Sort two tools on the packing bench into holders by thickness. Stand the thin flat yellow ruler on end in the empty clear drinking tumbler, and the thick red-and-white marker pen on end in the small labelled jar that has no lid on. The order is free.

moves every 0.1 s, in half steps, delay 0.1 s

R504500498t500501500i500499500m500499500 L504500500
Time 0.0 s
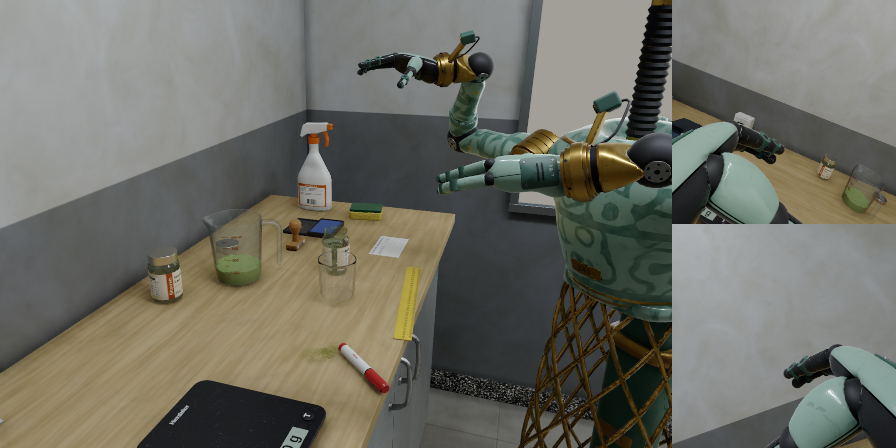C521 R521525509427526437432475568081t513490603i518589604m503590605e573563555 L544549414469542586595505532080t513510603i518411604m503411605e632543366

R501504494502498500500t500509501i500491501m500491500
R495510486506494499500t500511501i500487501m500488500
R489520471513488495500t500515501i500486501m500488500
R482532456519482494500t500512500i500488500m500488500
R477542448523480492500t500512500i500489500m500488500
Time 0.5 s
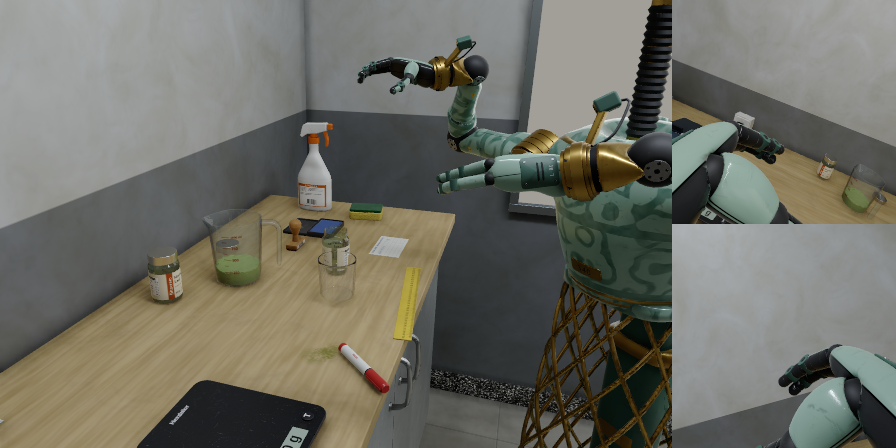C521 R518529504432532434426472562061t513502605i518575606m503577605e573563555 L544549414469542586595505532080t513510603i518411604m503411605e631543366

R475548443525478492500t500511500i500490500m500488500
R475552443523478490500t500505500i500496500m500495500 L504500498
R477556446523478490500t500504500i500496500m500495500
R479558446523478492500t500500499m500499500
R481560446521478492500t501509499i500492499m500496499
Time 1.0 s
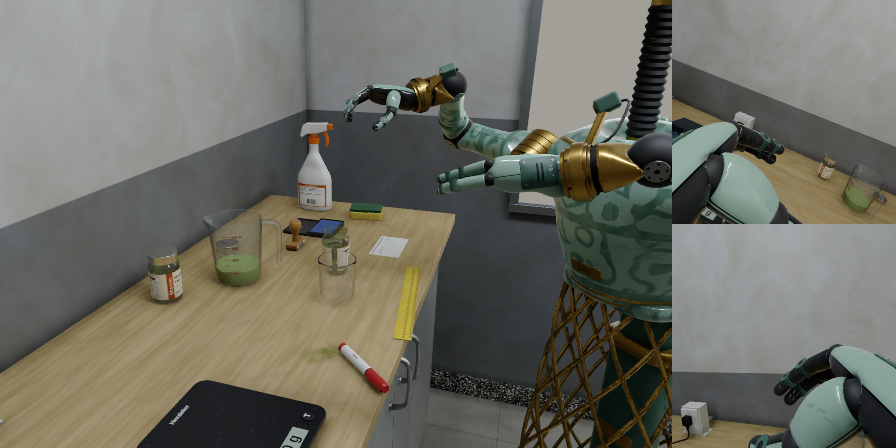C521 R511544489450553431413468538038t513514605i518564606m503565605e570561554 L544549414469542586595505532080t513510603i518411604m503411605e632543366

R483564448521478490500t500502500i500499500m500499500
R483566450521478490500t500509499i500495499m500496499
R484568452521478492500t499498500i500503500m500500501
R486570453521480494500
R488572455521480494500m500501500
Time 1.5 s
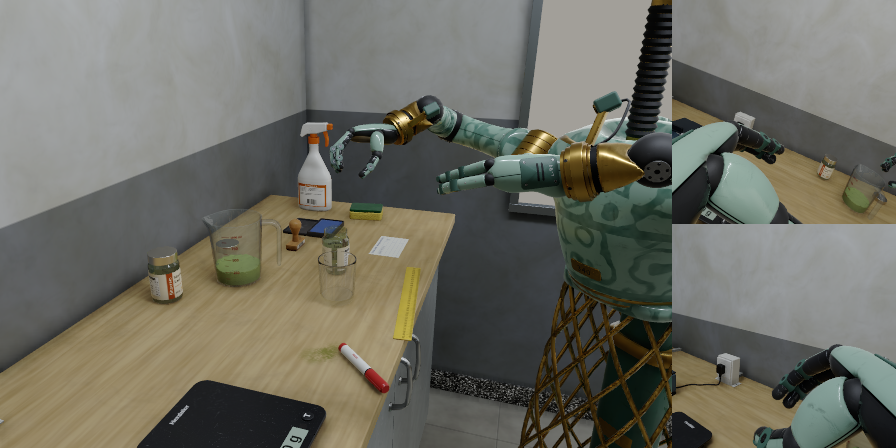C521 R506563475470570436405470512029t513519604i518560605m504562605e565556550 L544549414469542586595505532080t513510603i518411604m503411605e632543366

R490572457521478492500
R492574459521478492500
R494578459521478494500e463494462
R496582459521478494500e462500458
R498584460521476494500e460502452
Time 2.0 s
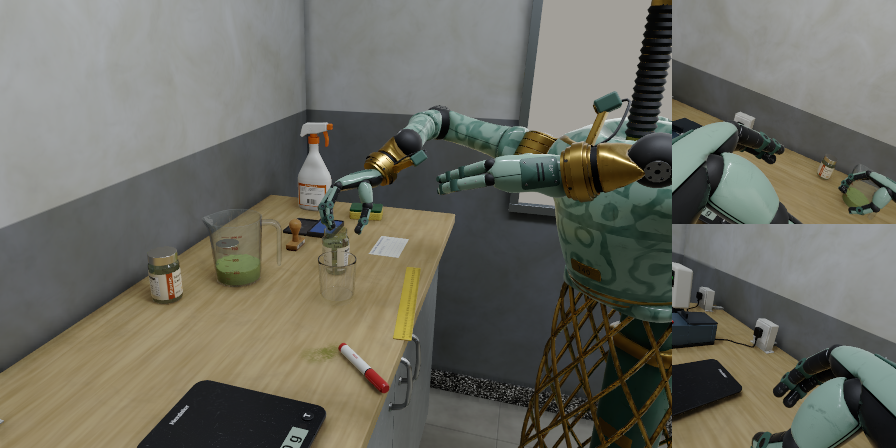C521 R503585463488584447404477487034t512516604i518563605m504563605e556553542 L544549414469542586595505532080t513510603i518411604m503411605e632543365

R500588462521474494500
R501590466520474496500
R503584470518474496500
R505576472516474496500
R506560478514480497500
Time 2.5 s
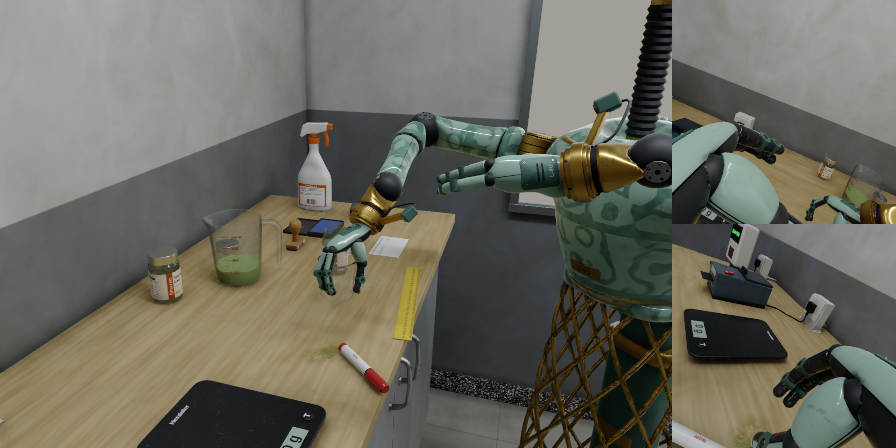C521 R502610454504593463409488459034t512516604i518563605m504563605e546554528 L544549414469542586595505532080t513510603i518411604m503411605e632543365

R507540489510488499500
R507520495504492500500
hold
R504502502500500500500
R504500502
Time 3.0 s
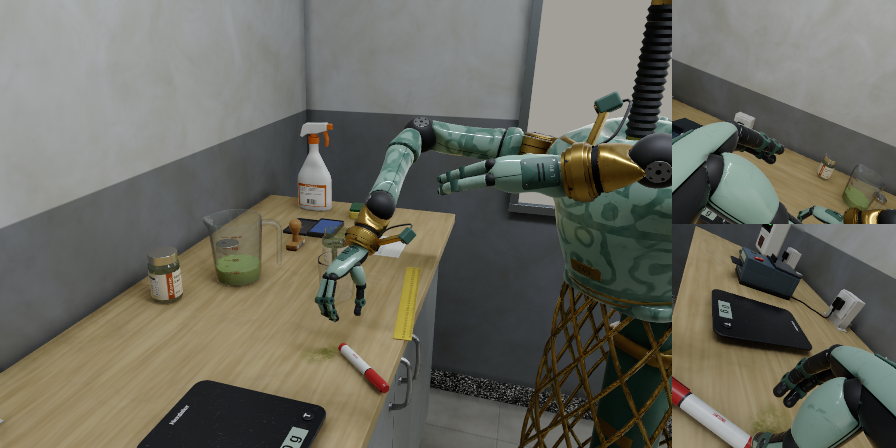C521 R503618451508595469414491450034t512516604i518563605m504563605e543555521 L545549414469542586595505531080t513510603i518411604m503411605e632543365

R504500500
hold
hold
R508500501
hold
hold
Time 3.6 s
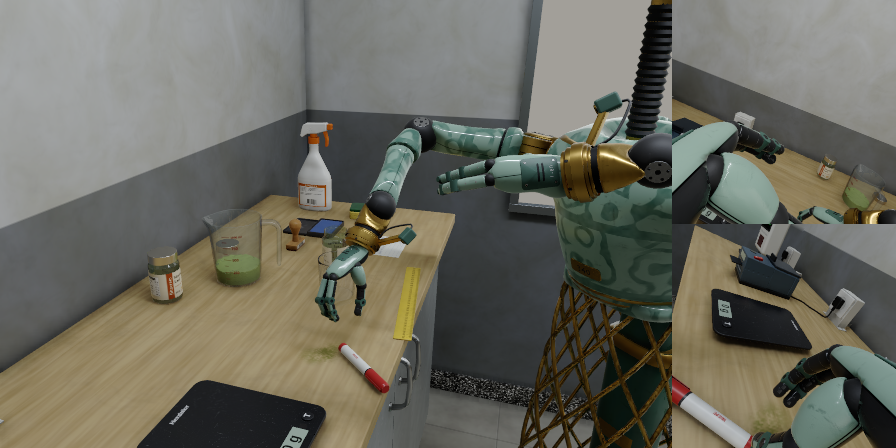C521 R503618451508595469413491451034t512516604i518563605m504563605e543555521 L544549414469542586595505531080t513510603i518411604m503411605e632543365

R504502500
R504508498
R504518496
R505534492
R505548490
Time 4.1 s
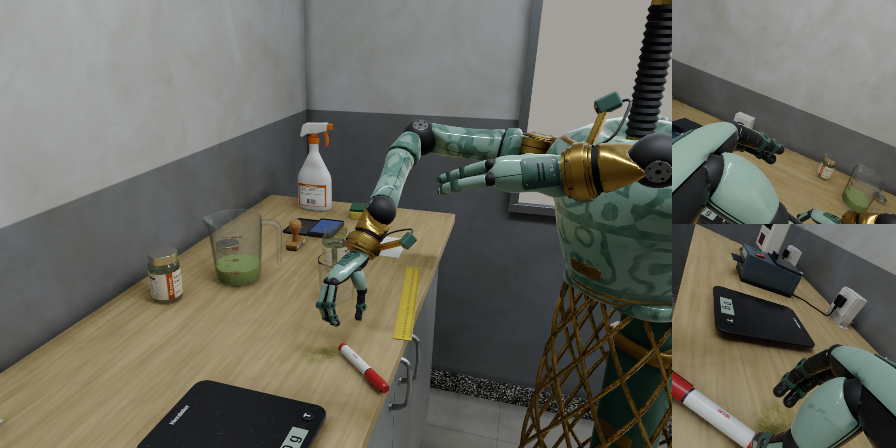C521 R503621450508595469414491451034t512516604i518563605m504563605e543557520 L545549414469542586595505531080t513510603i518411604m503411605e632543365

R505550492500502500500
R505546492
R505538494
R506528497
R506516499
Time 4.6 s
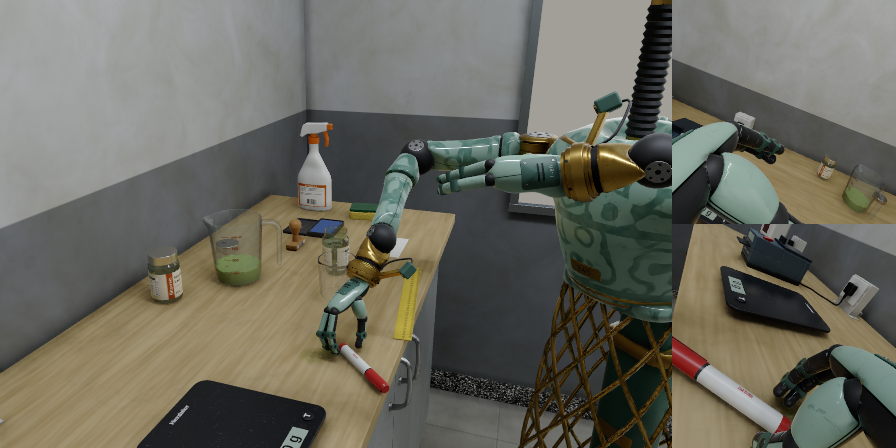C521 R503633448508595469413491451034t512516604i518563605m504563605e542566517 L544549414469542586595505531080t513510603i518411604m503411605e632543365

R504508500
hold
Rt501498501
hold
hold
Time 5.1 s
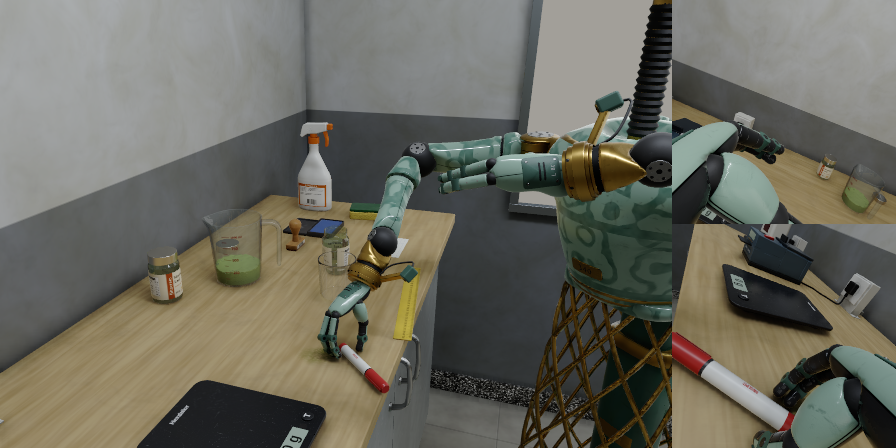C521 R504634448508595469413491451033t512517604i518563605m504563605e542567516 L545549414469542586595505532080t513510603i518411604m503411605e632543365

Rt500502501i500496500m500496500
Rt500503500
Rt500504500i500496500m500496500
Rt500504500i500496500m500496500
R500508498i500496500m500496500
Rt500504500i500496500m500496500
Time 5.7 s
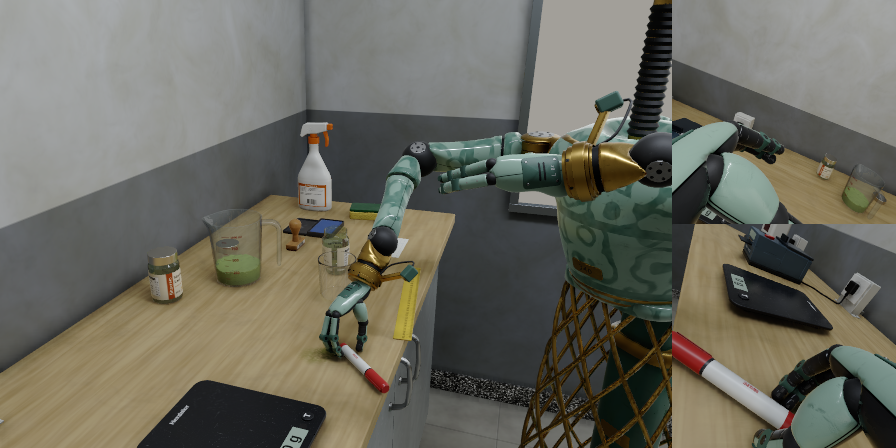C521 R504634448508595469413492451027t512519604i518558605m504558605e542567515 L545549414469542586595505531080t513510603i518411604m503411605e631543366

Rt500504500i500495500m500496500
Rt500505500i500495500m500496500
Ri500495500m500496500
Rt500506500i500495500m500496500
Rt500506500i500495500m500496500
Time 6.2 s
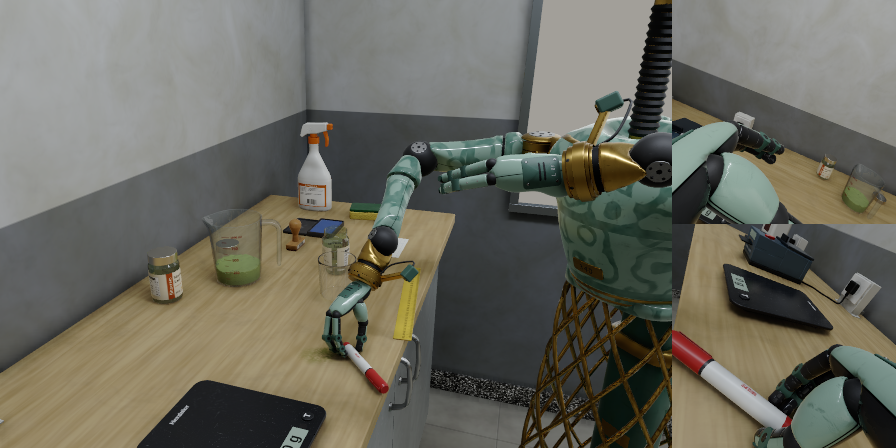C521 R504634448508595469413492451019t512520605i518551605m504552605e541567515 L545549414469542586595505531080t513510603i518411604m503411605e631543365

Rt500506500i500495500m500496500
Rt500502500i500500499m500495500
Ri500500499m500495500
Rt500507499i500496499m500499500
Rt501516496i499491498m500498499
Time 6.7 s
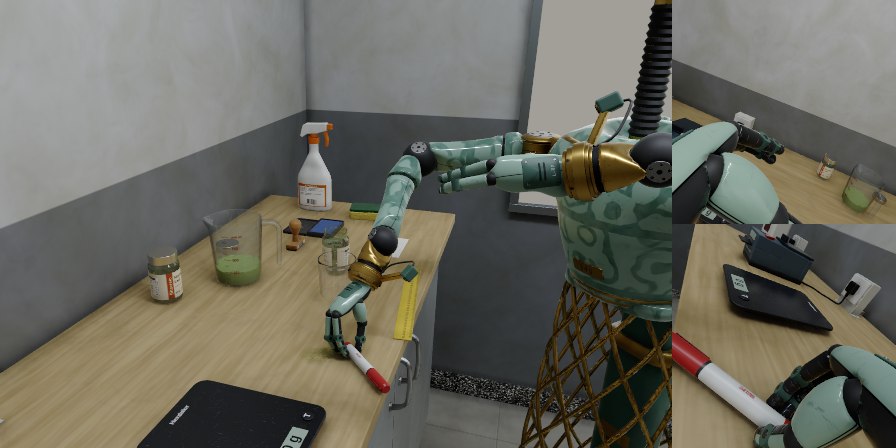C521 R504634448508595469413492451015t512521605i518548605m504547605e541567515 L545549414469542586595505532080t513510603i518411604m503411605e631543365

Rt502524493i499487496m500497498
Rt502525491i499486494m500495497
Rt502524492i499485494m500494497
hold
hold
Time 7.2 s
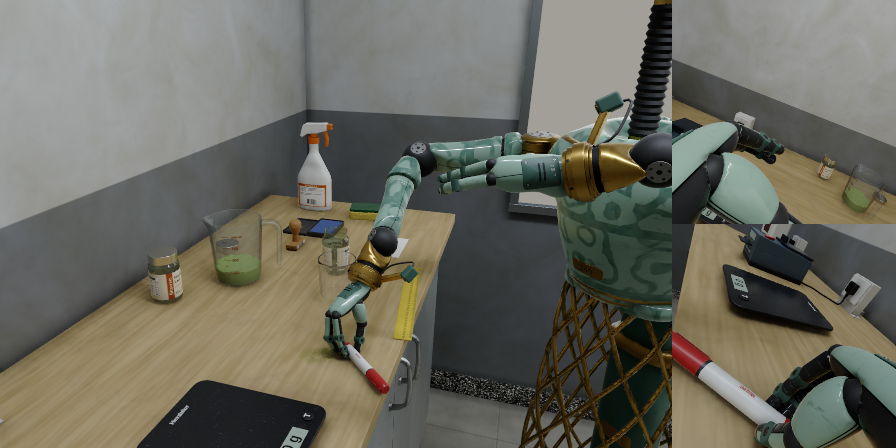C521 R504634448508595469413491451011t513523605i518547606m503547605e542567515 L545549414469542586595505532080t513510603i518411604m503411605e631543365

R502500502
R502490502
R502470502e499484506
R503450506502500500500t501517495i499489495m501496498e501468512
R506440523508502503500e505454514
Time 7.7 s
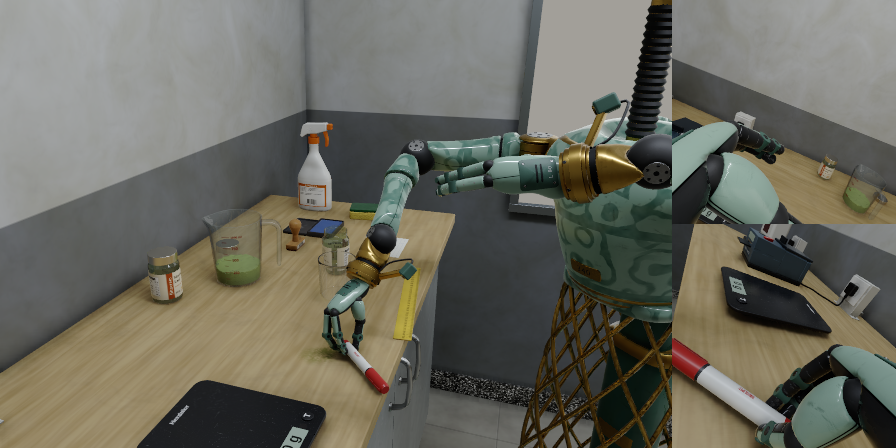C521 R503632447508595469413492451011t512523605i518547606m503547605e542565516 L544549413469542586595505532080t513510603i518411604m503411605e632544366

R506440539516506505500e506452517
R503446553526510506500t502518495i500488495m500495498
R500450564532510505500t502520494i500486495
R497452570534510505500t503522493i499485494m500494497
R497452570535512507500t503523492i498485493m501493496
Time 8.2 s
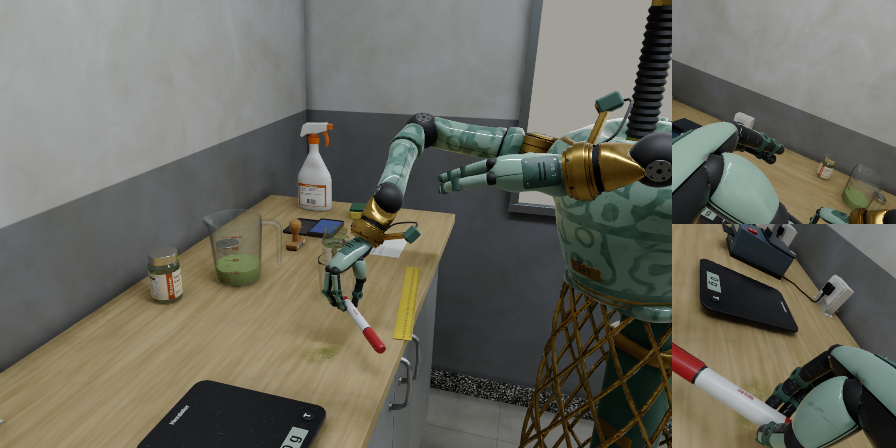C521 R503616460502599486410496456011t512523605i519547606m503548605e545552523 L545549414469542586595505531080t513510603i518411604m503411605e632543365

R499452572535512507500
R499452572535512507500
R499452572535512507500
R499452570535512507500
R497452570535512507500t506523492i496487494e509486507
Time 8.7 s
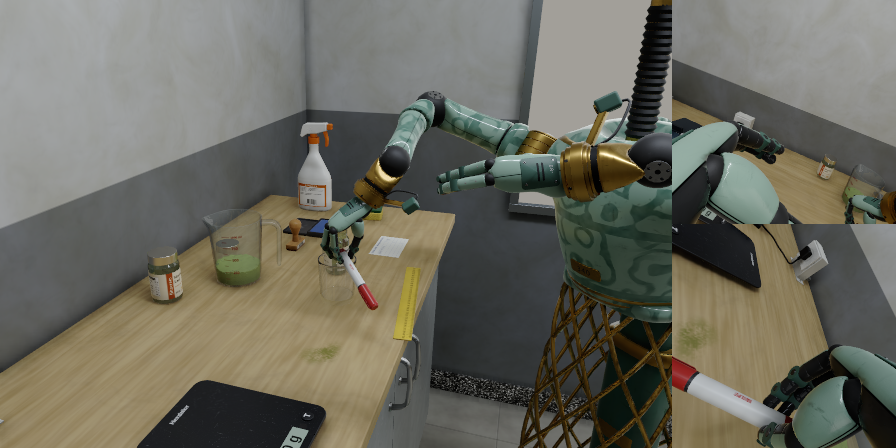C521 R502603480496598519406503466011t511523605i520545605m504548605e550543529 L544549414469542586595505531080t513510603i518411604m503411605e632543366

R497452572535512507500e509488507
R497452572535512509500
R497454572535512509500
R497458572535512507500i501484493m499495498
R497462572535512507500
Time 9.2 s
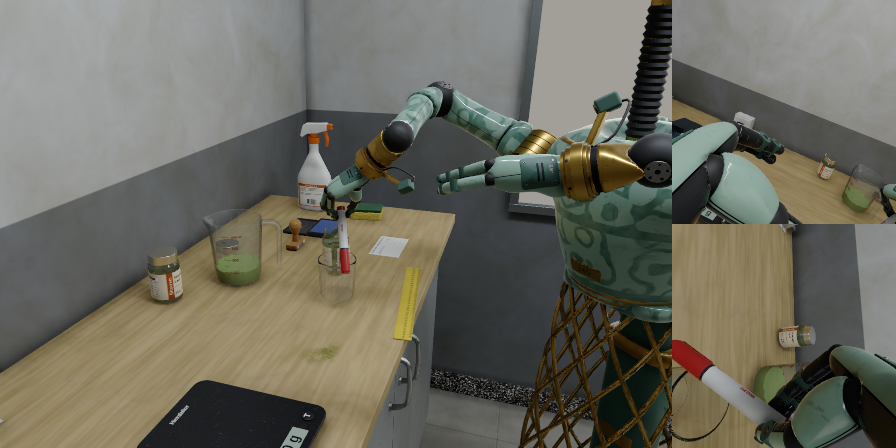C521 R501589501493586550403505477011t513523605i515547605m504547604e554539533 L544549414469542586595505531080t513510603i518411604m503411605e632543365

R497470570537512508500
R497476570537512508500
R497480572535510509500t501523492
R499482572533510509500
R499482570533512507500
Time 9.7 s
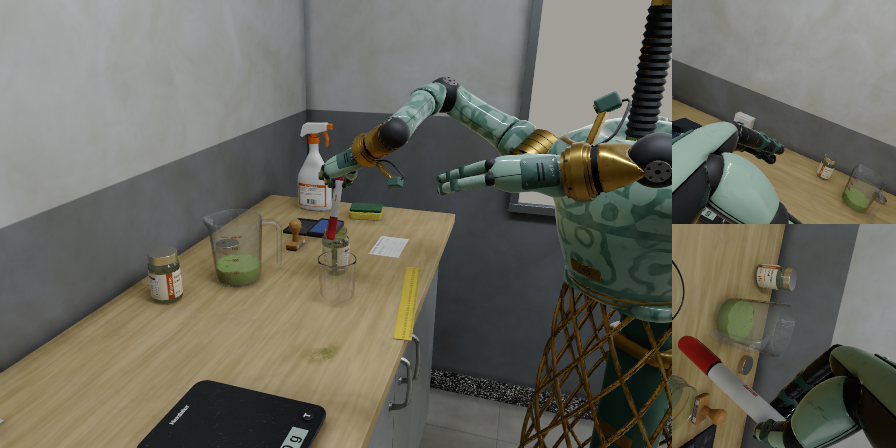C521 R499581522494564576401503489010t514523605i514547605m503546604e557537536 L544549414469542586595505531080t513510603i518411604m503411605e632543365

R498486564531512507500t500523492i503483493m501497499
R499490548526508506500e496510502
R503494530516504503500t499520493i503484493
R503496514508502501500t499516495i503486494m500498499
hold
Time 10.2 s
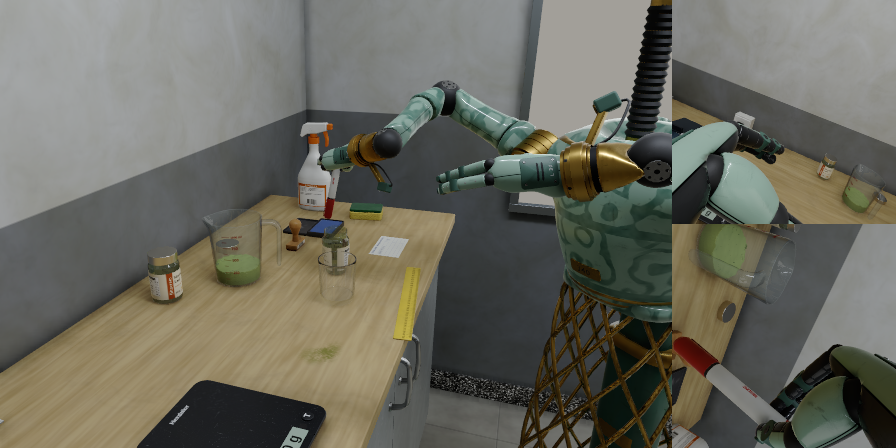C521 R498577538498544590400500498011t513524605i513547606m503547605e558539538 L544549414469542586595505531080t513510603i518411604m503411605e632543365

hold
Ri501488495
R504500498
R502508496
R501516492498500502500
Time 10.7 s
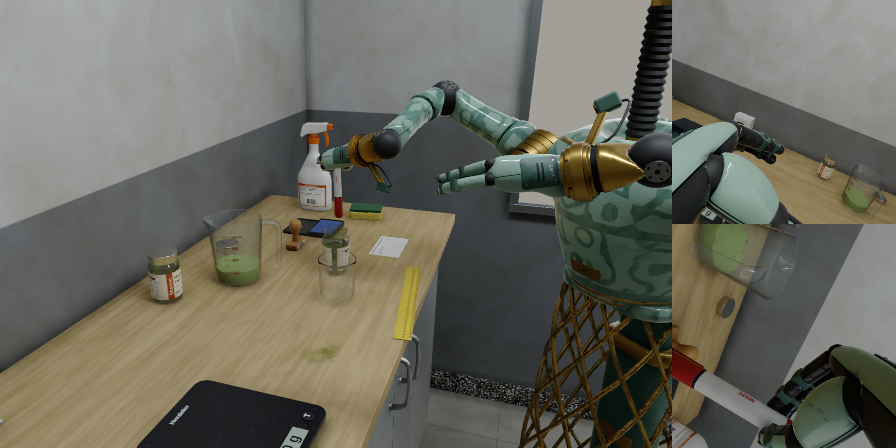C521 R498577538498542591400500498011t510523605i516546605m503548605e558539538 L544549414469542586595505532080t513510603i518411604m503411605e632543366

R501534488
R501550488t504517495m500496498
R501562488t504518495i501488495m500495498
R501570490t505520494i501486494
R503570490t504522493i500485494m501494498
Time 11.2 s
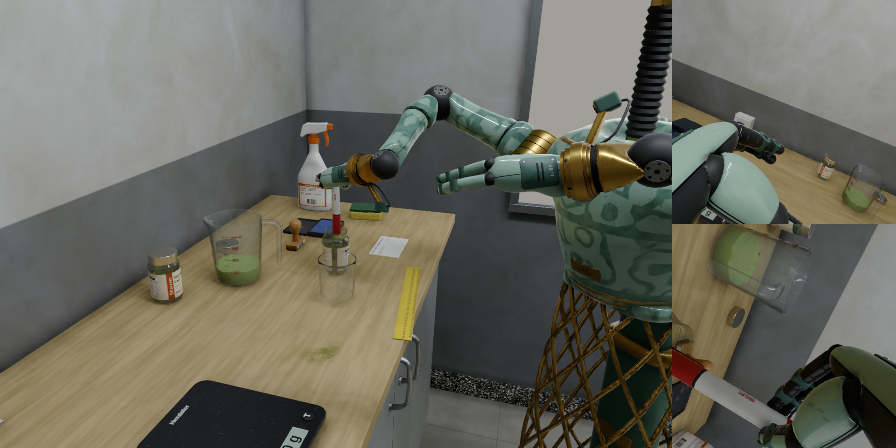C521 R497589535498543590400499499011t510523605i517546605m503548605e553542534 L544549414469542586595505532080t513510603i518411604m503411605e632543366

R505566492t504523493
R505556492498498500500i497487494m501493497
R503542494
R502526496
R504512498
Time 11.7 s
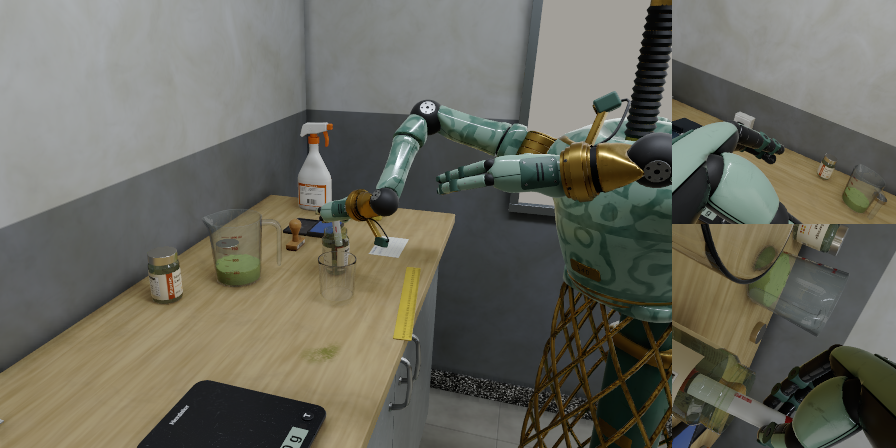C521 R497606533498543590400499498011t510523605i520545605m504549606e547548527 L544549414469542586595505531080t513510603i518411604m503411605e632543366

R504504498t505517495i496491496m500494497
hold
R504498500t506517495
Ri499489495
hold
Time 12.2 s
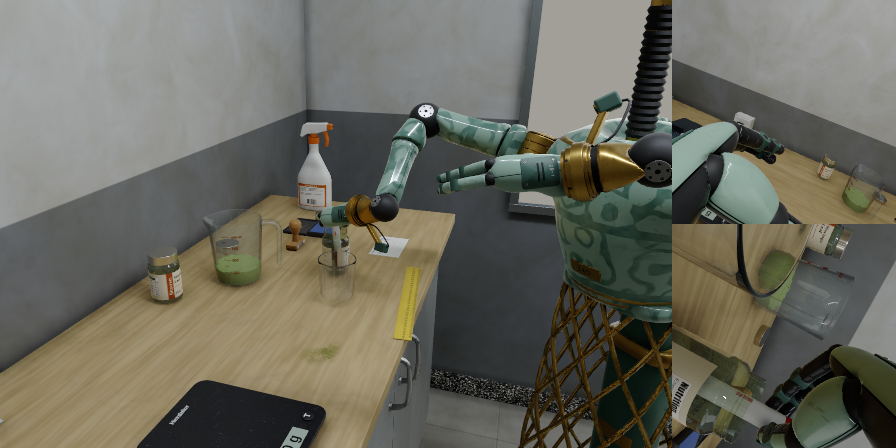C521 R497607533498543590400499498012t511523605i517546605m503548605e547549526 L545549414469542586595505531080t513510603i518411604m503411605e632543366

hold
hold
hold
R502498502
hold
hold
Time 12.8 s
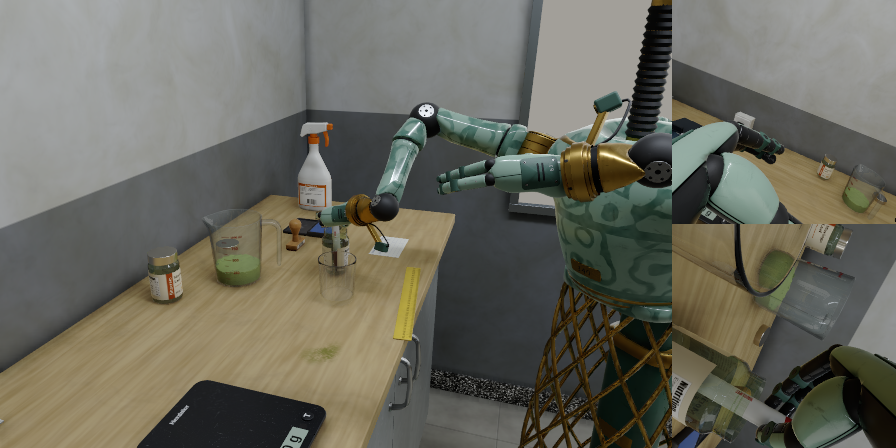C521 R497607533498543590400499498011t512523605i519546605m503548605e547549527 L544549414469542586595505531080t513510603i518411604m503411605e632543366

hold
R504500502t502509498i499494498m500498499
R504502502t501500500i500499500m500499500
R504502502t500499500i500502500m500502500
Rt500498500i500503500m500503500
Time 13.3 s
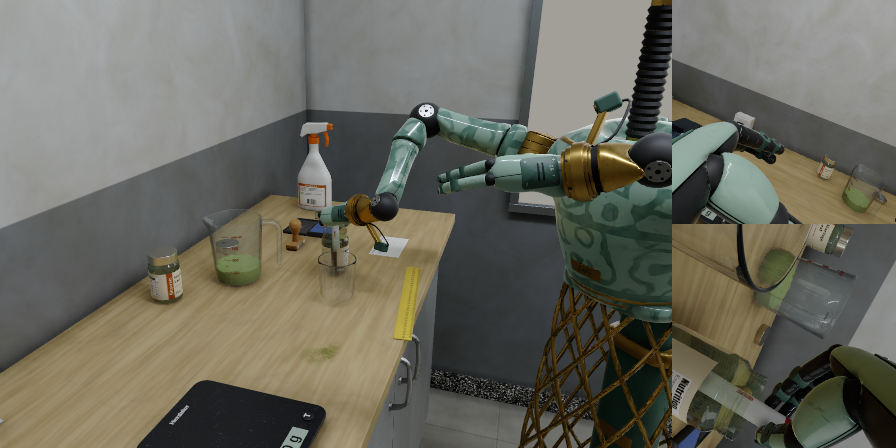C521 R497607534498543590400499498014t512522605i519547606m503548606e547549527 L545549414469542586595505531080t513510603i518411604m503411605e632543365

Rt501497500i500504500m500504500
R502498498t501493500i500511500m500509500
R503490490t501487499i500518500m500516500
R504478478t500481499i499524500m500521500
R506464460t500487499m500518499e494488479
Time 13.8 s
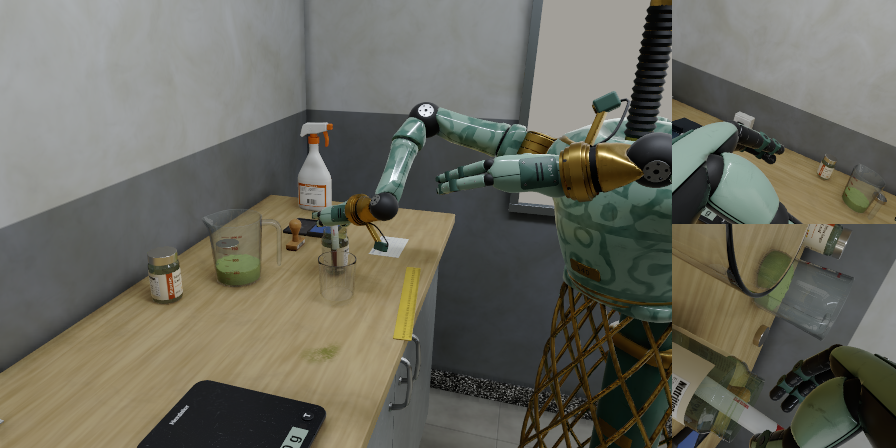C521 R497606532498543590400499498036t513512605i519561606m503561606e547548526 L544549414469542586595505531080t513510603i518411604m503411605e632543366

R507452444m500511499e493484471
R514458441494502501500t500499500
R521472446486504503500
R530492457478504502500
R539508466472506501500
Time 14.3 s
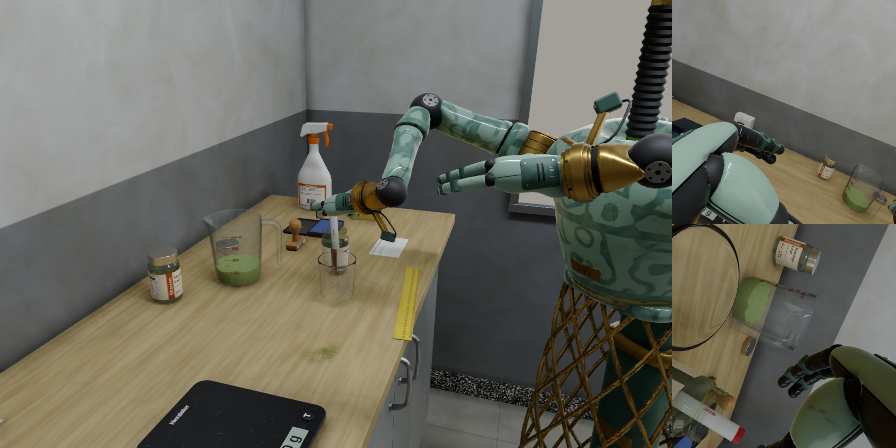C521 R500597518499550587400498500060t512503604i518575606m503576605e546544521 L544549414469542586595505532080t513510603i518411604m503411605e632543365

R545516468468508503500
R545518470466506503500
R545520470466506503500
R547520468466508503500
R545518468466508503500
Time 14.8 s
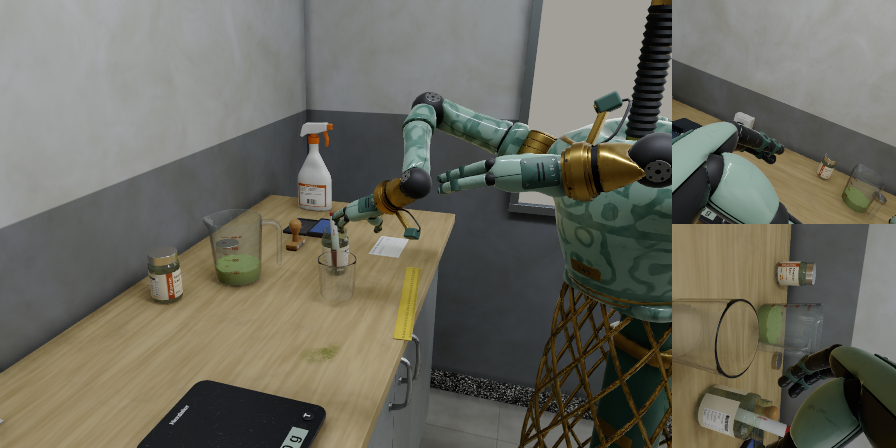C521 R512603508502575567400496507060t512503605i518576606m503576605e548543525 L545549414469542586595505531080t513510603i518411604m503411605e632543365

R545518468466506503500
R545520470466506501500
R547522470466508501500e501518512
R547528468466508503500
R545536470466506503500
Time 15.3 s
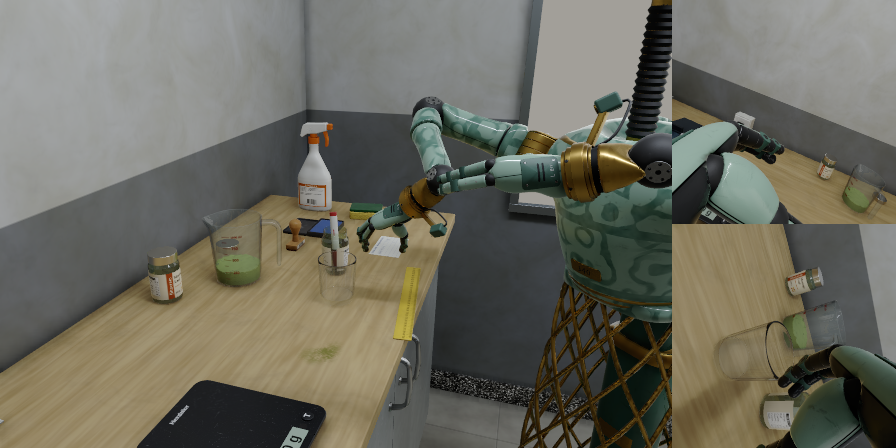C521 R525609498503592538401497514060t512503605i518576606m503576605e549546529 L545549414469542586595505531080t513510603i518411604m503411605e632543365

R543544470468506501500
R543548472470506501500
R532540479476504502500
R521526488484502500500
R513512495492502501500
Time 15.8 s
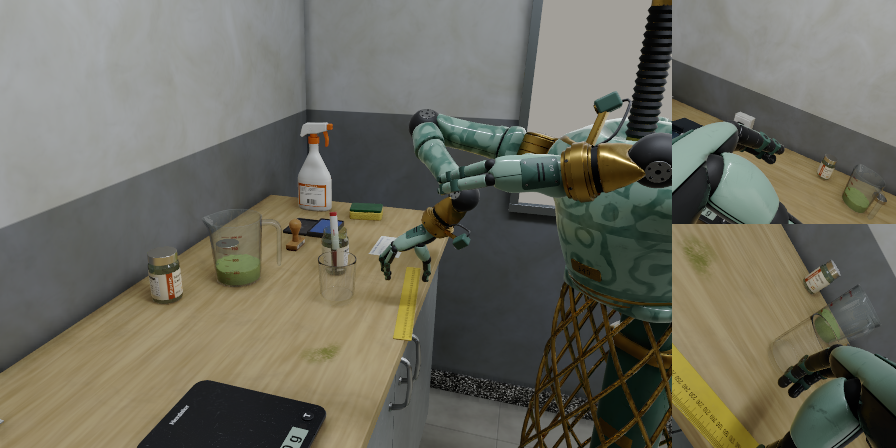C521 R534620490502599513402500519060t512503605i518576606m503576605e547553529 L544549414469542586595505532080t513510603i518411604m503411605e632543366

hold
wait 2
Rm500499500
Rt500497500i498504500m500490499
Rt500492500i496509500m501474486
Rt500488499i495512498m502464467
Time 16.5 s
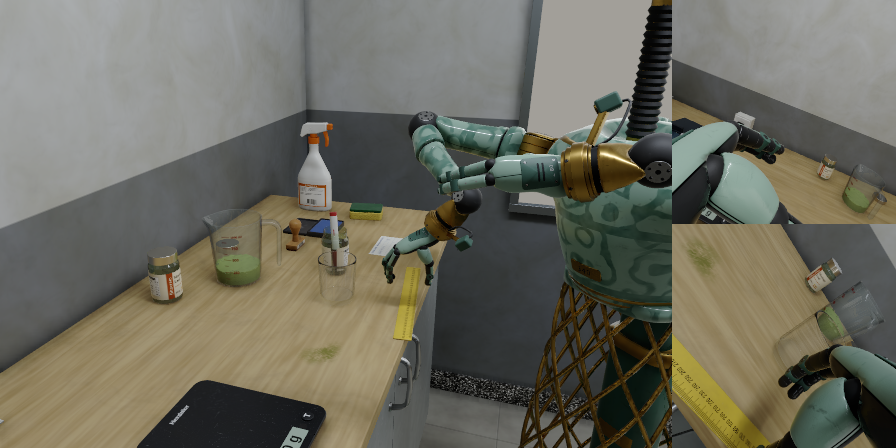C521 R535621489502599510402500520060t512502605i517578606m503570604e547554529 L544549414469542586595505532080t513510603i518411604m503411605e632543365

R502500500t500489499i496509498m502472462
Rm501486472
hold
Rm500499495
hold
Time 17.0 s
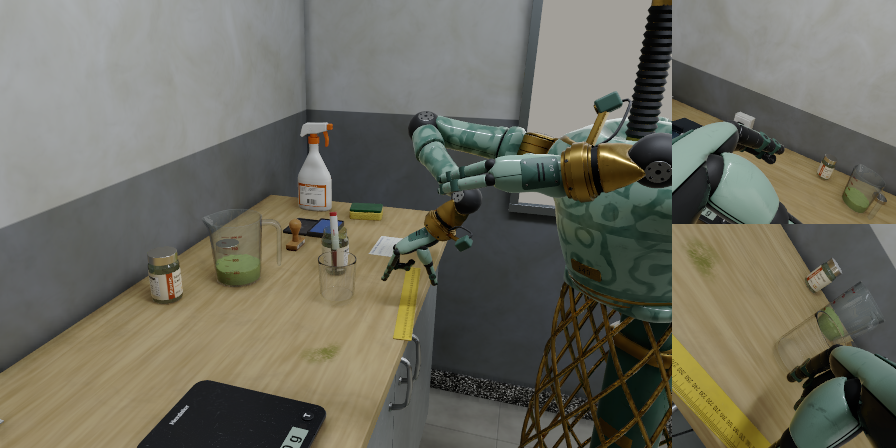C521 R535621489502599510402500520060t512490603i512589604m505536564e547554529 L545549414469542586595505531080t513510603i518411604m503411605e632543365

Rt500509500i500492501
R502504500t500514496i500488496
R502512500t500516490i500488493
R504518502t500513487i500488486
R504520502t501508496i501496499
R502520502t501512499i502486497m500500498
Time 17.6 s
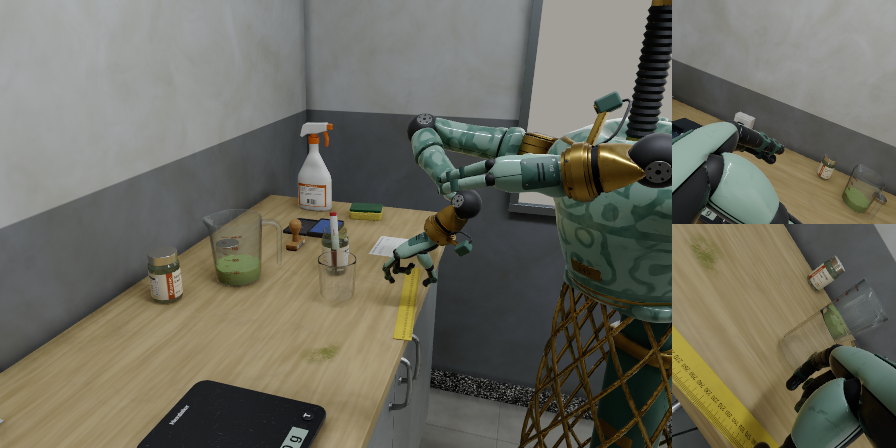C521 R535624489502599510402500520033t513508594i513571595m505536563e546555528 L545549414469542586595505532080t513510603i518411604m503411605e632543366

R502522500t500501497i500498496m500500499
R504522500t500507498i501491495m500500499
R504522502t501514496i502487494m500500498
R504522502t499497498i499504498m500500501
R502522500i499508499
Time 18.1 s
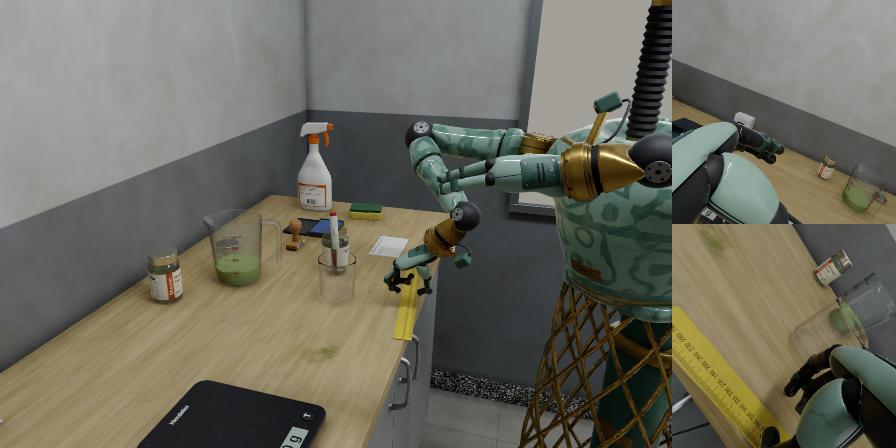C521 R535630489502599511402500520014t514520592i515558591m505536561e545558526 L544549414469542586595505531080t513510603i518411604m503411605e632543366

R502522500t499489499
R504522502
R504522502498498500500e498518500
R502520502
R502514502500500500500
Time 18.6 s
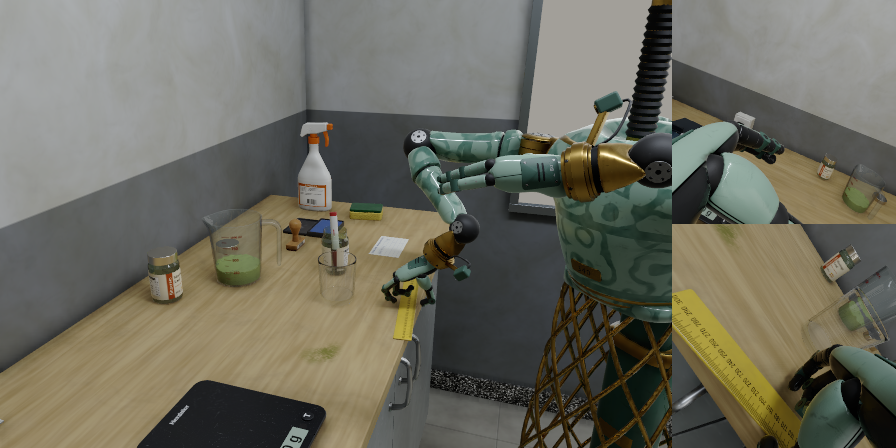C521 R536637489502599510402500520030t513510591i513569591m505536562e544562524 L544549414469542586595505531080t513510603i518411604m503411605e632543366

R502508502
hold
R502500500
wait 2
R502502500t501505500i500495500
R502504500
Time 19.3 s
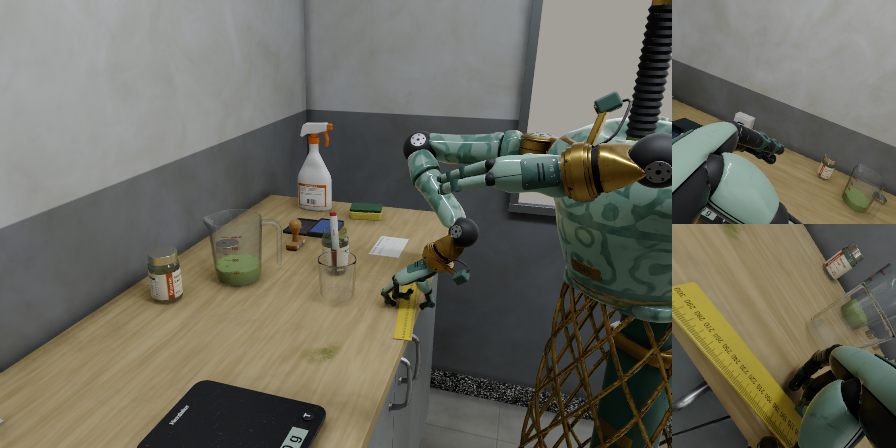C521 R535638490502599510402500520030t513510591i513569591m505536562e544563524 L545549414469542586595505531080t513510603i518411604m503411605e632543365

hold
Rt500503500i500495501
Rt500502500
Rt500502500i500495501
R504504502t500502500i500495501
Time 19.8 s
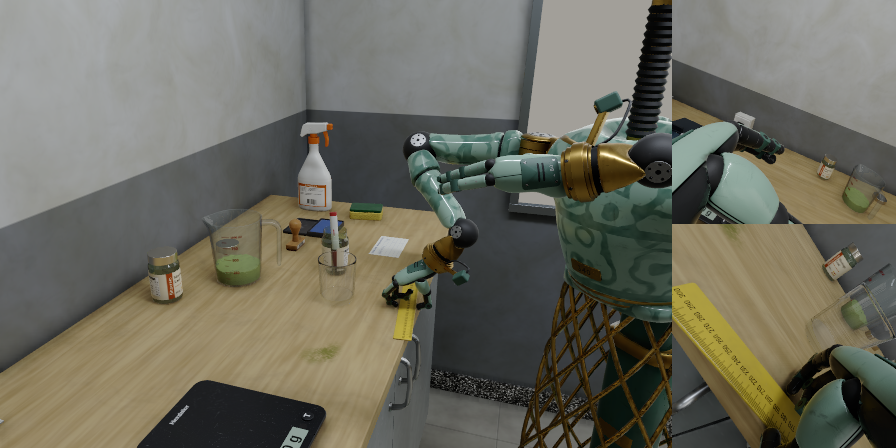C521 R535638489502599510402500520021t513516591i514563591m505536562e544563524 L545549414469542586595505531080t513510603i518411604m503411605e632543365

Rt501502500i501495500
Rt501502500i501495501
Rt500499500i500499500
Rt500502499i500497499m500500499
Rt500503499m500500498
Rt500504499i500496499m500500497
hold
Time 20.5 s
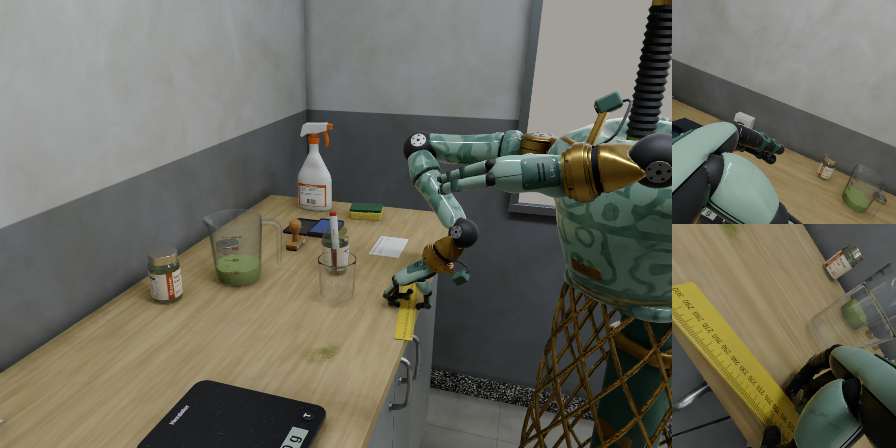C521 R535639490502599510402500520018t514518590i514560591m505537561e544563524 L545549414469542586595505532080t513510603i518411604m503411605e632543365

Rm500500497
R502502500
R502496500
R502486502
R502470502
R502454500498500500500t500504499i501495499m500500499
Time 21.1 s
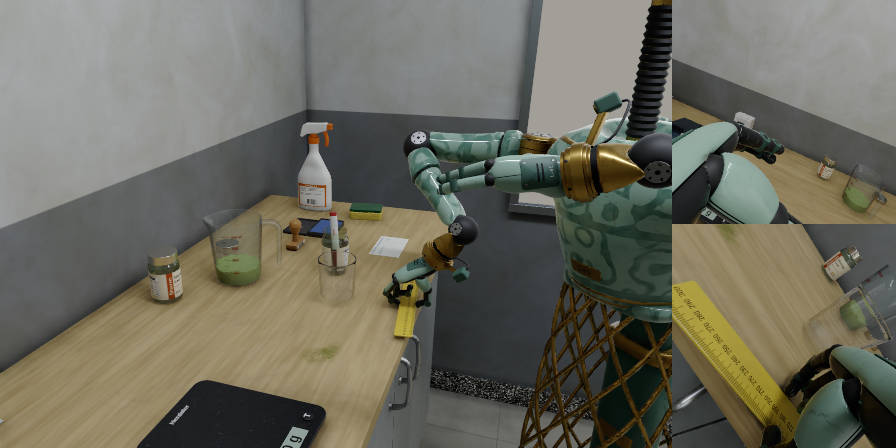C521 R535636490502599510402500520018t514518591i514560591m505537558e544562524 L544549414469542586595505531080t513510603i518411604m503411605e632543365

R492440499494502503500t500506498i501494498m500501498
R480432496487506505500t501505499i501495499m500500498
R468430495481508508500t501501501i500499502m500500506
R476456498487506507500t501501501i500497502
R492486499t500502501i500497502
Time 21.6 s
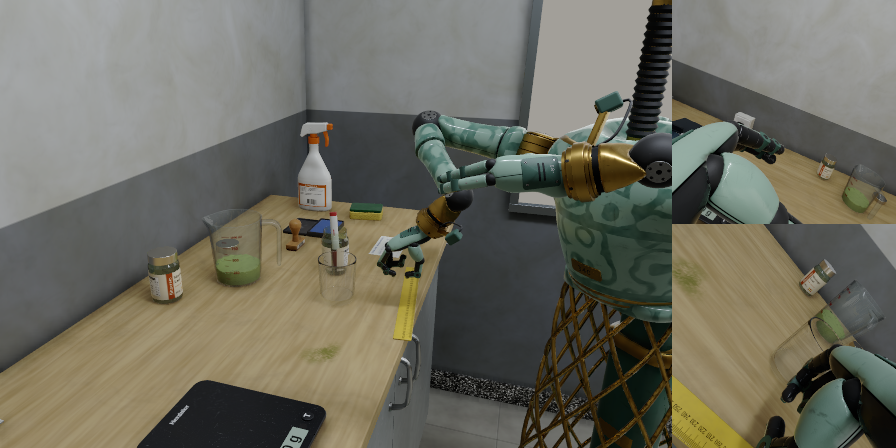C521 R530619488498600499403498524008t515524590i515553591m505536559e549554534 L545549414469542586595505531080t513510603i518411604m503411605e632543365

Rt500504500i500495500
Rt500504500i501495500
Rt500504500i501495500
Ri501495500
Rt500502500i500495499
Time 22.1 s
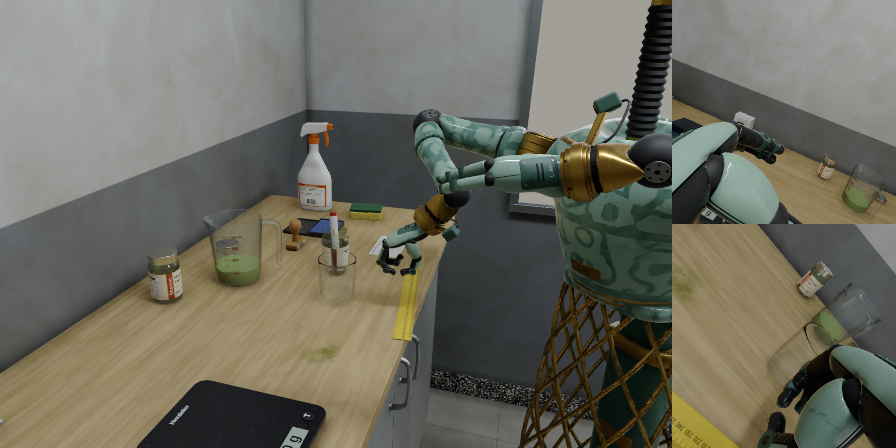C521 R529619488498600499403498524001t515528590i516547592m505537563e550553534 L544549414469542586595505531080t513510603i518411604m503411605e632543365

Rt500503500
R502498500t500504500 L502498502
R502486500t500504500e498486496 L502488500e494488499
R502470500t500504500i500499500e498470498 L504470500e496472500
R502458500t500504500e498458498 L504458500e496462502
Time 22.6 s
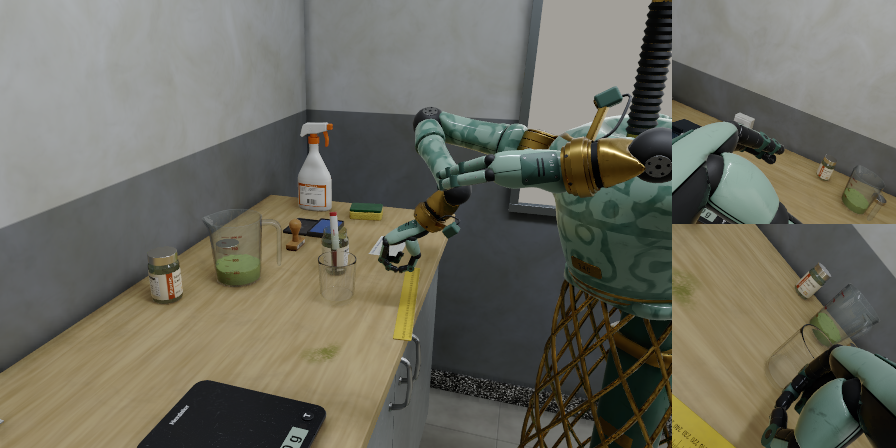C521 R529616488498600499403498524000t515532591i516543591m505537563e550552534 L544547414469542586595505532080t513510603i518411604m503411605e632542366

R504452500t500500499i500499500e500456500 L504452502e494460501
R504454500t500502498i500497498m500500499e500458500 L504454502e494460501
R502462500m500500497e498462498 L504462500e494464499
R502472500t501504498i501496498e495466493 L504474500e496468498
Rt500502499i500498499m500500497e495478493 L502488500e496480498
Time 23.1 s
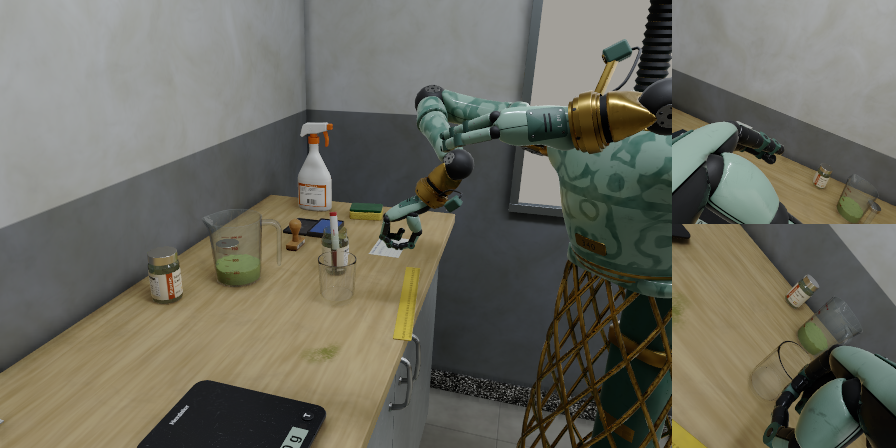C521 R529604488498600499403498524000t514533590i516543591m505537561e551541535 L545535414469542586595505531080t513510603i518411604m503411605e632531366

Rm500500497
hold
L504500502
hold
R504500502
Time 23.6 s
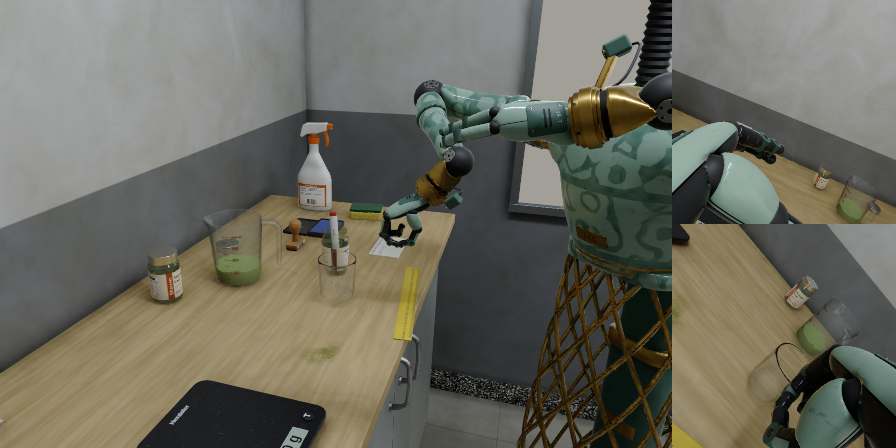C521 R529604488498600499403498524000t514533590i516542591m505537558e550539534 L544534414469542586595505531080t513510603i518411604m503411605e632528365

R505506507t500496502i499505501m500500501
R509514511t499485502i498518502m500499503
R512526519500498500500t498480502i497524501m500500505
R516536526500498498500t497481500i497521499
R517540530500498498500t499488499
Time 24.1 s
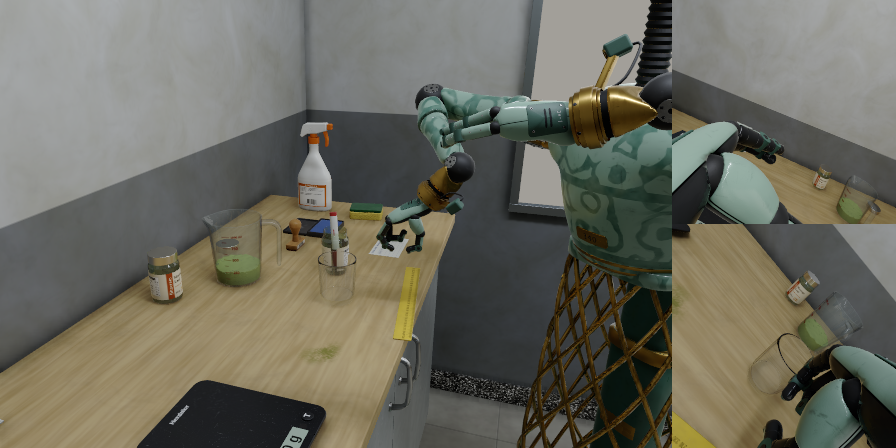C521 R531608491498600499403498523017t513519592i514561593m505536561e551541536 L544534414469542586595505531080t513510603i518411604m503411605e632528365

R517542532
R519544532502498500500
R519544532502496498500
R517544532
R517544530
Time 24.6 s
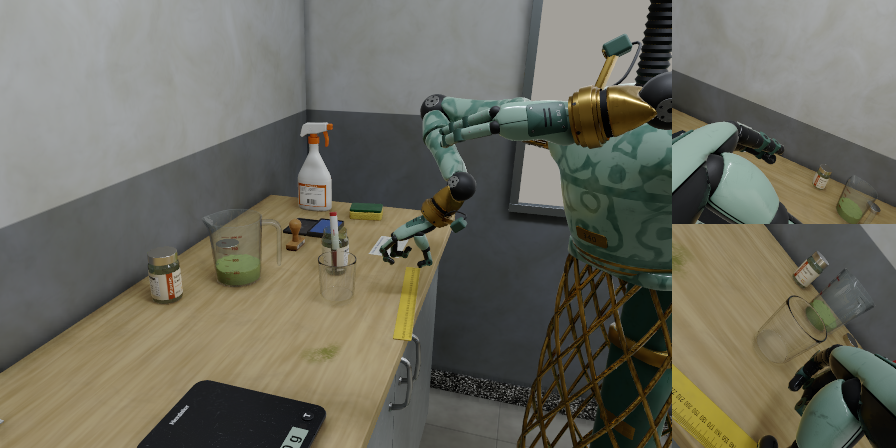C521 R535621500499600500402499521030t513510591i513569591m505537562e555547542 L544534414469542586595505531080t513510603i518411604m503411605e632528366

R518542526500498500500
R514540521500498498500
R509538513
R506536505
R502530500
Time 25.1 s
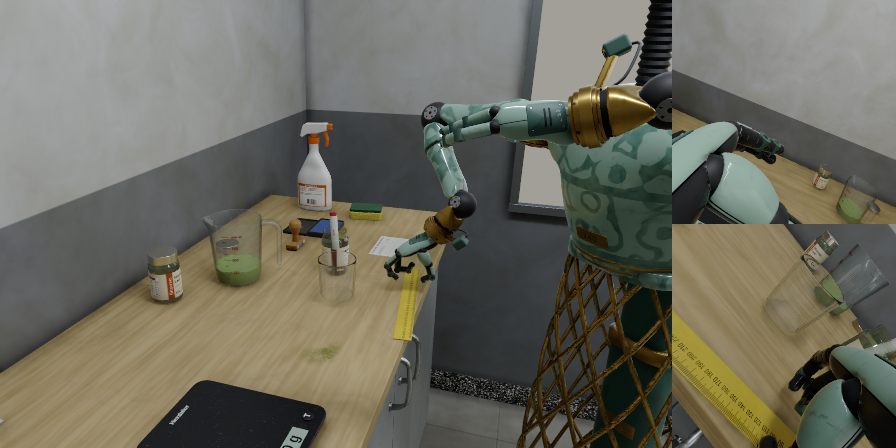C521 R538632506500600500402500520030t513510591i513569591m505537562e555551542 L544534414469542586595505532080t513510603i518411604m503411605e632528366

R502524500
R504518498
R504514498
R502510500
R502506500
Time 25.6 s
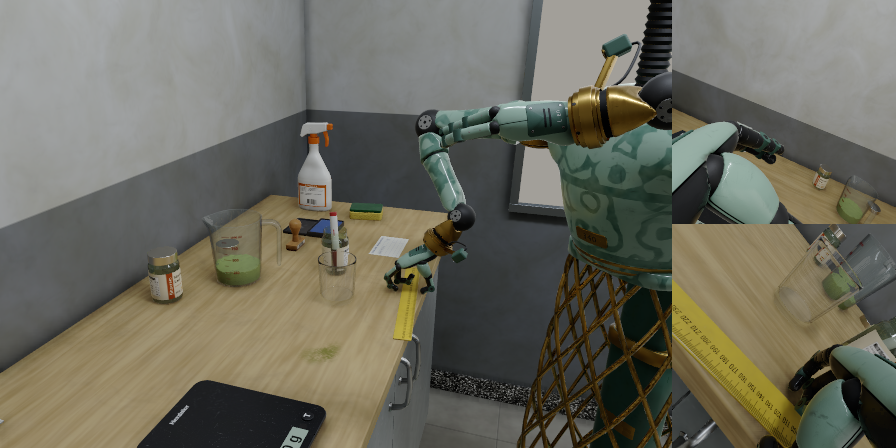C521 R538638506500600500402500520030t513510591i513569591m505537562e552554537 L544534414469542586595505531080t513510603i518411604m503411605e632528366

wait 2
Rt500499500
hold
Rt501504500i500496501
Rt502506500i501495501
hold
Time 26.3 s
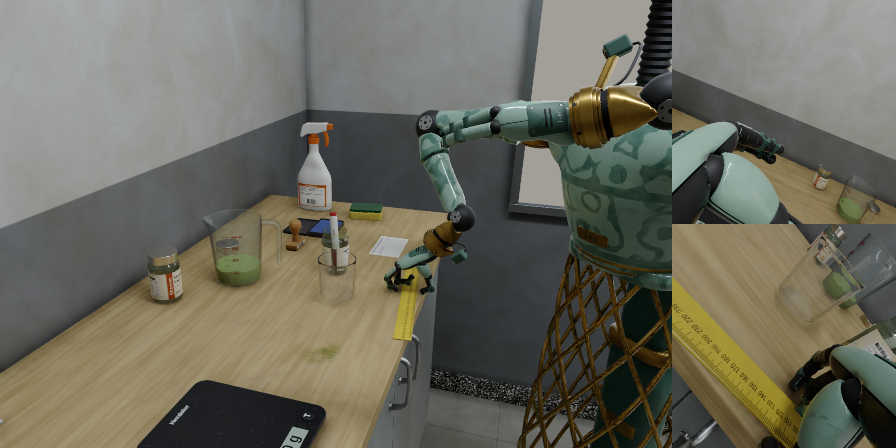C521 R538638505500600500402500520028t512511591i513567591m505537562e551554537 L544534414469542586595505532080t513510603i518411604m503411605e631529366

Ri501495500
Ri500495500
Rt500501500i500495500
Rt499496500i500495500
Ri500495501
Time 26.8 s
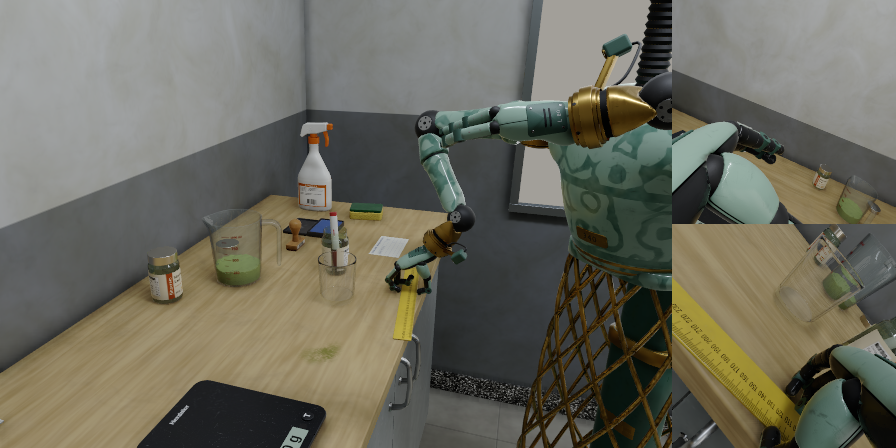C521 R538638505500600500402500520020t514517591i514561591m505537562e551554537 L544534414469542586595505531080t513510603i518411604m503411605e632528366

Ri500495501
Ri501496500
Ri501495500
Ri501495500
Rt500502500i500499500
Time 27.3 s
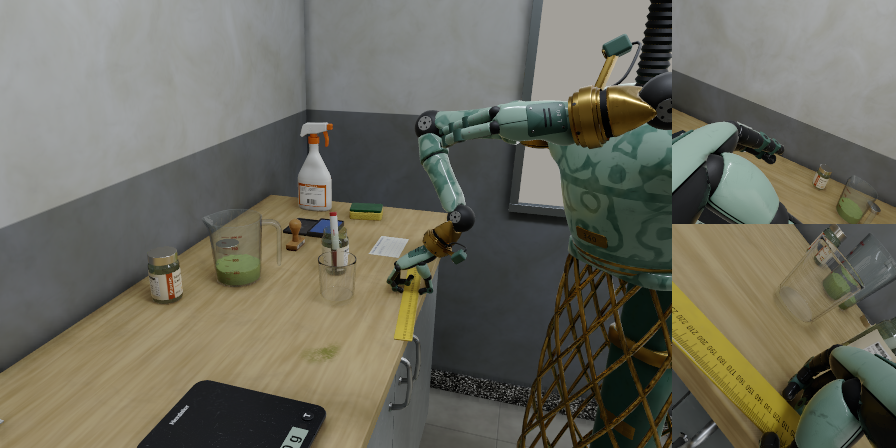C521 R538638505500600500402500520021t513513591i515555591m505537562e551554537 L544534414469542586595505531080t513510603i518411604m503411605e632528365

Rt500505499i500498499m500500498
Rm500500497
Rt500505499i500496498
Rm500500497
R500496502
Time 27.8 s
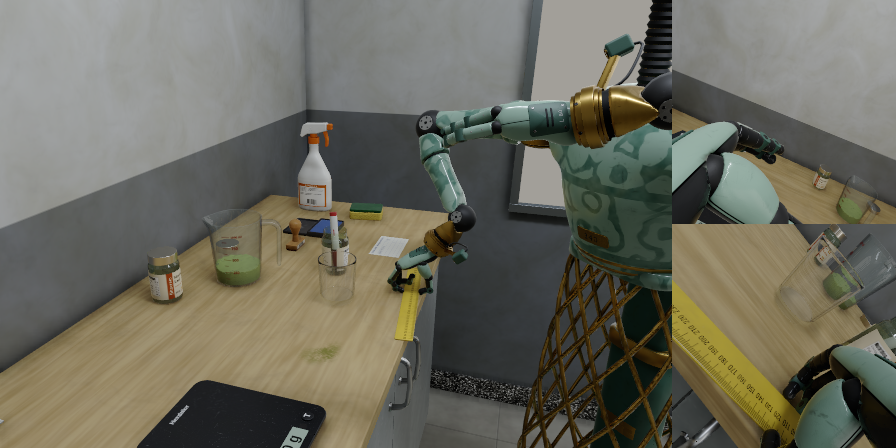C521 R538638505500600500402500520019t513515591i514557592m505537560e551554537 L545534414469542586595505532080t513510603i518411604m503411605e632528365

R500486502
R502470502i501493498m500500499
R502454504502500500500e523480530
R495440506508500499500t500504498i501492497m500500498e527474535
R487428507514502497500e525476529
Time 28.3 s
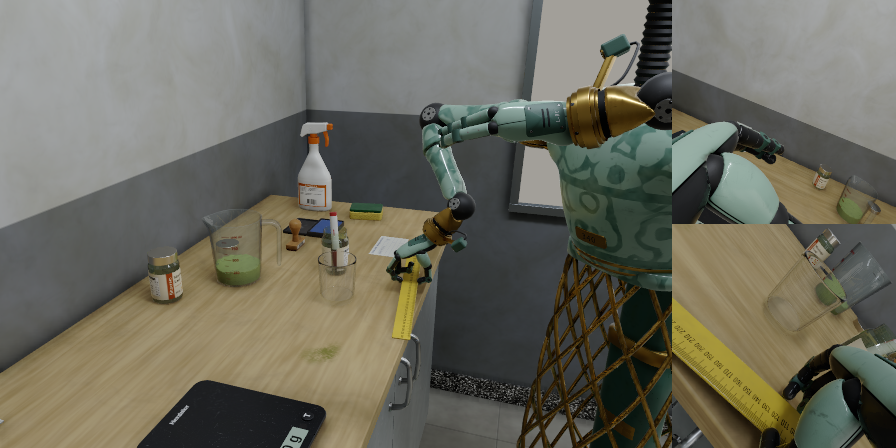C521 R537630506501600501402500520017t513516591i514556592m505537558e555551541 L544534414469542586595505531080t513510603i518411604m503411605e632529366

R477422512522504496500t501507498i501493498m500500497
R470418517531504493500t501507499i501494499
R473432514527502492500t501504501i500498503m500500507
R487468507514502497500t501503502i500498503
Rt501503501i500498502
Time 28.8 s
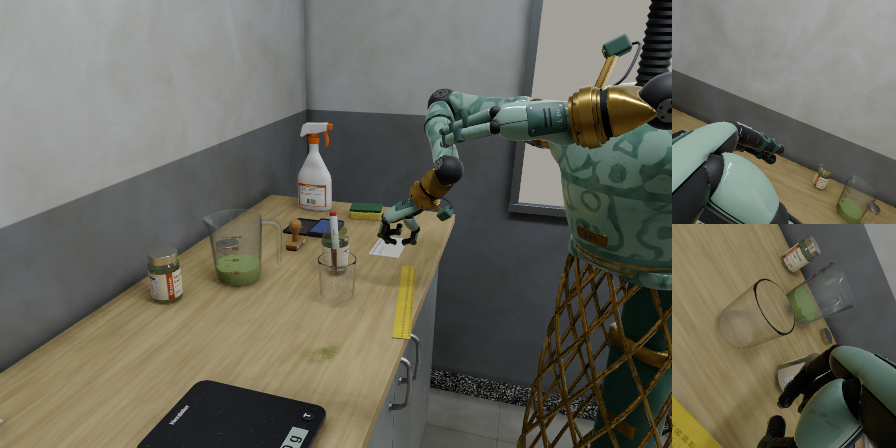C521 R531611510506597521403501523004t514525590i516546590m505536558e559544546 L544534414469542586595505532080t513510603i518411604m503411605e631528365

Rt500504500i500496500
Rt500505500
R504498500t500502500i500501500
R504502498498500500500t499492500i498515500
R505508494t498484501i497522500
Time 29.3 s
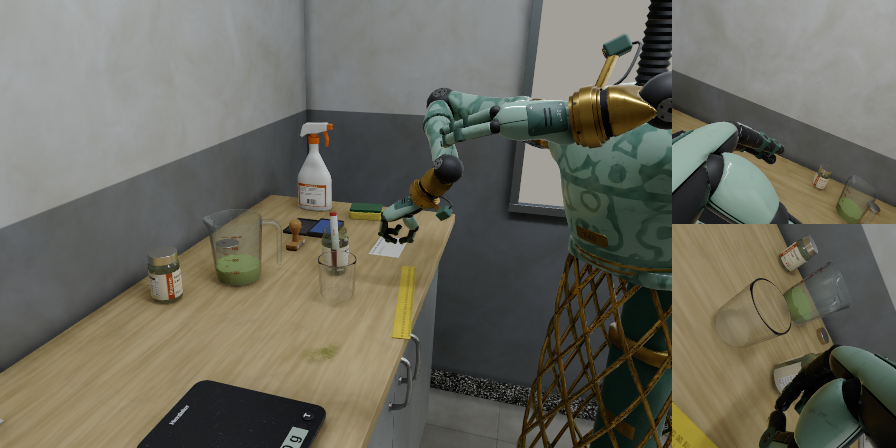C521 R531611510506597522403501523000t515529591i516544592m505537563e559544545 L545534414469542586595505531080t513510603i518411604m503411605e632528365

R505518488494498501500t497484501i497522500
R508526483490498503500t499488501
R512530481488496503500t499494499
R512530481488496503500
R512532479487498505500
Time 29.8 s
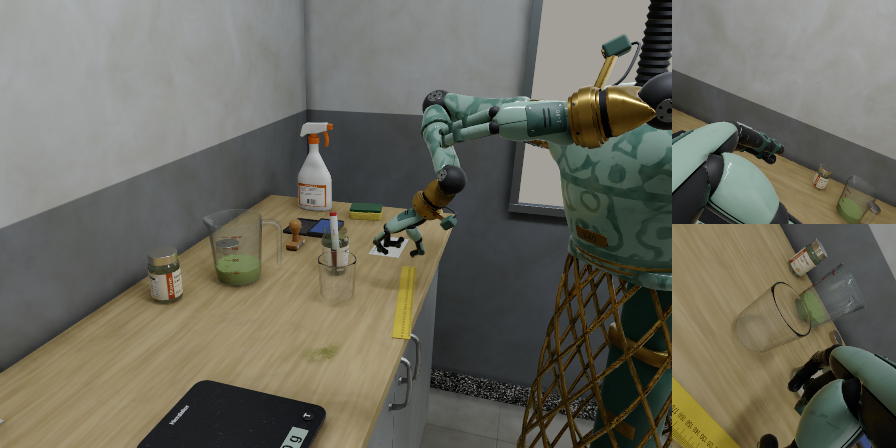C521 R532617506504599515402501521029t513511591i513568592m505537563e556545543 L544534414469542586595505531080t513510603i518411604m503411605e632528365

R510532479487498505500t500499500
R510532479488496503500
R510532479488496503500
R510532483488496503500
R509532487492498501500
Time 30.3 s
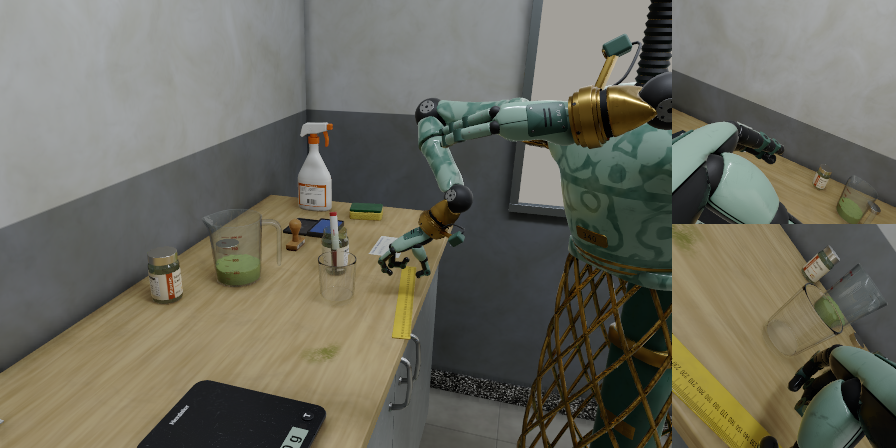C521 R534627499500600503402500518030t512510591i513569592m505537563e551548537 L544534414469542586595505532080t513510603i518411604m503411605e632528365

R507532493496500500500
R504530496498500500500
R502528500
R502524500
R504520500
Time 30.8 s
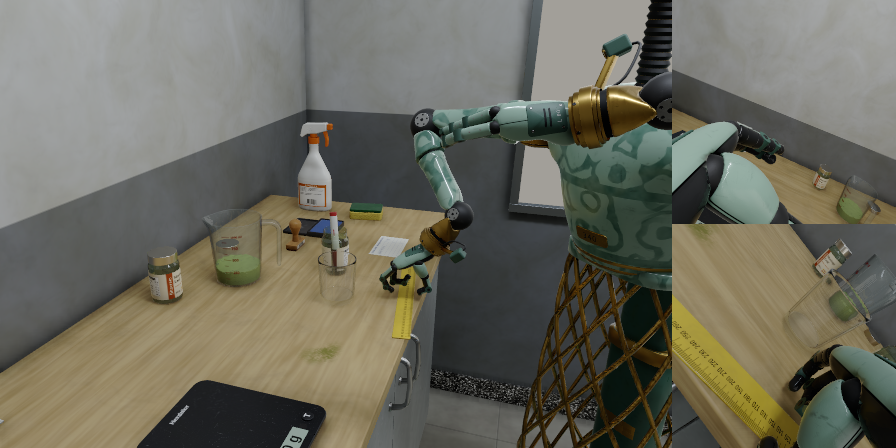C521 R535635498500600500402500518030t512510591i513569592m505537563e548553532 L544534414469542586595505532080t513510603i518411604m503411605e632528365

R504516500
R502510500
R502506500
hold
hold
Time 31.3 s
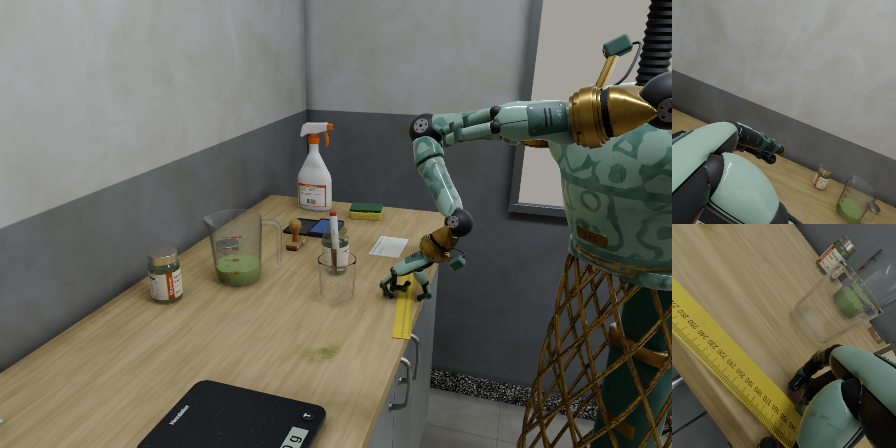C521 R535638498500600500402500518030t512510591i513569591m505537563e548555530 L545534414469542586595505531080t513510603i518411604m503411605e632528365

Rt501500500
hold
Rt501501500i500498500
Rt501506500i500495500
Ri501495500
Ri501495500
R502502502i501495500
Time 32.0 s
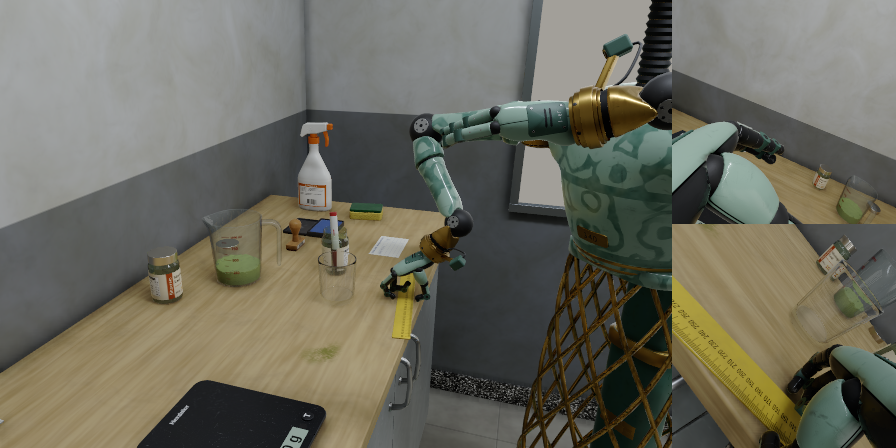C521 R535638498500600500402500518024t513514591i513565591m505537563e547555530 L544534414469542586595505532080t513510603i518411604m503411605e632528365

hold
Rt500499500i500495500
Rt500496500i500495501
hold
Ri501496501
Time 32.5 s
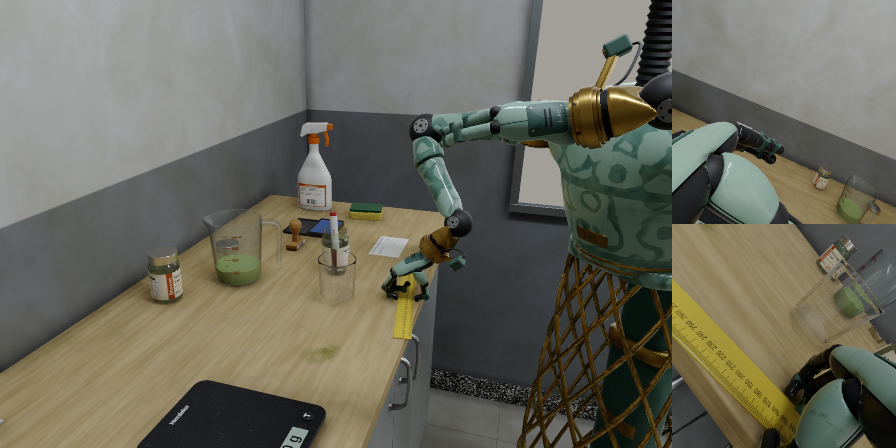C521 R535638498500600500402500518021t513514591i514559591m505537563e547555530 L544534414469542586595505532080t513510603i518411604m503411605e632528365

Ri501495500
R504502500
Ri500499500
Rt500504499i500498499m500500499
Ri500497499m500500497
Rt500505500
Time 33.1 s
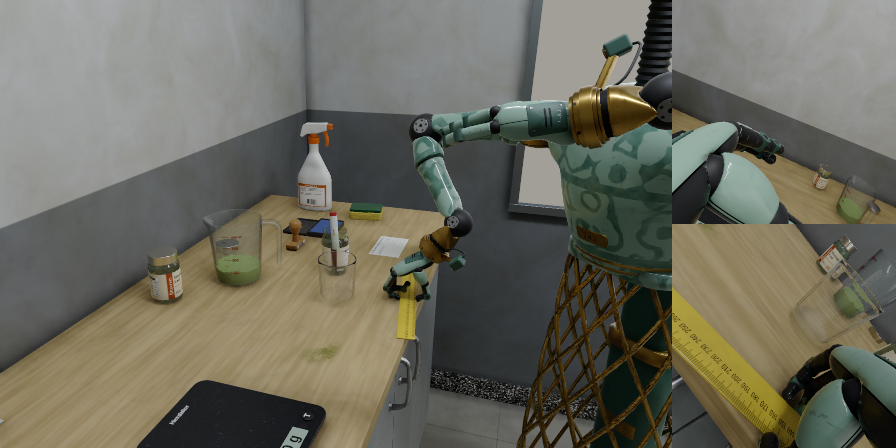C521 R535638498500600500402500518021t513513590i515555591m505537563e547555530 L544534414469542586595505531080t513510603i518411604m503411605e632528365

Rm500500497
R500500502t500503499m500500497
R500496502i501494498
R500492502
R502486502
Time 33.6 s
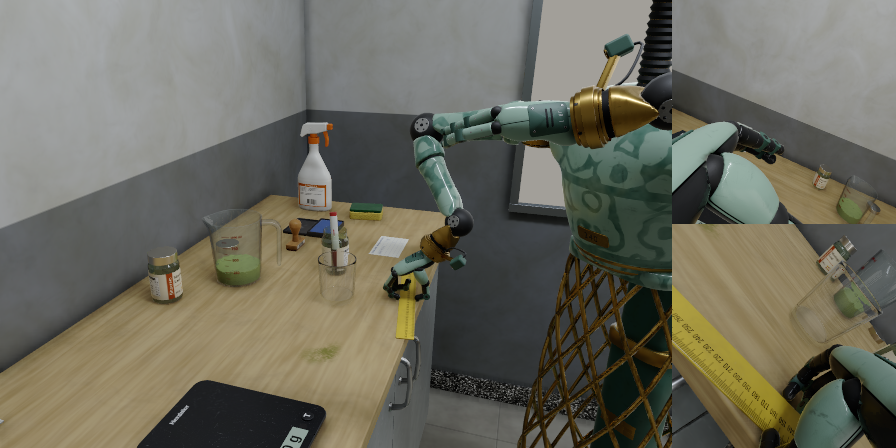C521 R535638498500600500402500518019t513515591i514557592m505537558e548555530 L545534414469542586595505532080t513510603i518411604m503411605e632528365

R504480502t500503499i501493497m500500498
R504480500
R504482500t500505498i502492496m500500498
R504482500
R502484500t500506497i502490496m500500498
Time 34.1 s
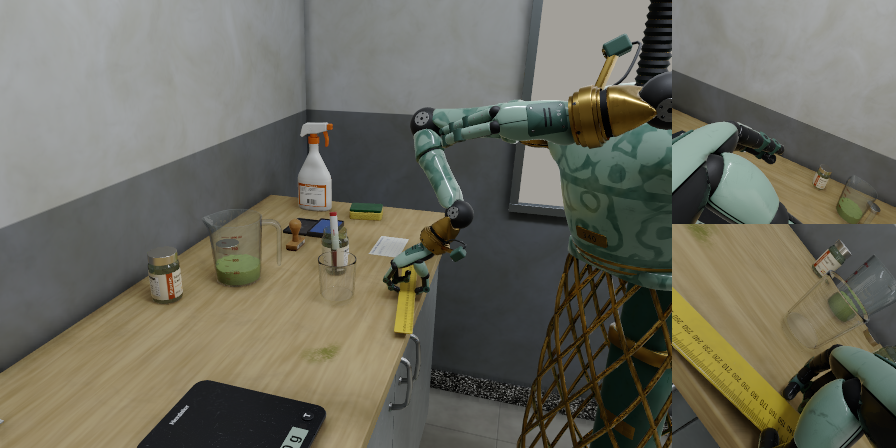C521 R535633498500600500402500518019t514515592i514557592m505537556e549552533 L544534414469542586595505531080t513510603i518411604m503411605e632528365

R500488500e507498513
R502492500e504500504
Rt499505497i501490496m500501498
R502498500
hold
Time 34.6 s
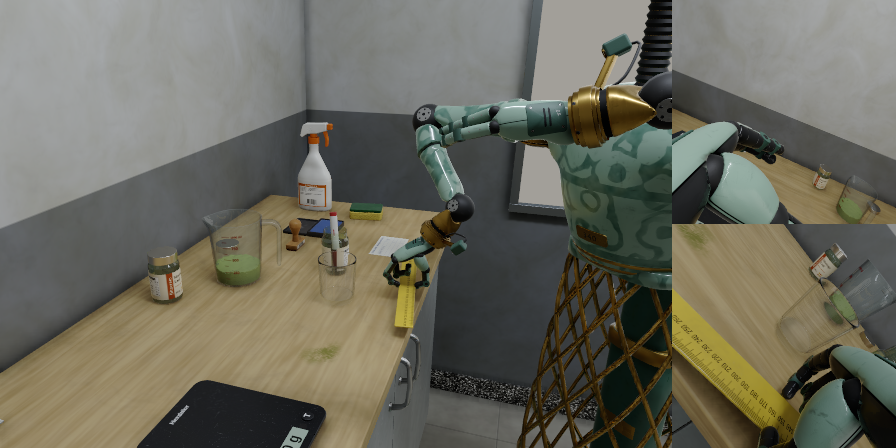C521 R535631498500600500402500518018t514516592i515557592m505537554e550551535 L544534414469542586595505531080t513510603i518411604m503411605e632528365

hold
R500492498498500502500
R498480498496502504500
R488464497491506505500
R474450496485510509500
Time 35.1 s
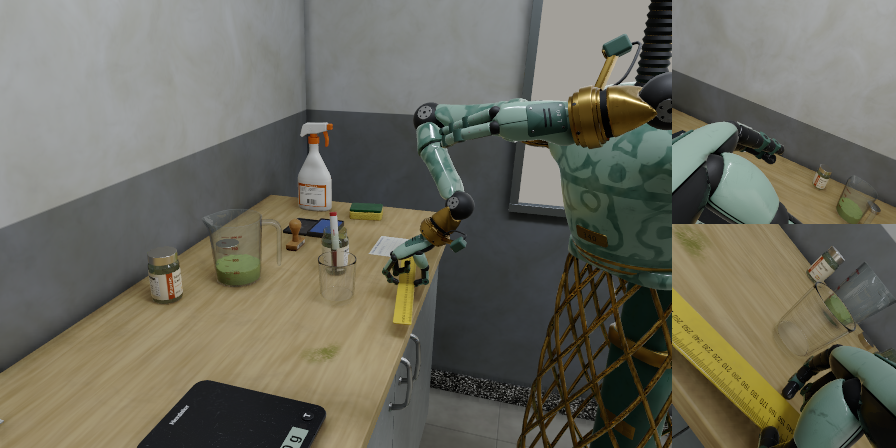C521 R534628498499600498402499518019t514516592i515557593m505538552e551550536 L544534414469542586595505531080t513510603i518411604m503411605e632528365

R463442492481514512500
R457440492477516514500
R455440490475516514500
R455442490476516516500
R455442490476516516500
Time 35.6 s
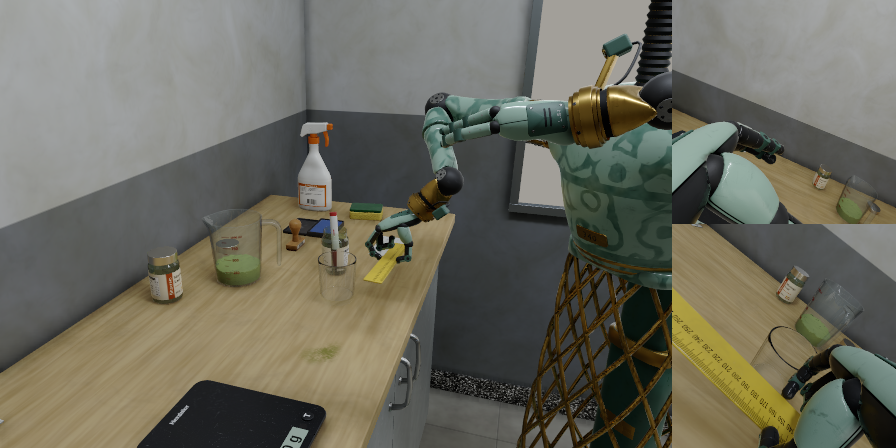C521 R523613495487597480405494532019t514516592i515557593m505538552e558546545 L544534414469542586595505531080t513510603i518411604m503411605e632528365

R455442490475516514500
R455440490474518516500
R455440492474518516500
R455442490476516516500
R455442490476516516500
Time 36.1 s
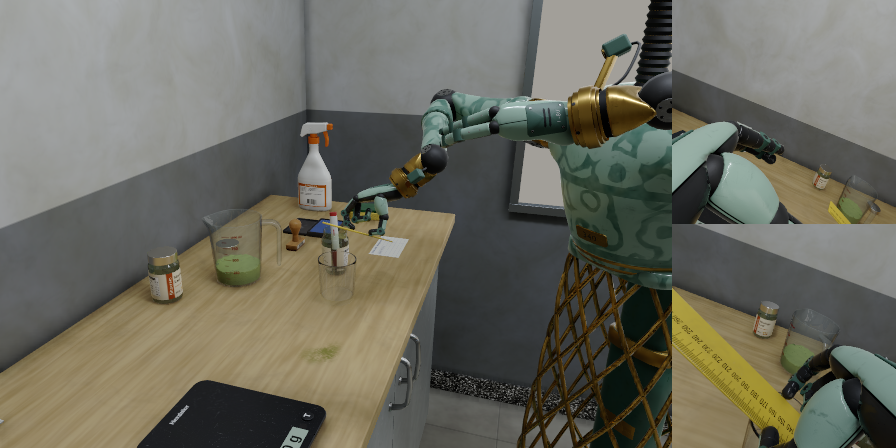C521 R509596492470587461413491548019t514516592i515557593m505538552e561545548 L544534414469542586595505531080t513510603i518411604m503411605e632528365

R455442488474516516500
R455444488474518516500
R453450488474518516500
R453456488472518515500
R453466488472518517500
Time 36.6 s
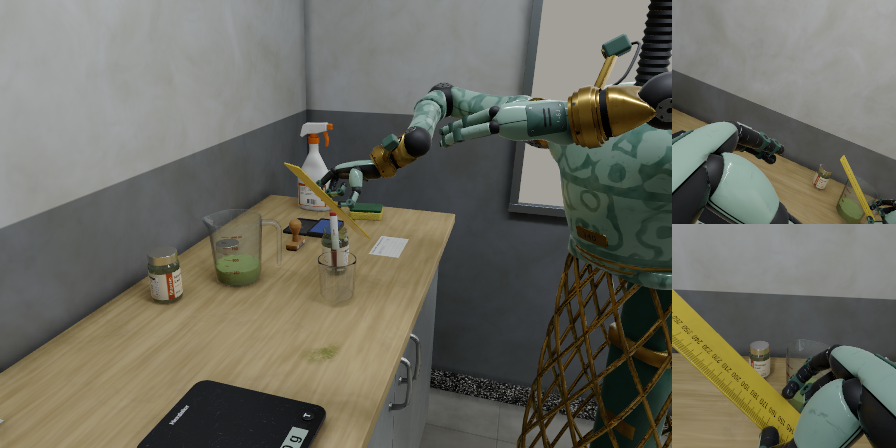C521 R494580488451570449423493564019t514516592i515557593m505538552e558541544 L544534414469542586595505532080t513510603i518411604m503411605e632528365

R453476488474518518500e473498469
R463486490479514512500
R476490494485508509500
R490494495493504507500
R500498498498502504500
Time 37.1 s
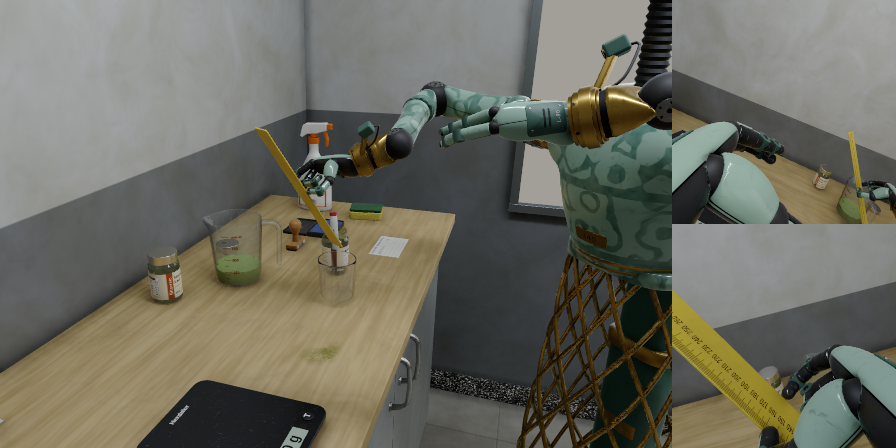C521 R482574485436551443434500575019t514516592i515557593m505538552e553540538 L544534414469542586595505532080t513510603i518411604m503411605e632528365

R504498500
hold
Rt498505497
R504504500
R506512503
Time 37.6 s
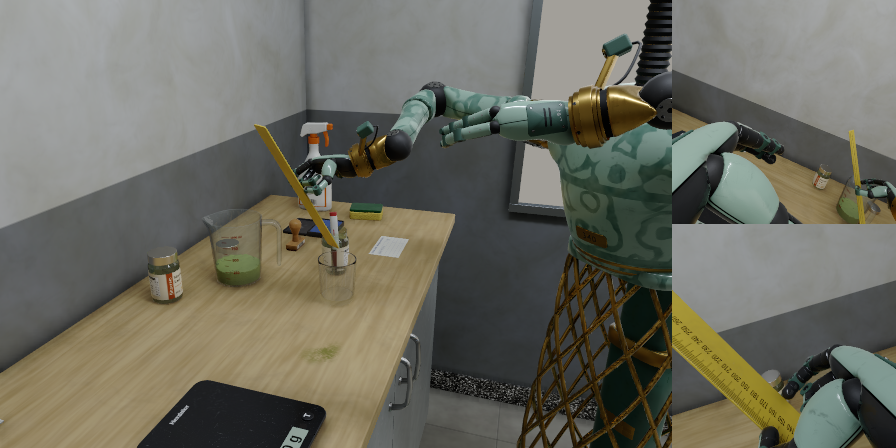C521 R481574485434550443434500575019t514516592i515557593m505538552e552540538 L544534414469542586595505531080t513510603i518411604m503411605e632528365

R509526507
R513542509
R515554511
R517560512
R517562512
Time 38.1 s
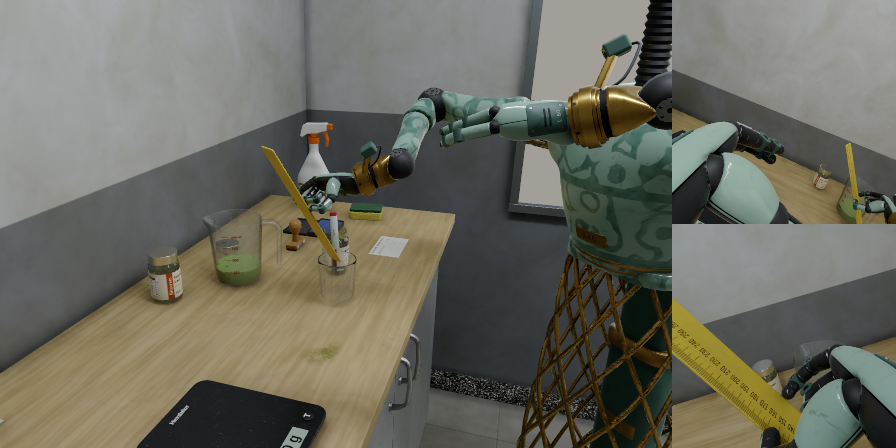C521 R483584487434549443434500576019t513516592i515558593m505538552e552543538 L544534414469542586595505531080t513510603i518411604m503411605e632528365

R517558510
R515552509
R513540507
R510526505
R506514503
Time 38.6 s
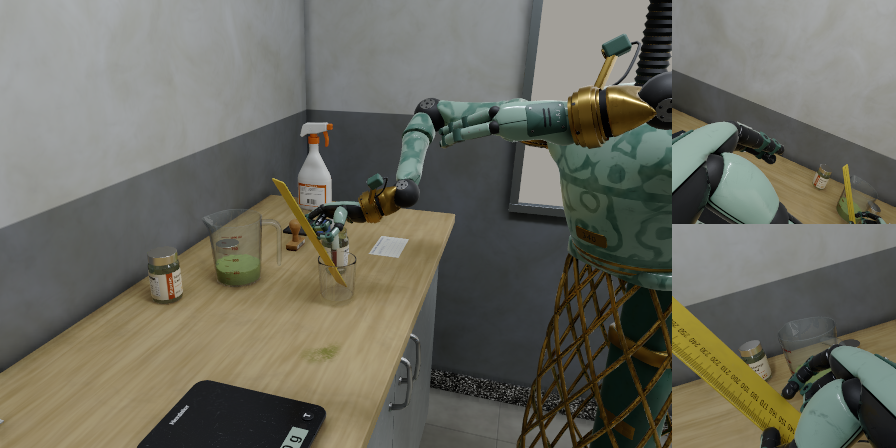C521 R487599490434549443434500576019t513516592i515558593m505538552e551548537 L544534414469542586595505532080t513510603i518411604m503411605e632528365

R506506501
R504500500
hold
hold
R502500498t499504499i501491496
R500502498498500500500t500502499i501496498
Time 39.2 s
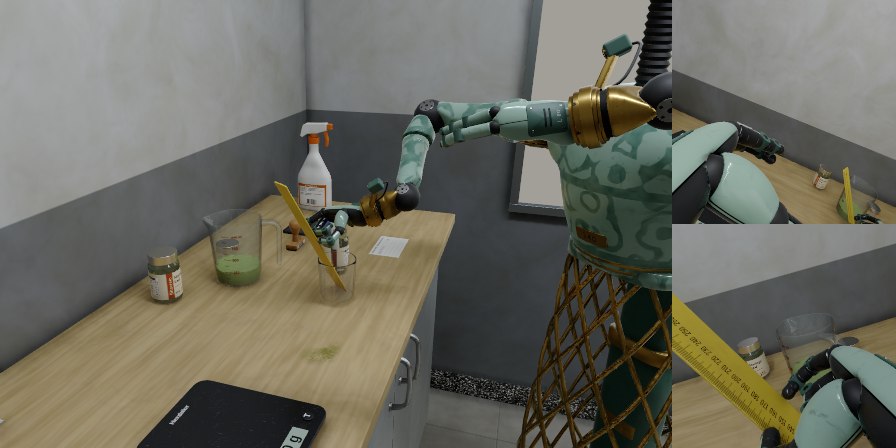C521 R487600490434550443435500576019t513516592i515558593m505538552e551549537 L544534414469542586595505531080t513510603i518411604m503411605e632528365

Rt500499500i500501500
Rt500498499i500502500
Rt499496499i499504500
R504498500t499494500i499509500m500499502
R510490505t499489505i498516505m500500505
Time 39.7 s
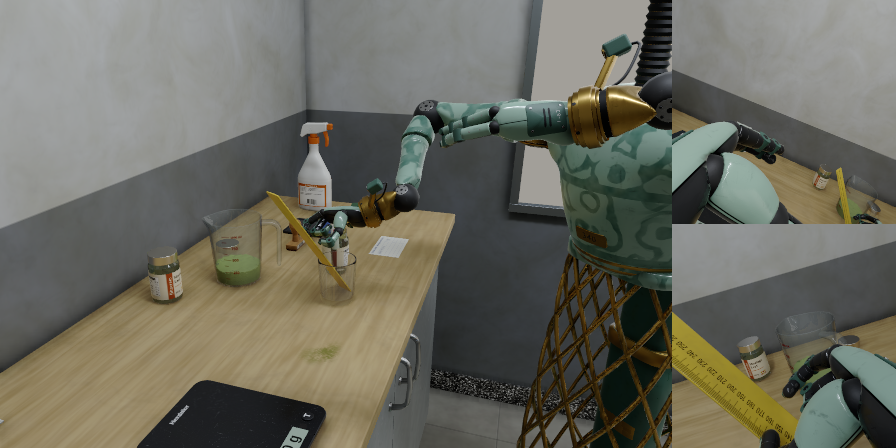C521 R486600490434549443435500576023t513514591i514560593m505538552e551549536 L544534414469542586595505531080t513510603i518411604m503411605e632528365

R517480512t500487511i499520512m500500506
R528466521t500482511i499522510m500500505
R539454530t503485507m500500505
R545446536t501490502i500507500m500499504
R547444539
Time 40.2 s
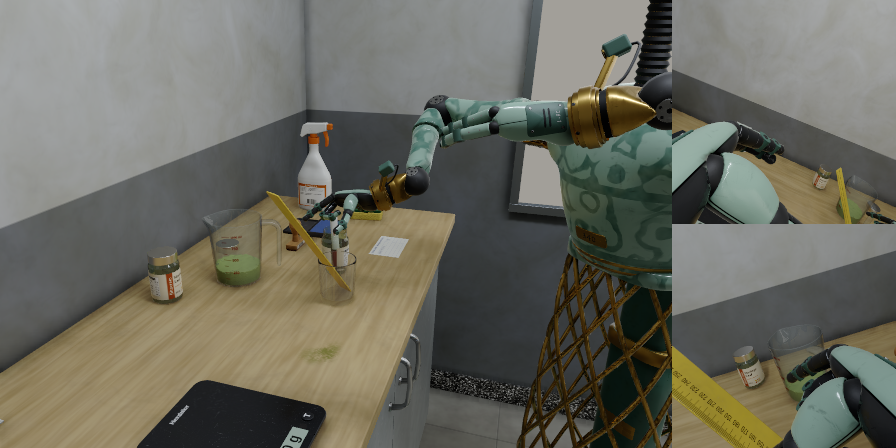C521 R493592495434549443435500576058t513492603i513588604m505537560e558547544 L544534414470542586595505531080t513510603i518411604m503411605e632528365

R547444537t499498500
R543446534
R532460525
R521474514
R509488507
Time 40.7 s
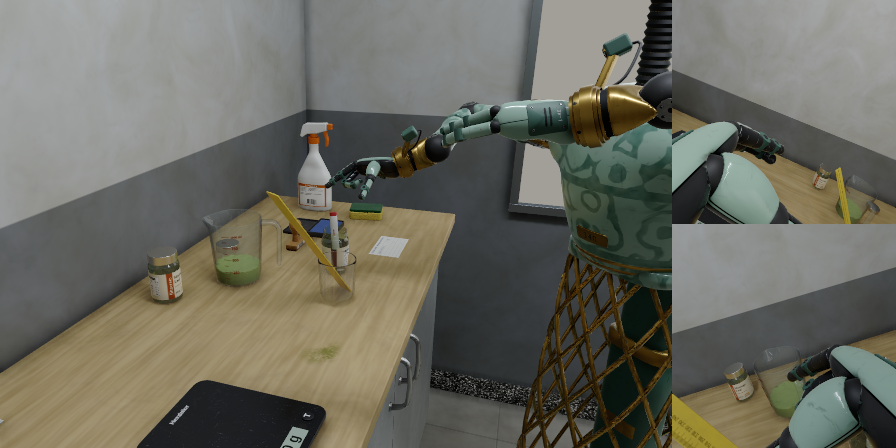C521 R504579504434549443434500575061t513489603i513589604m505536562e577553557 L545534414469542586595505531080t513510603i518411604m503411605e632528365

hold
hold
R504498498
hold
R504498500
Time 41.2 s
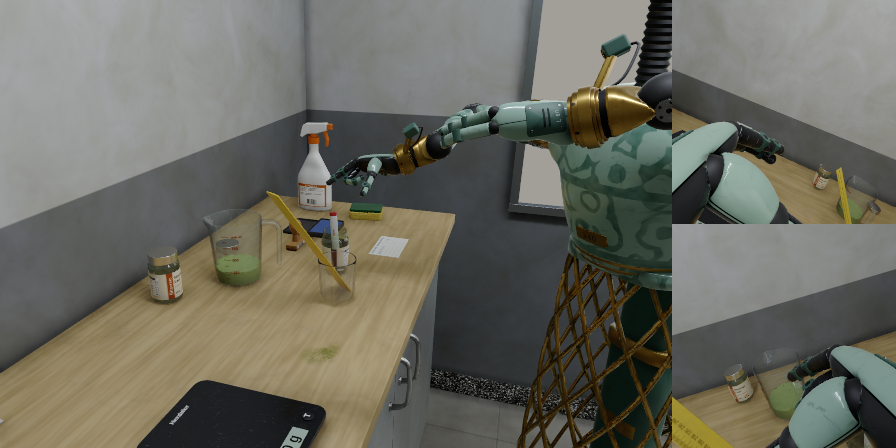C521 R504578505434549443434500575061t513490603i513589604m505536562e580554557 L544534414469542586595505531080t513510603i518411604m503411605e631528365

hold
hold
hold
hold
hold
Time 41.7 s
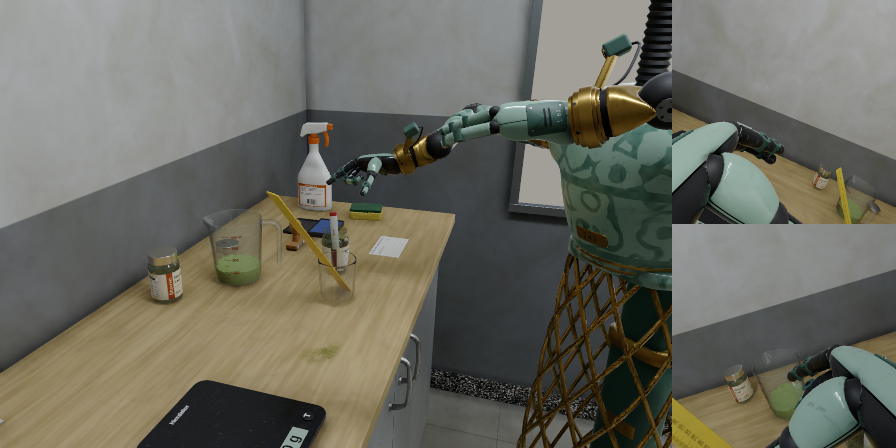C521 R504578505434549443434500575061t513490603i513589604m505536562e580554557 L544534414469542586595505532080t513510603i518411604m503411605e632528365

hold
hold
hold
hold
hold
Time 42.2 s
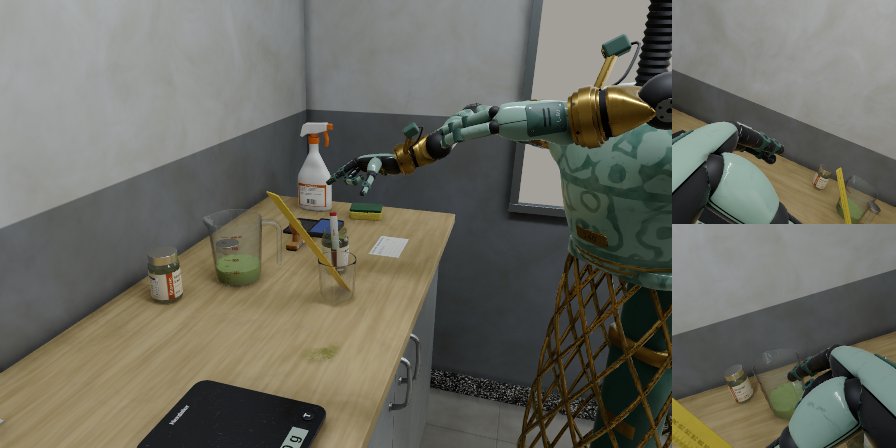C521 R504578505434549443434500575061t513490603i513589604m505536562e580554557 L544534414469542586595505531080t513510603i518411604m503411605e632528365

done
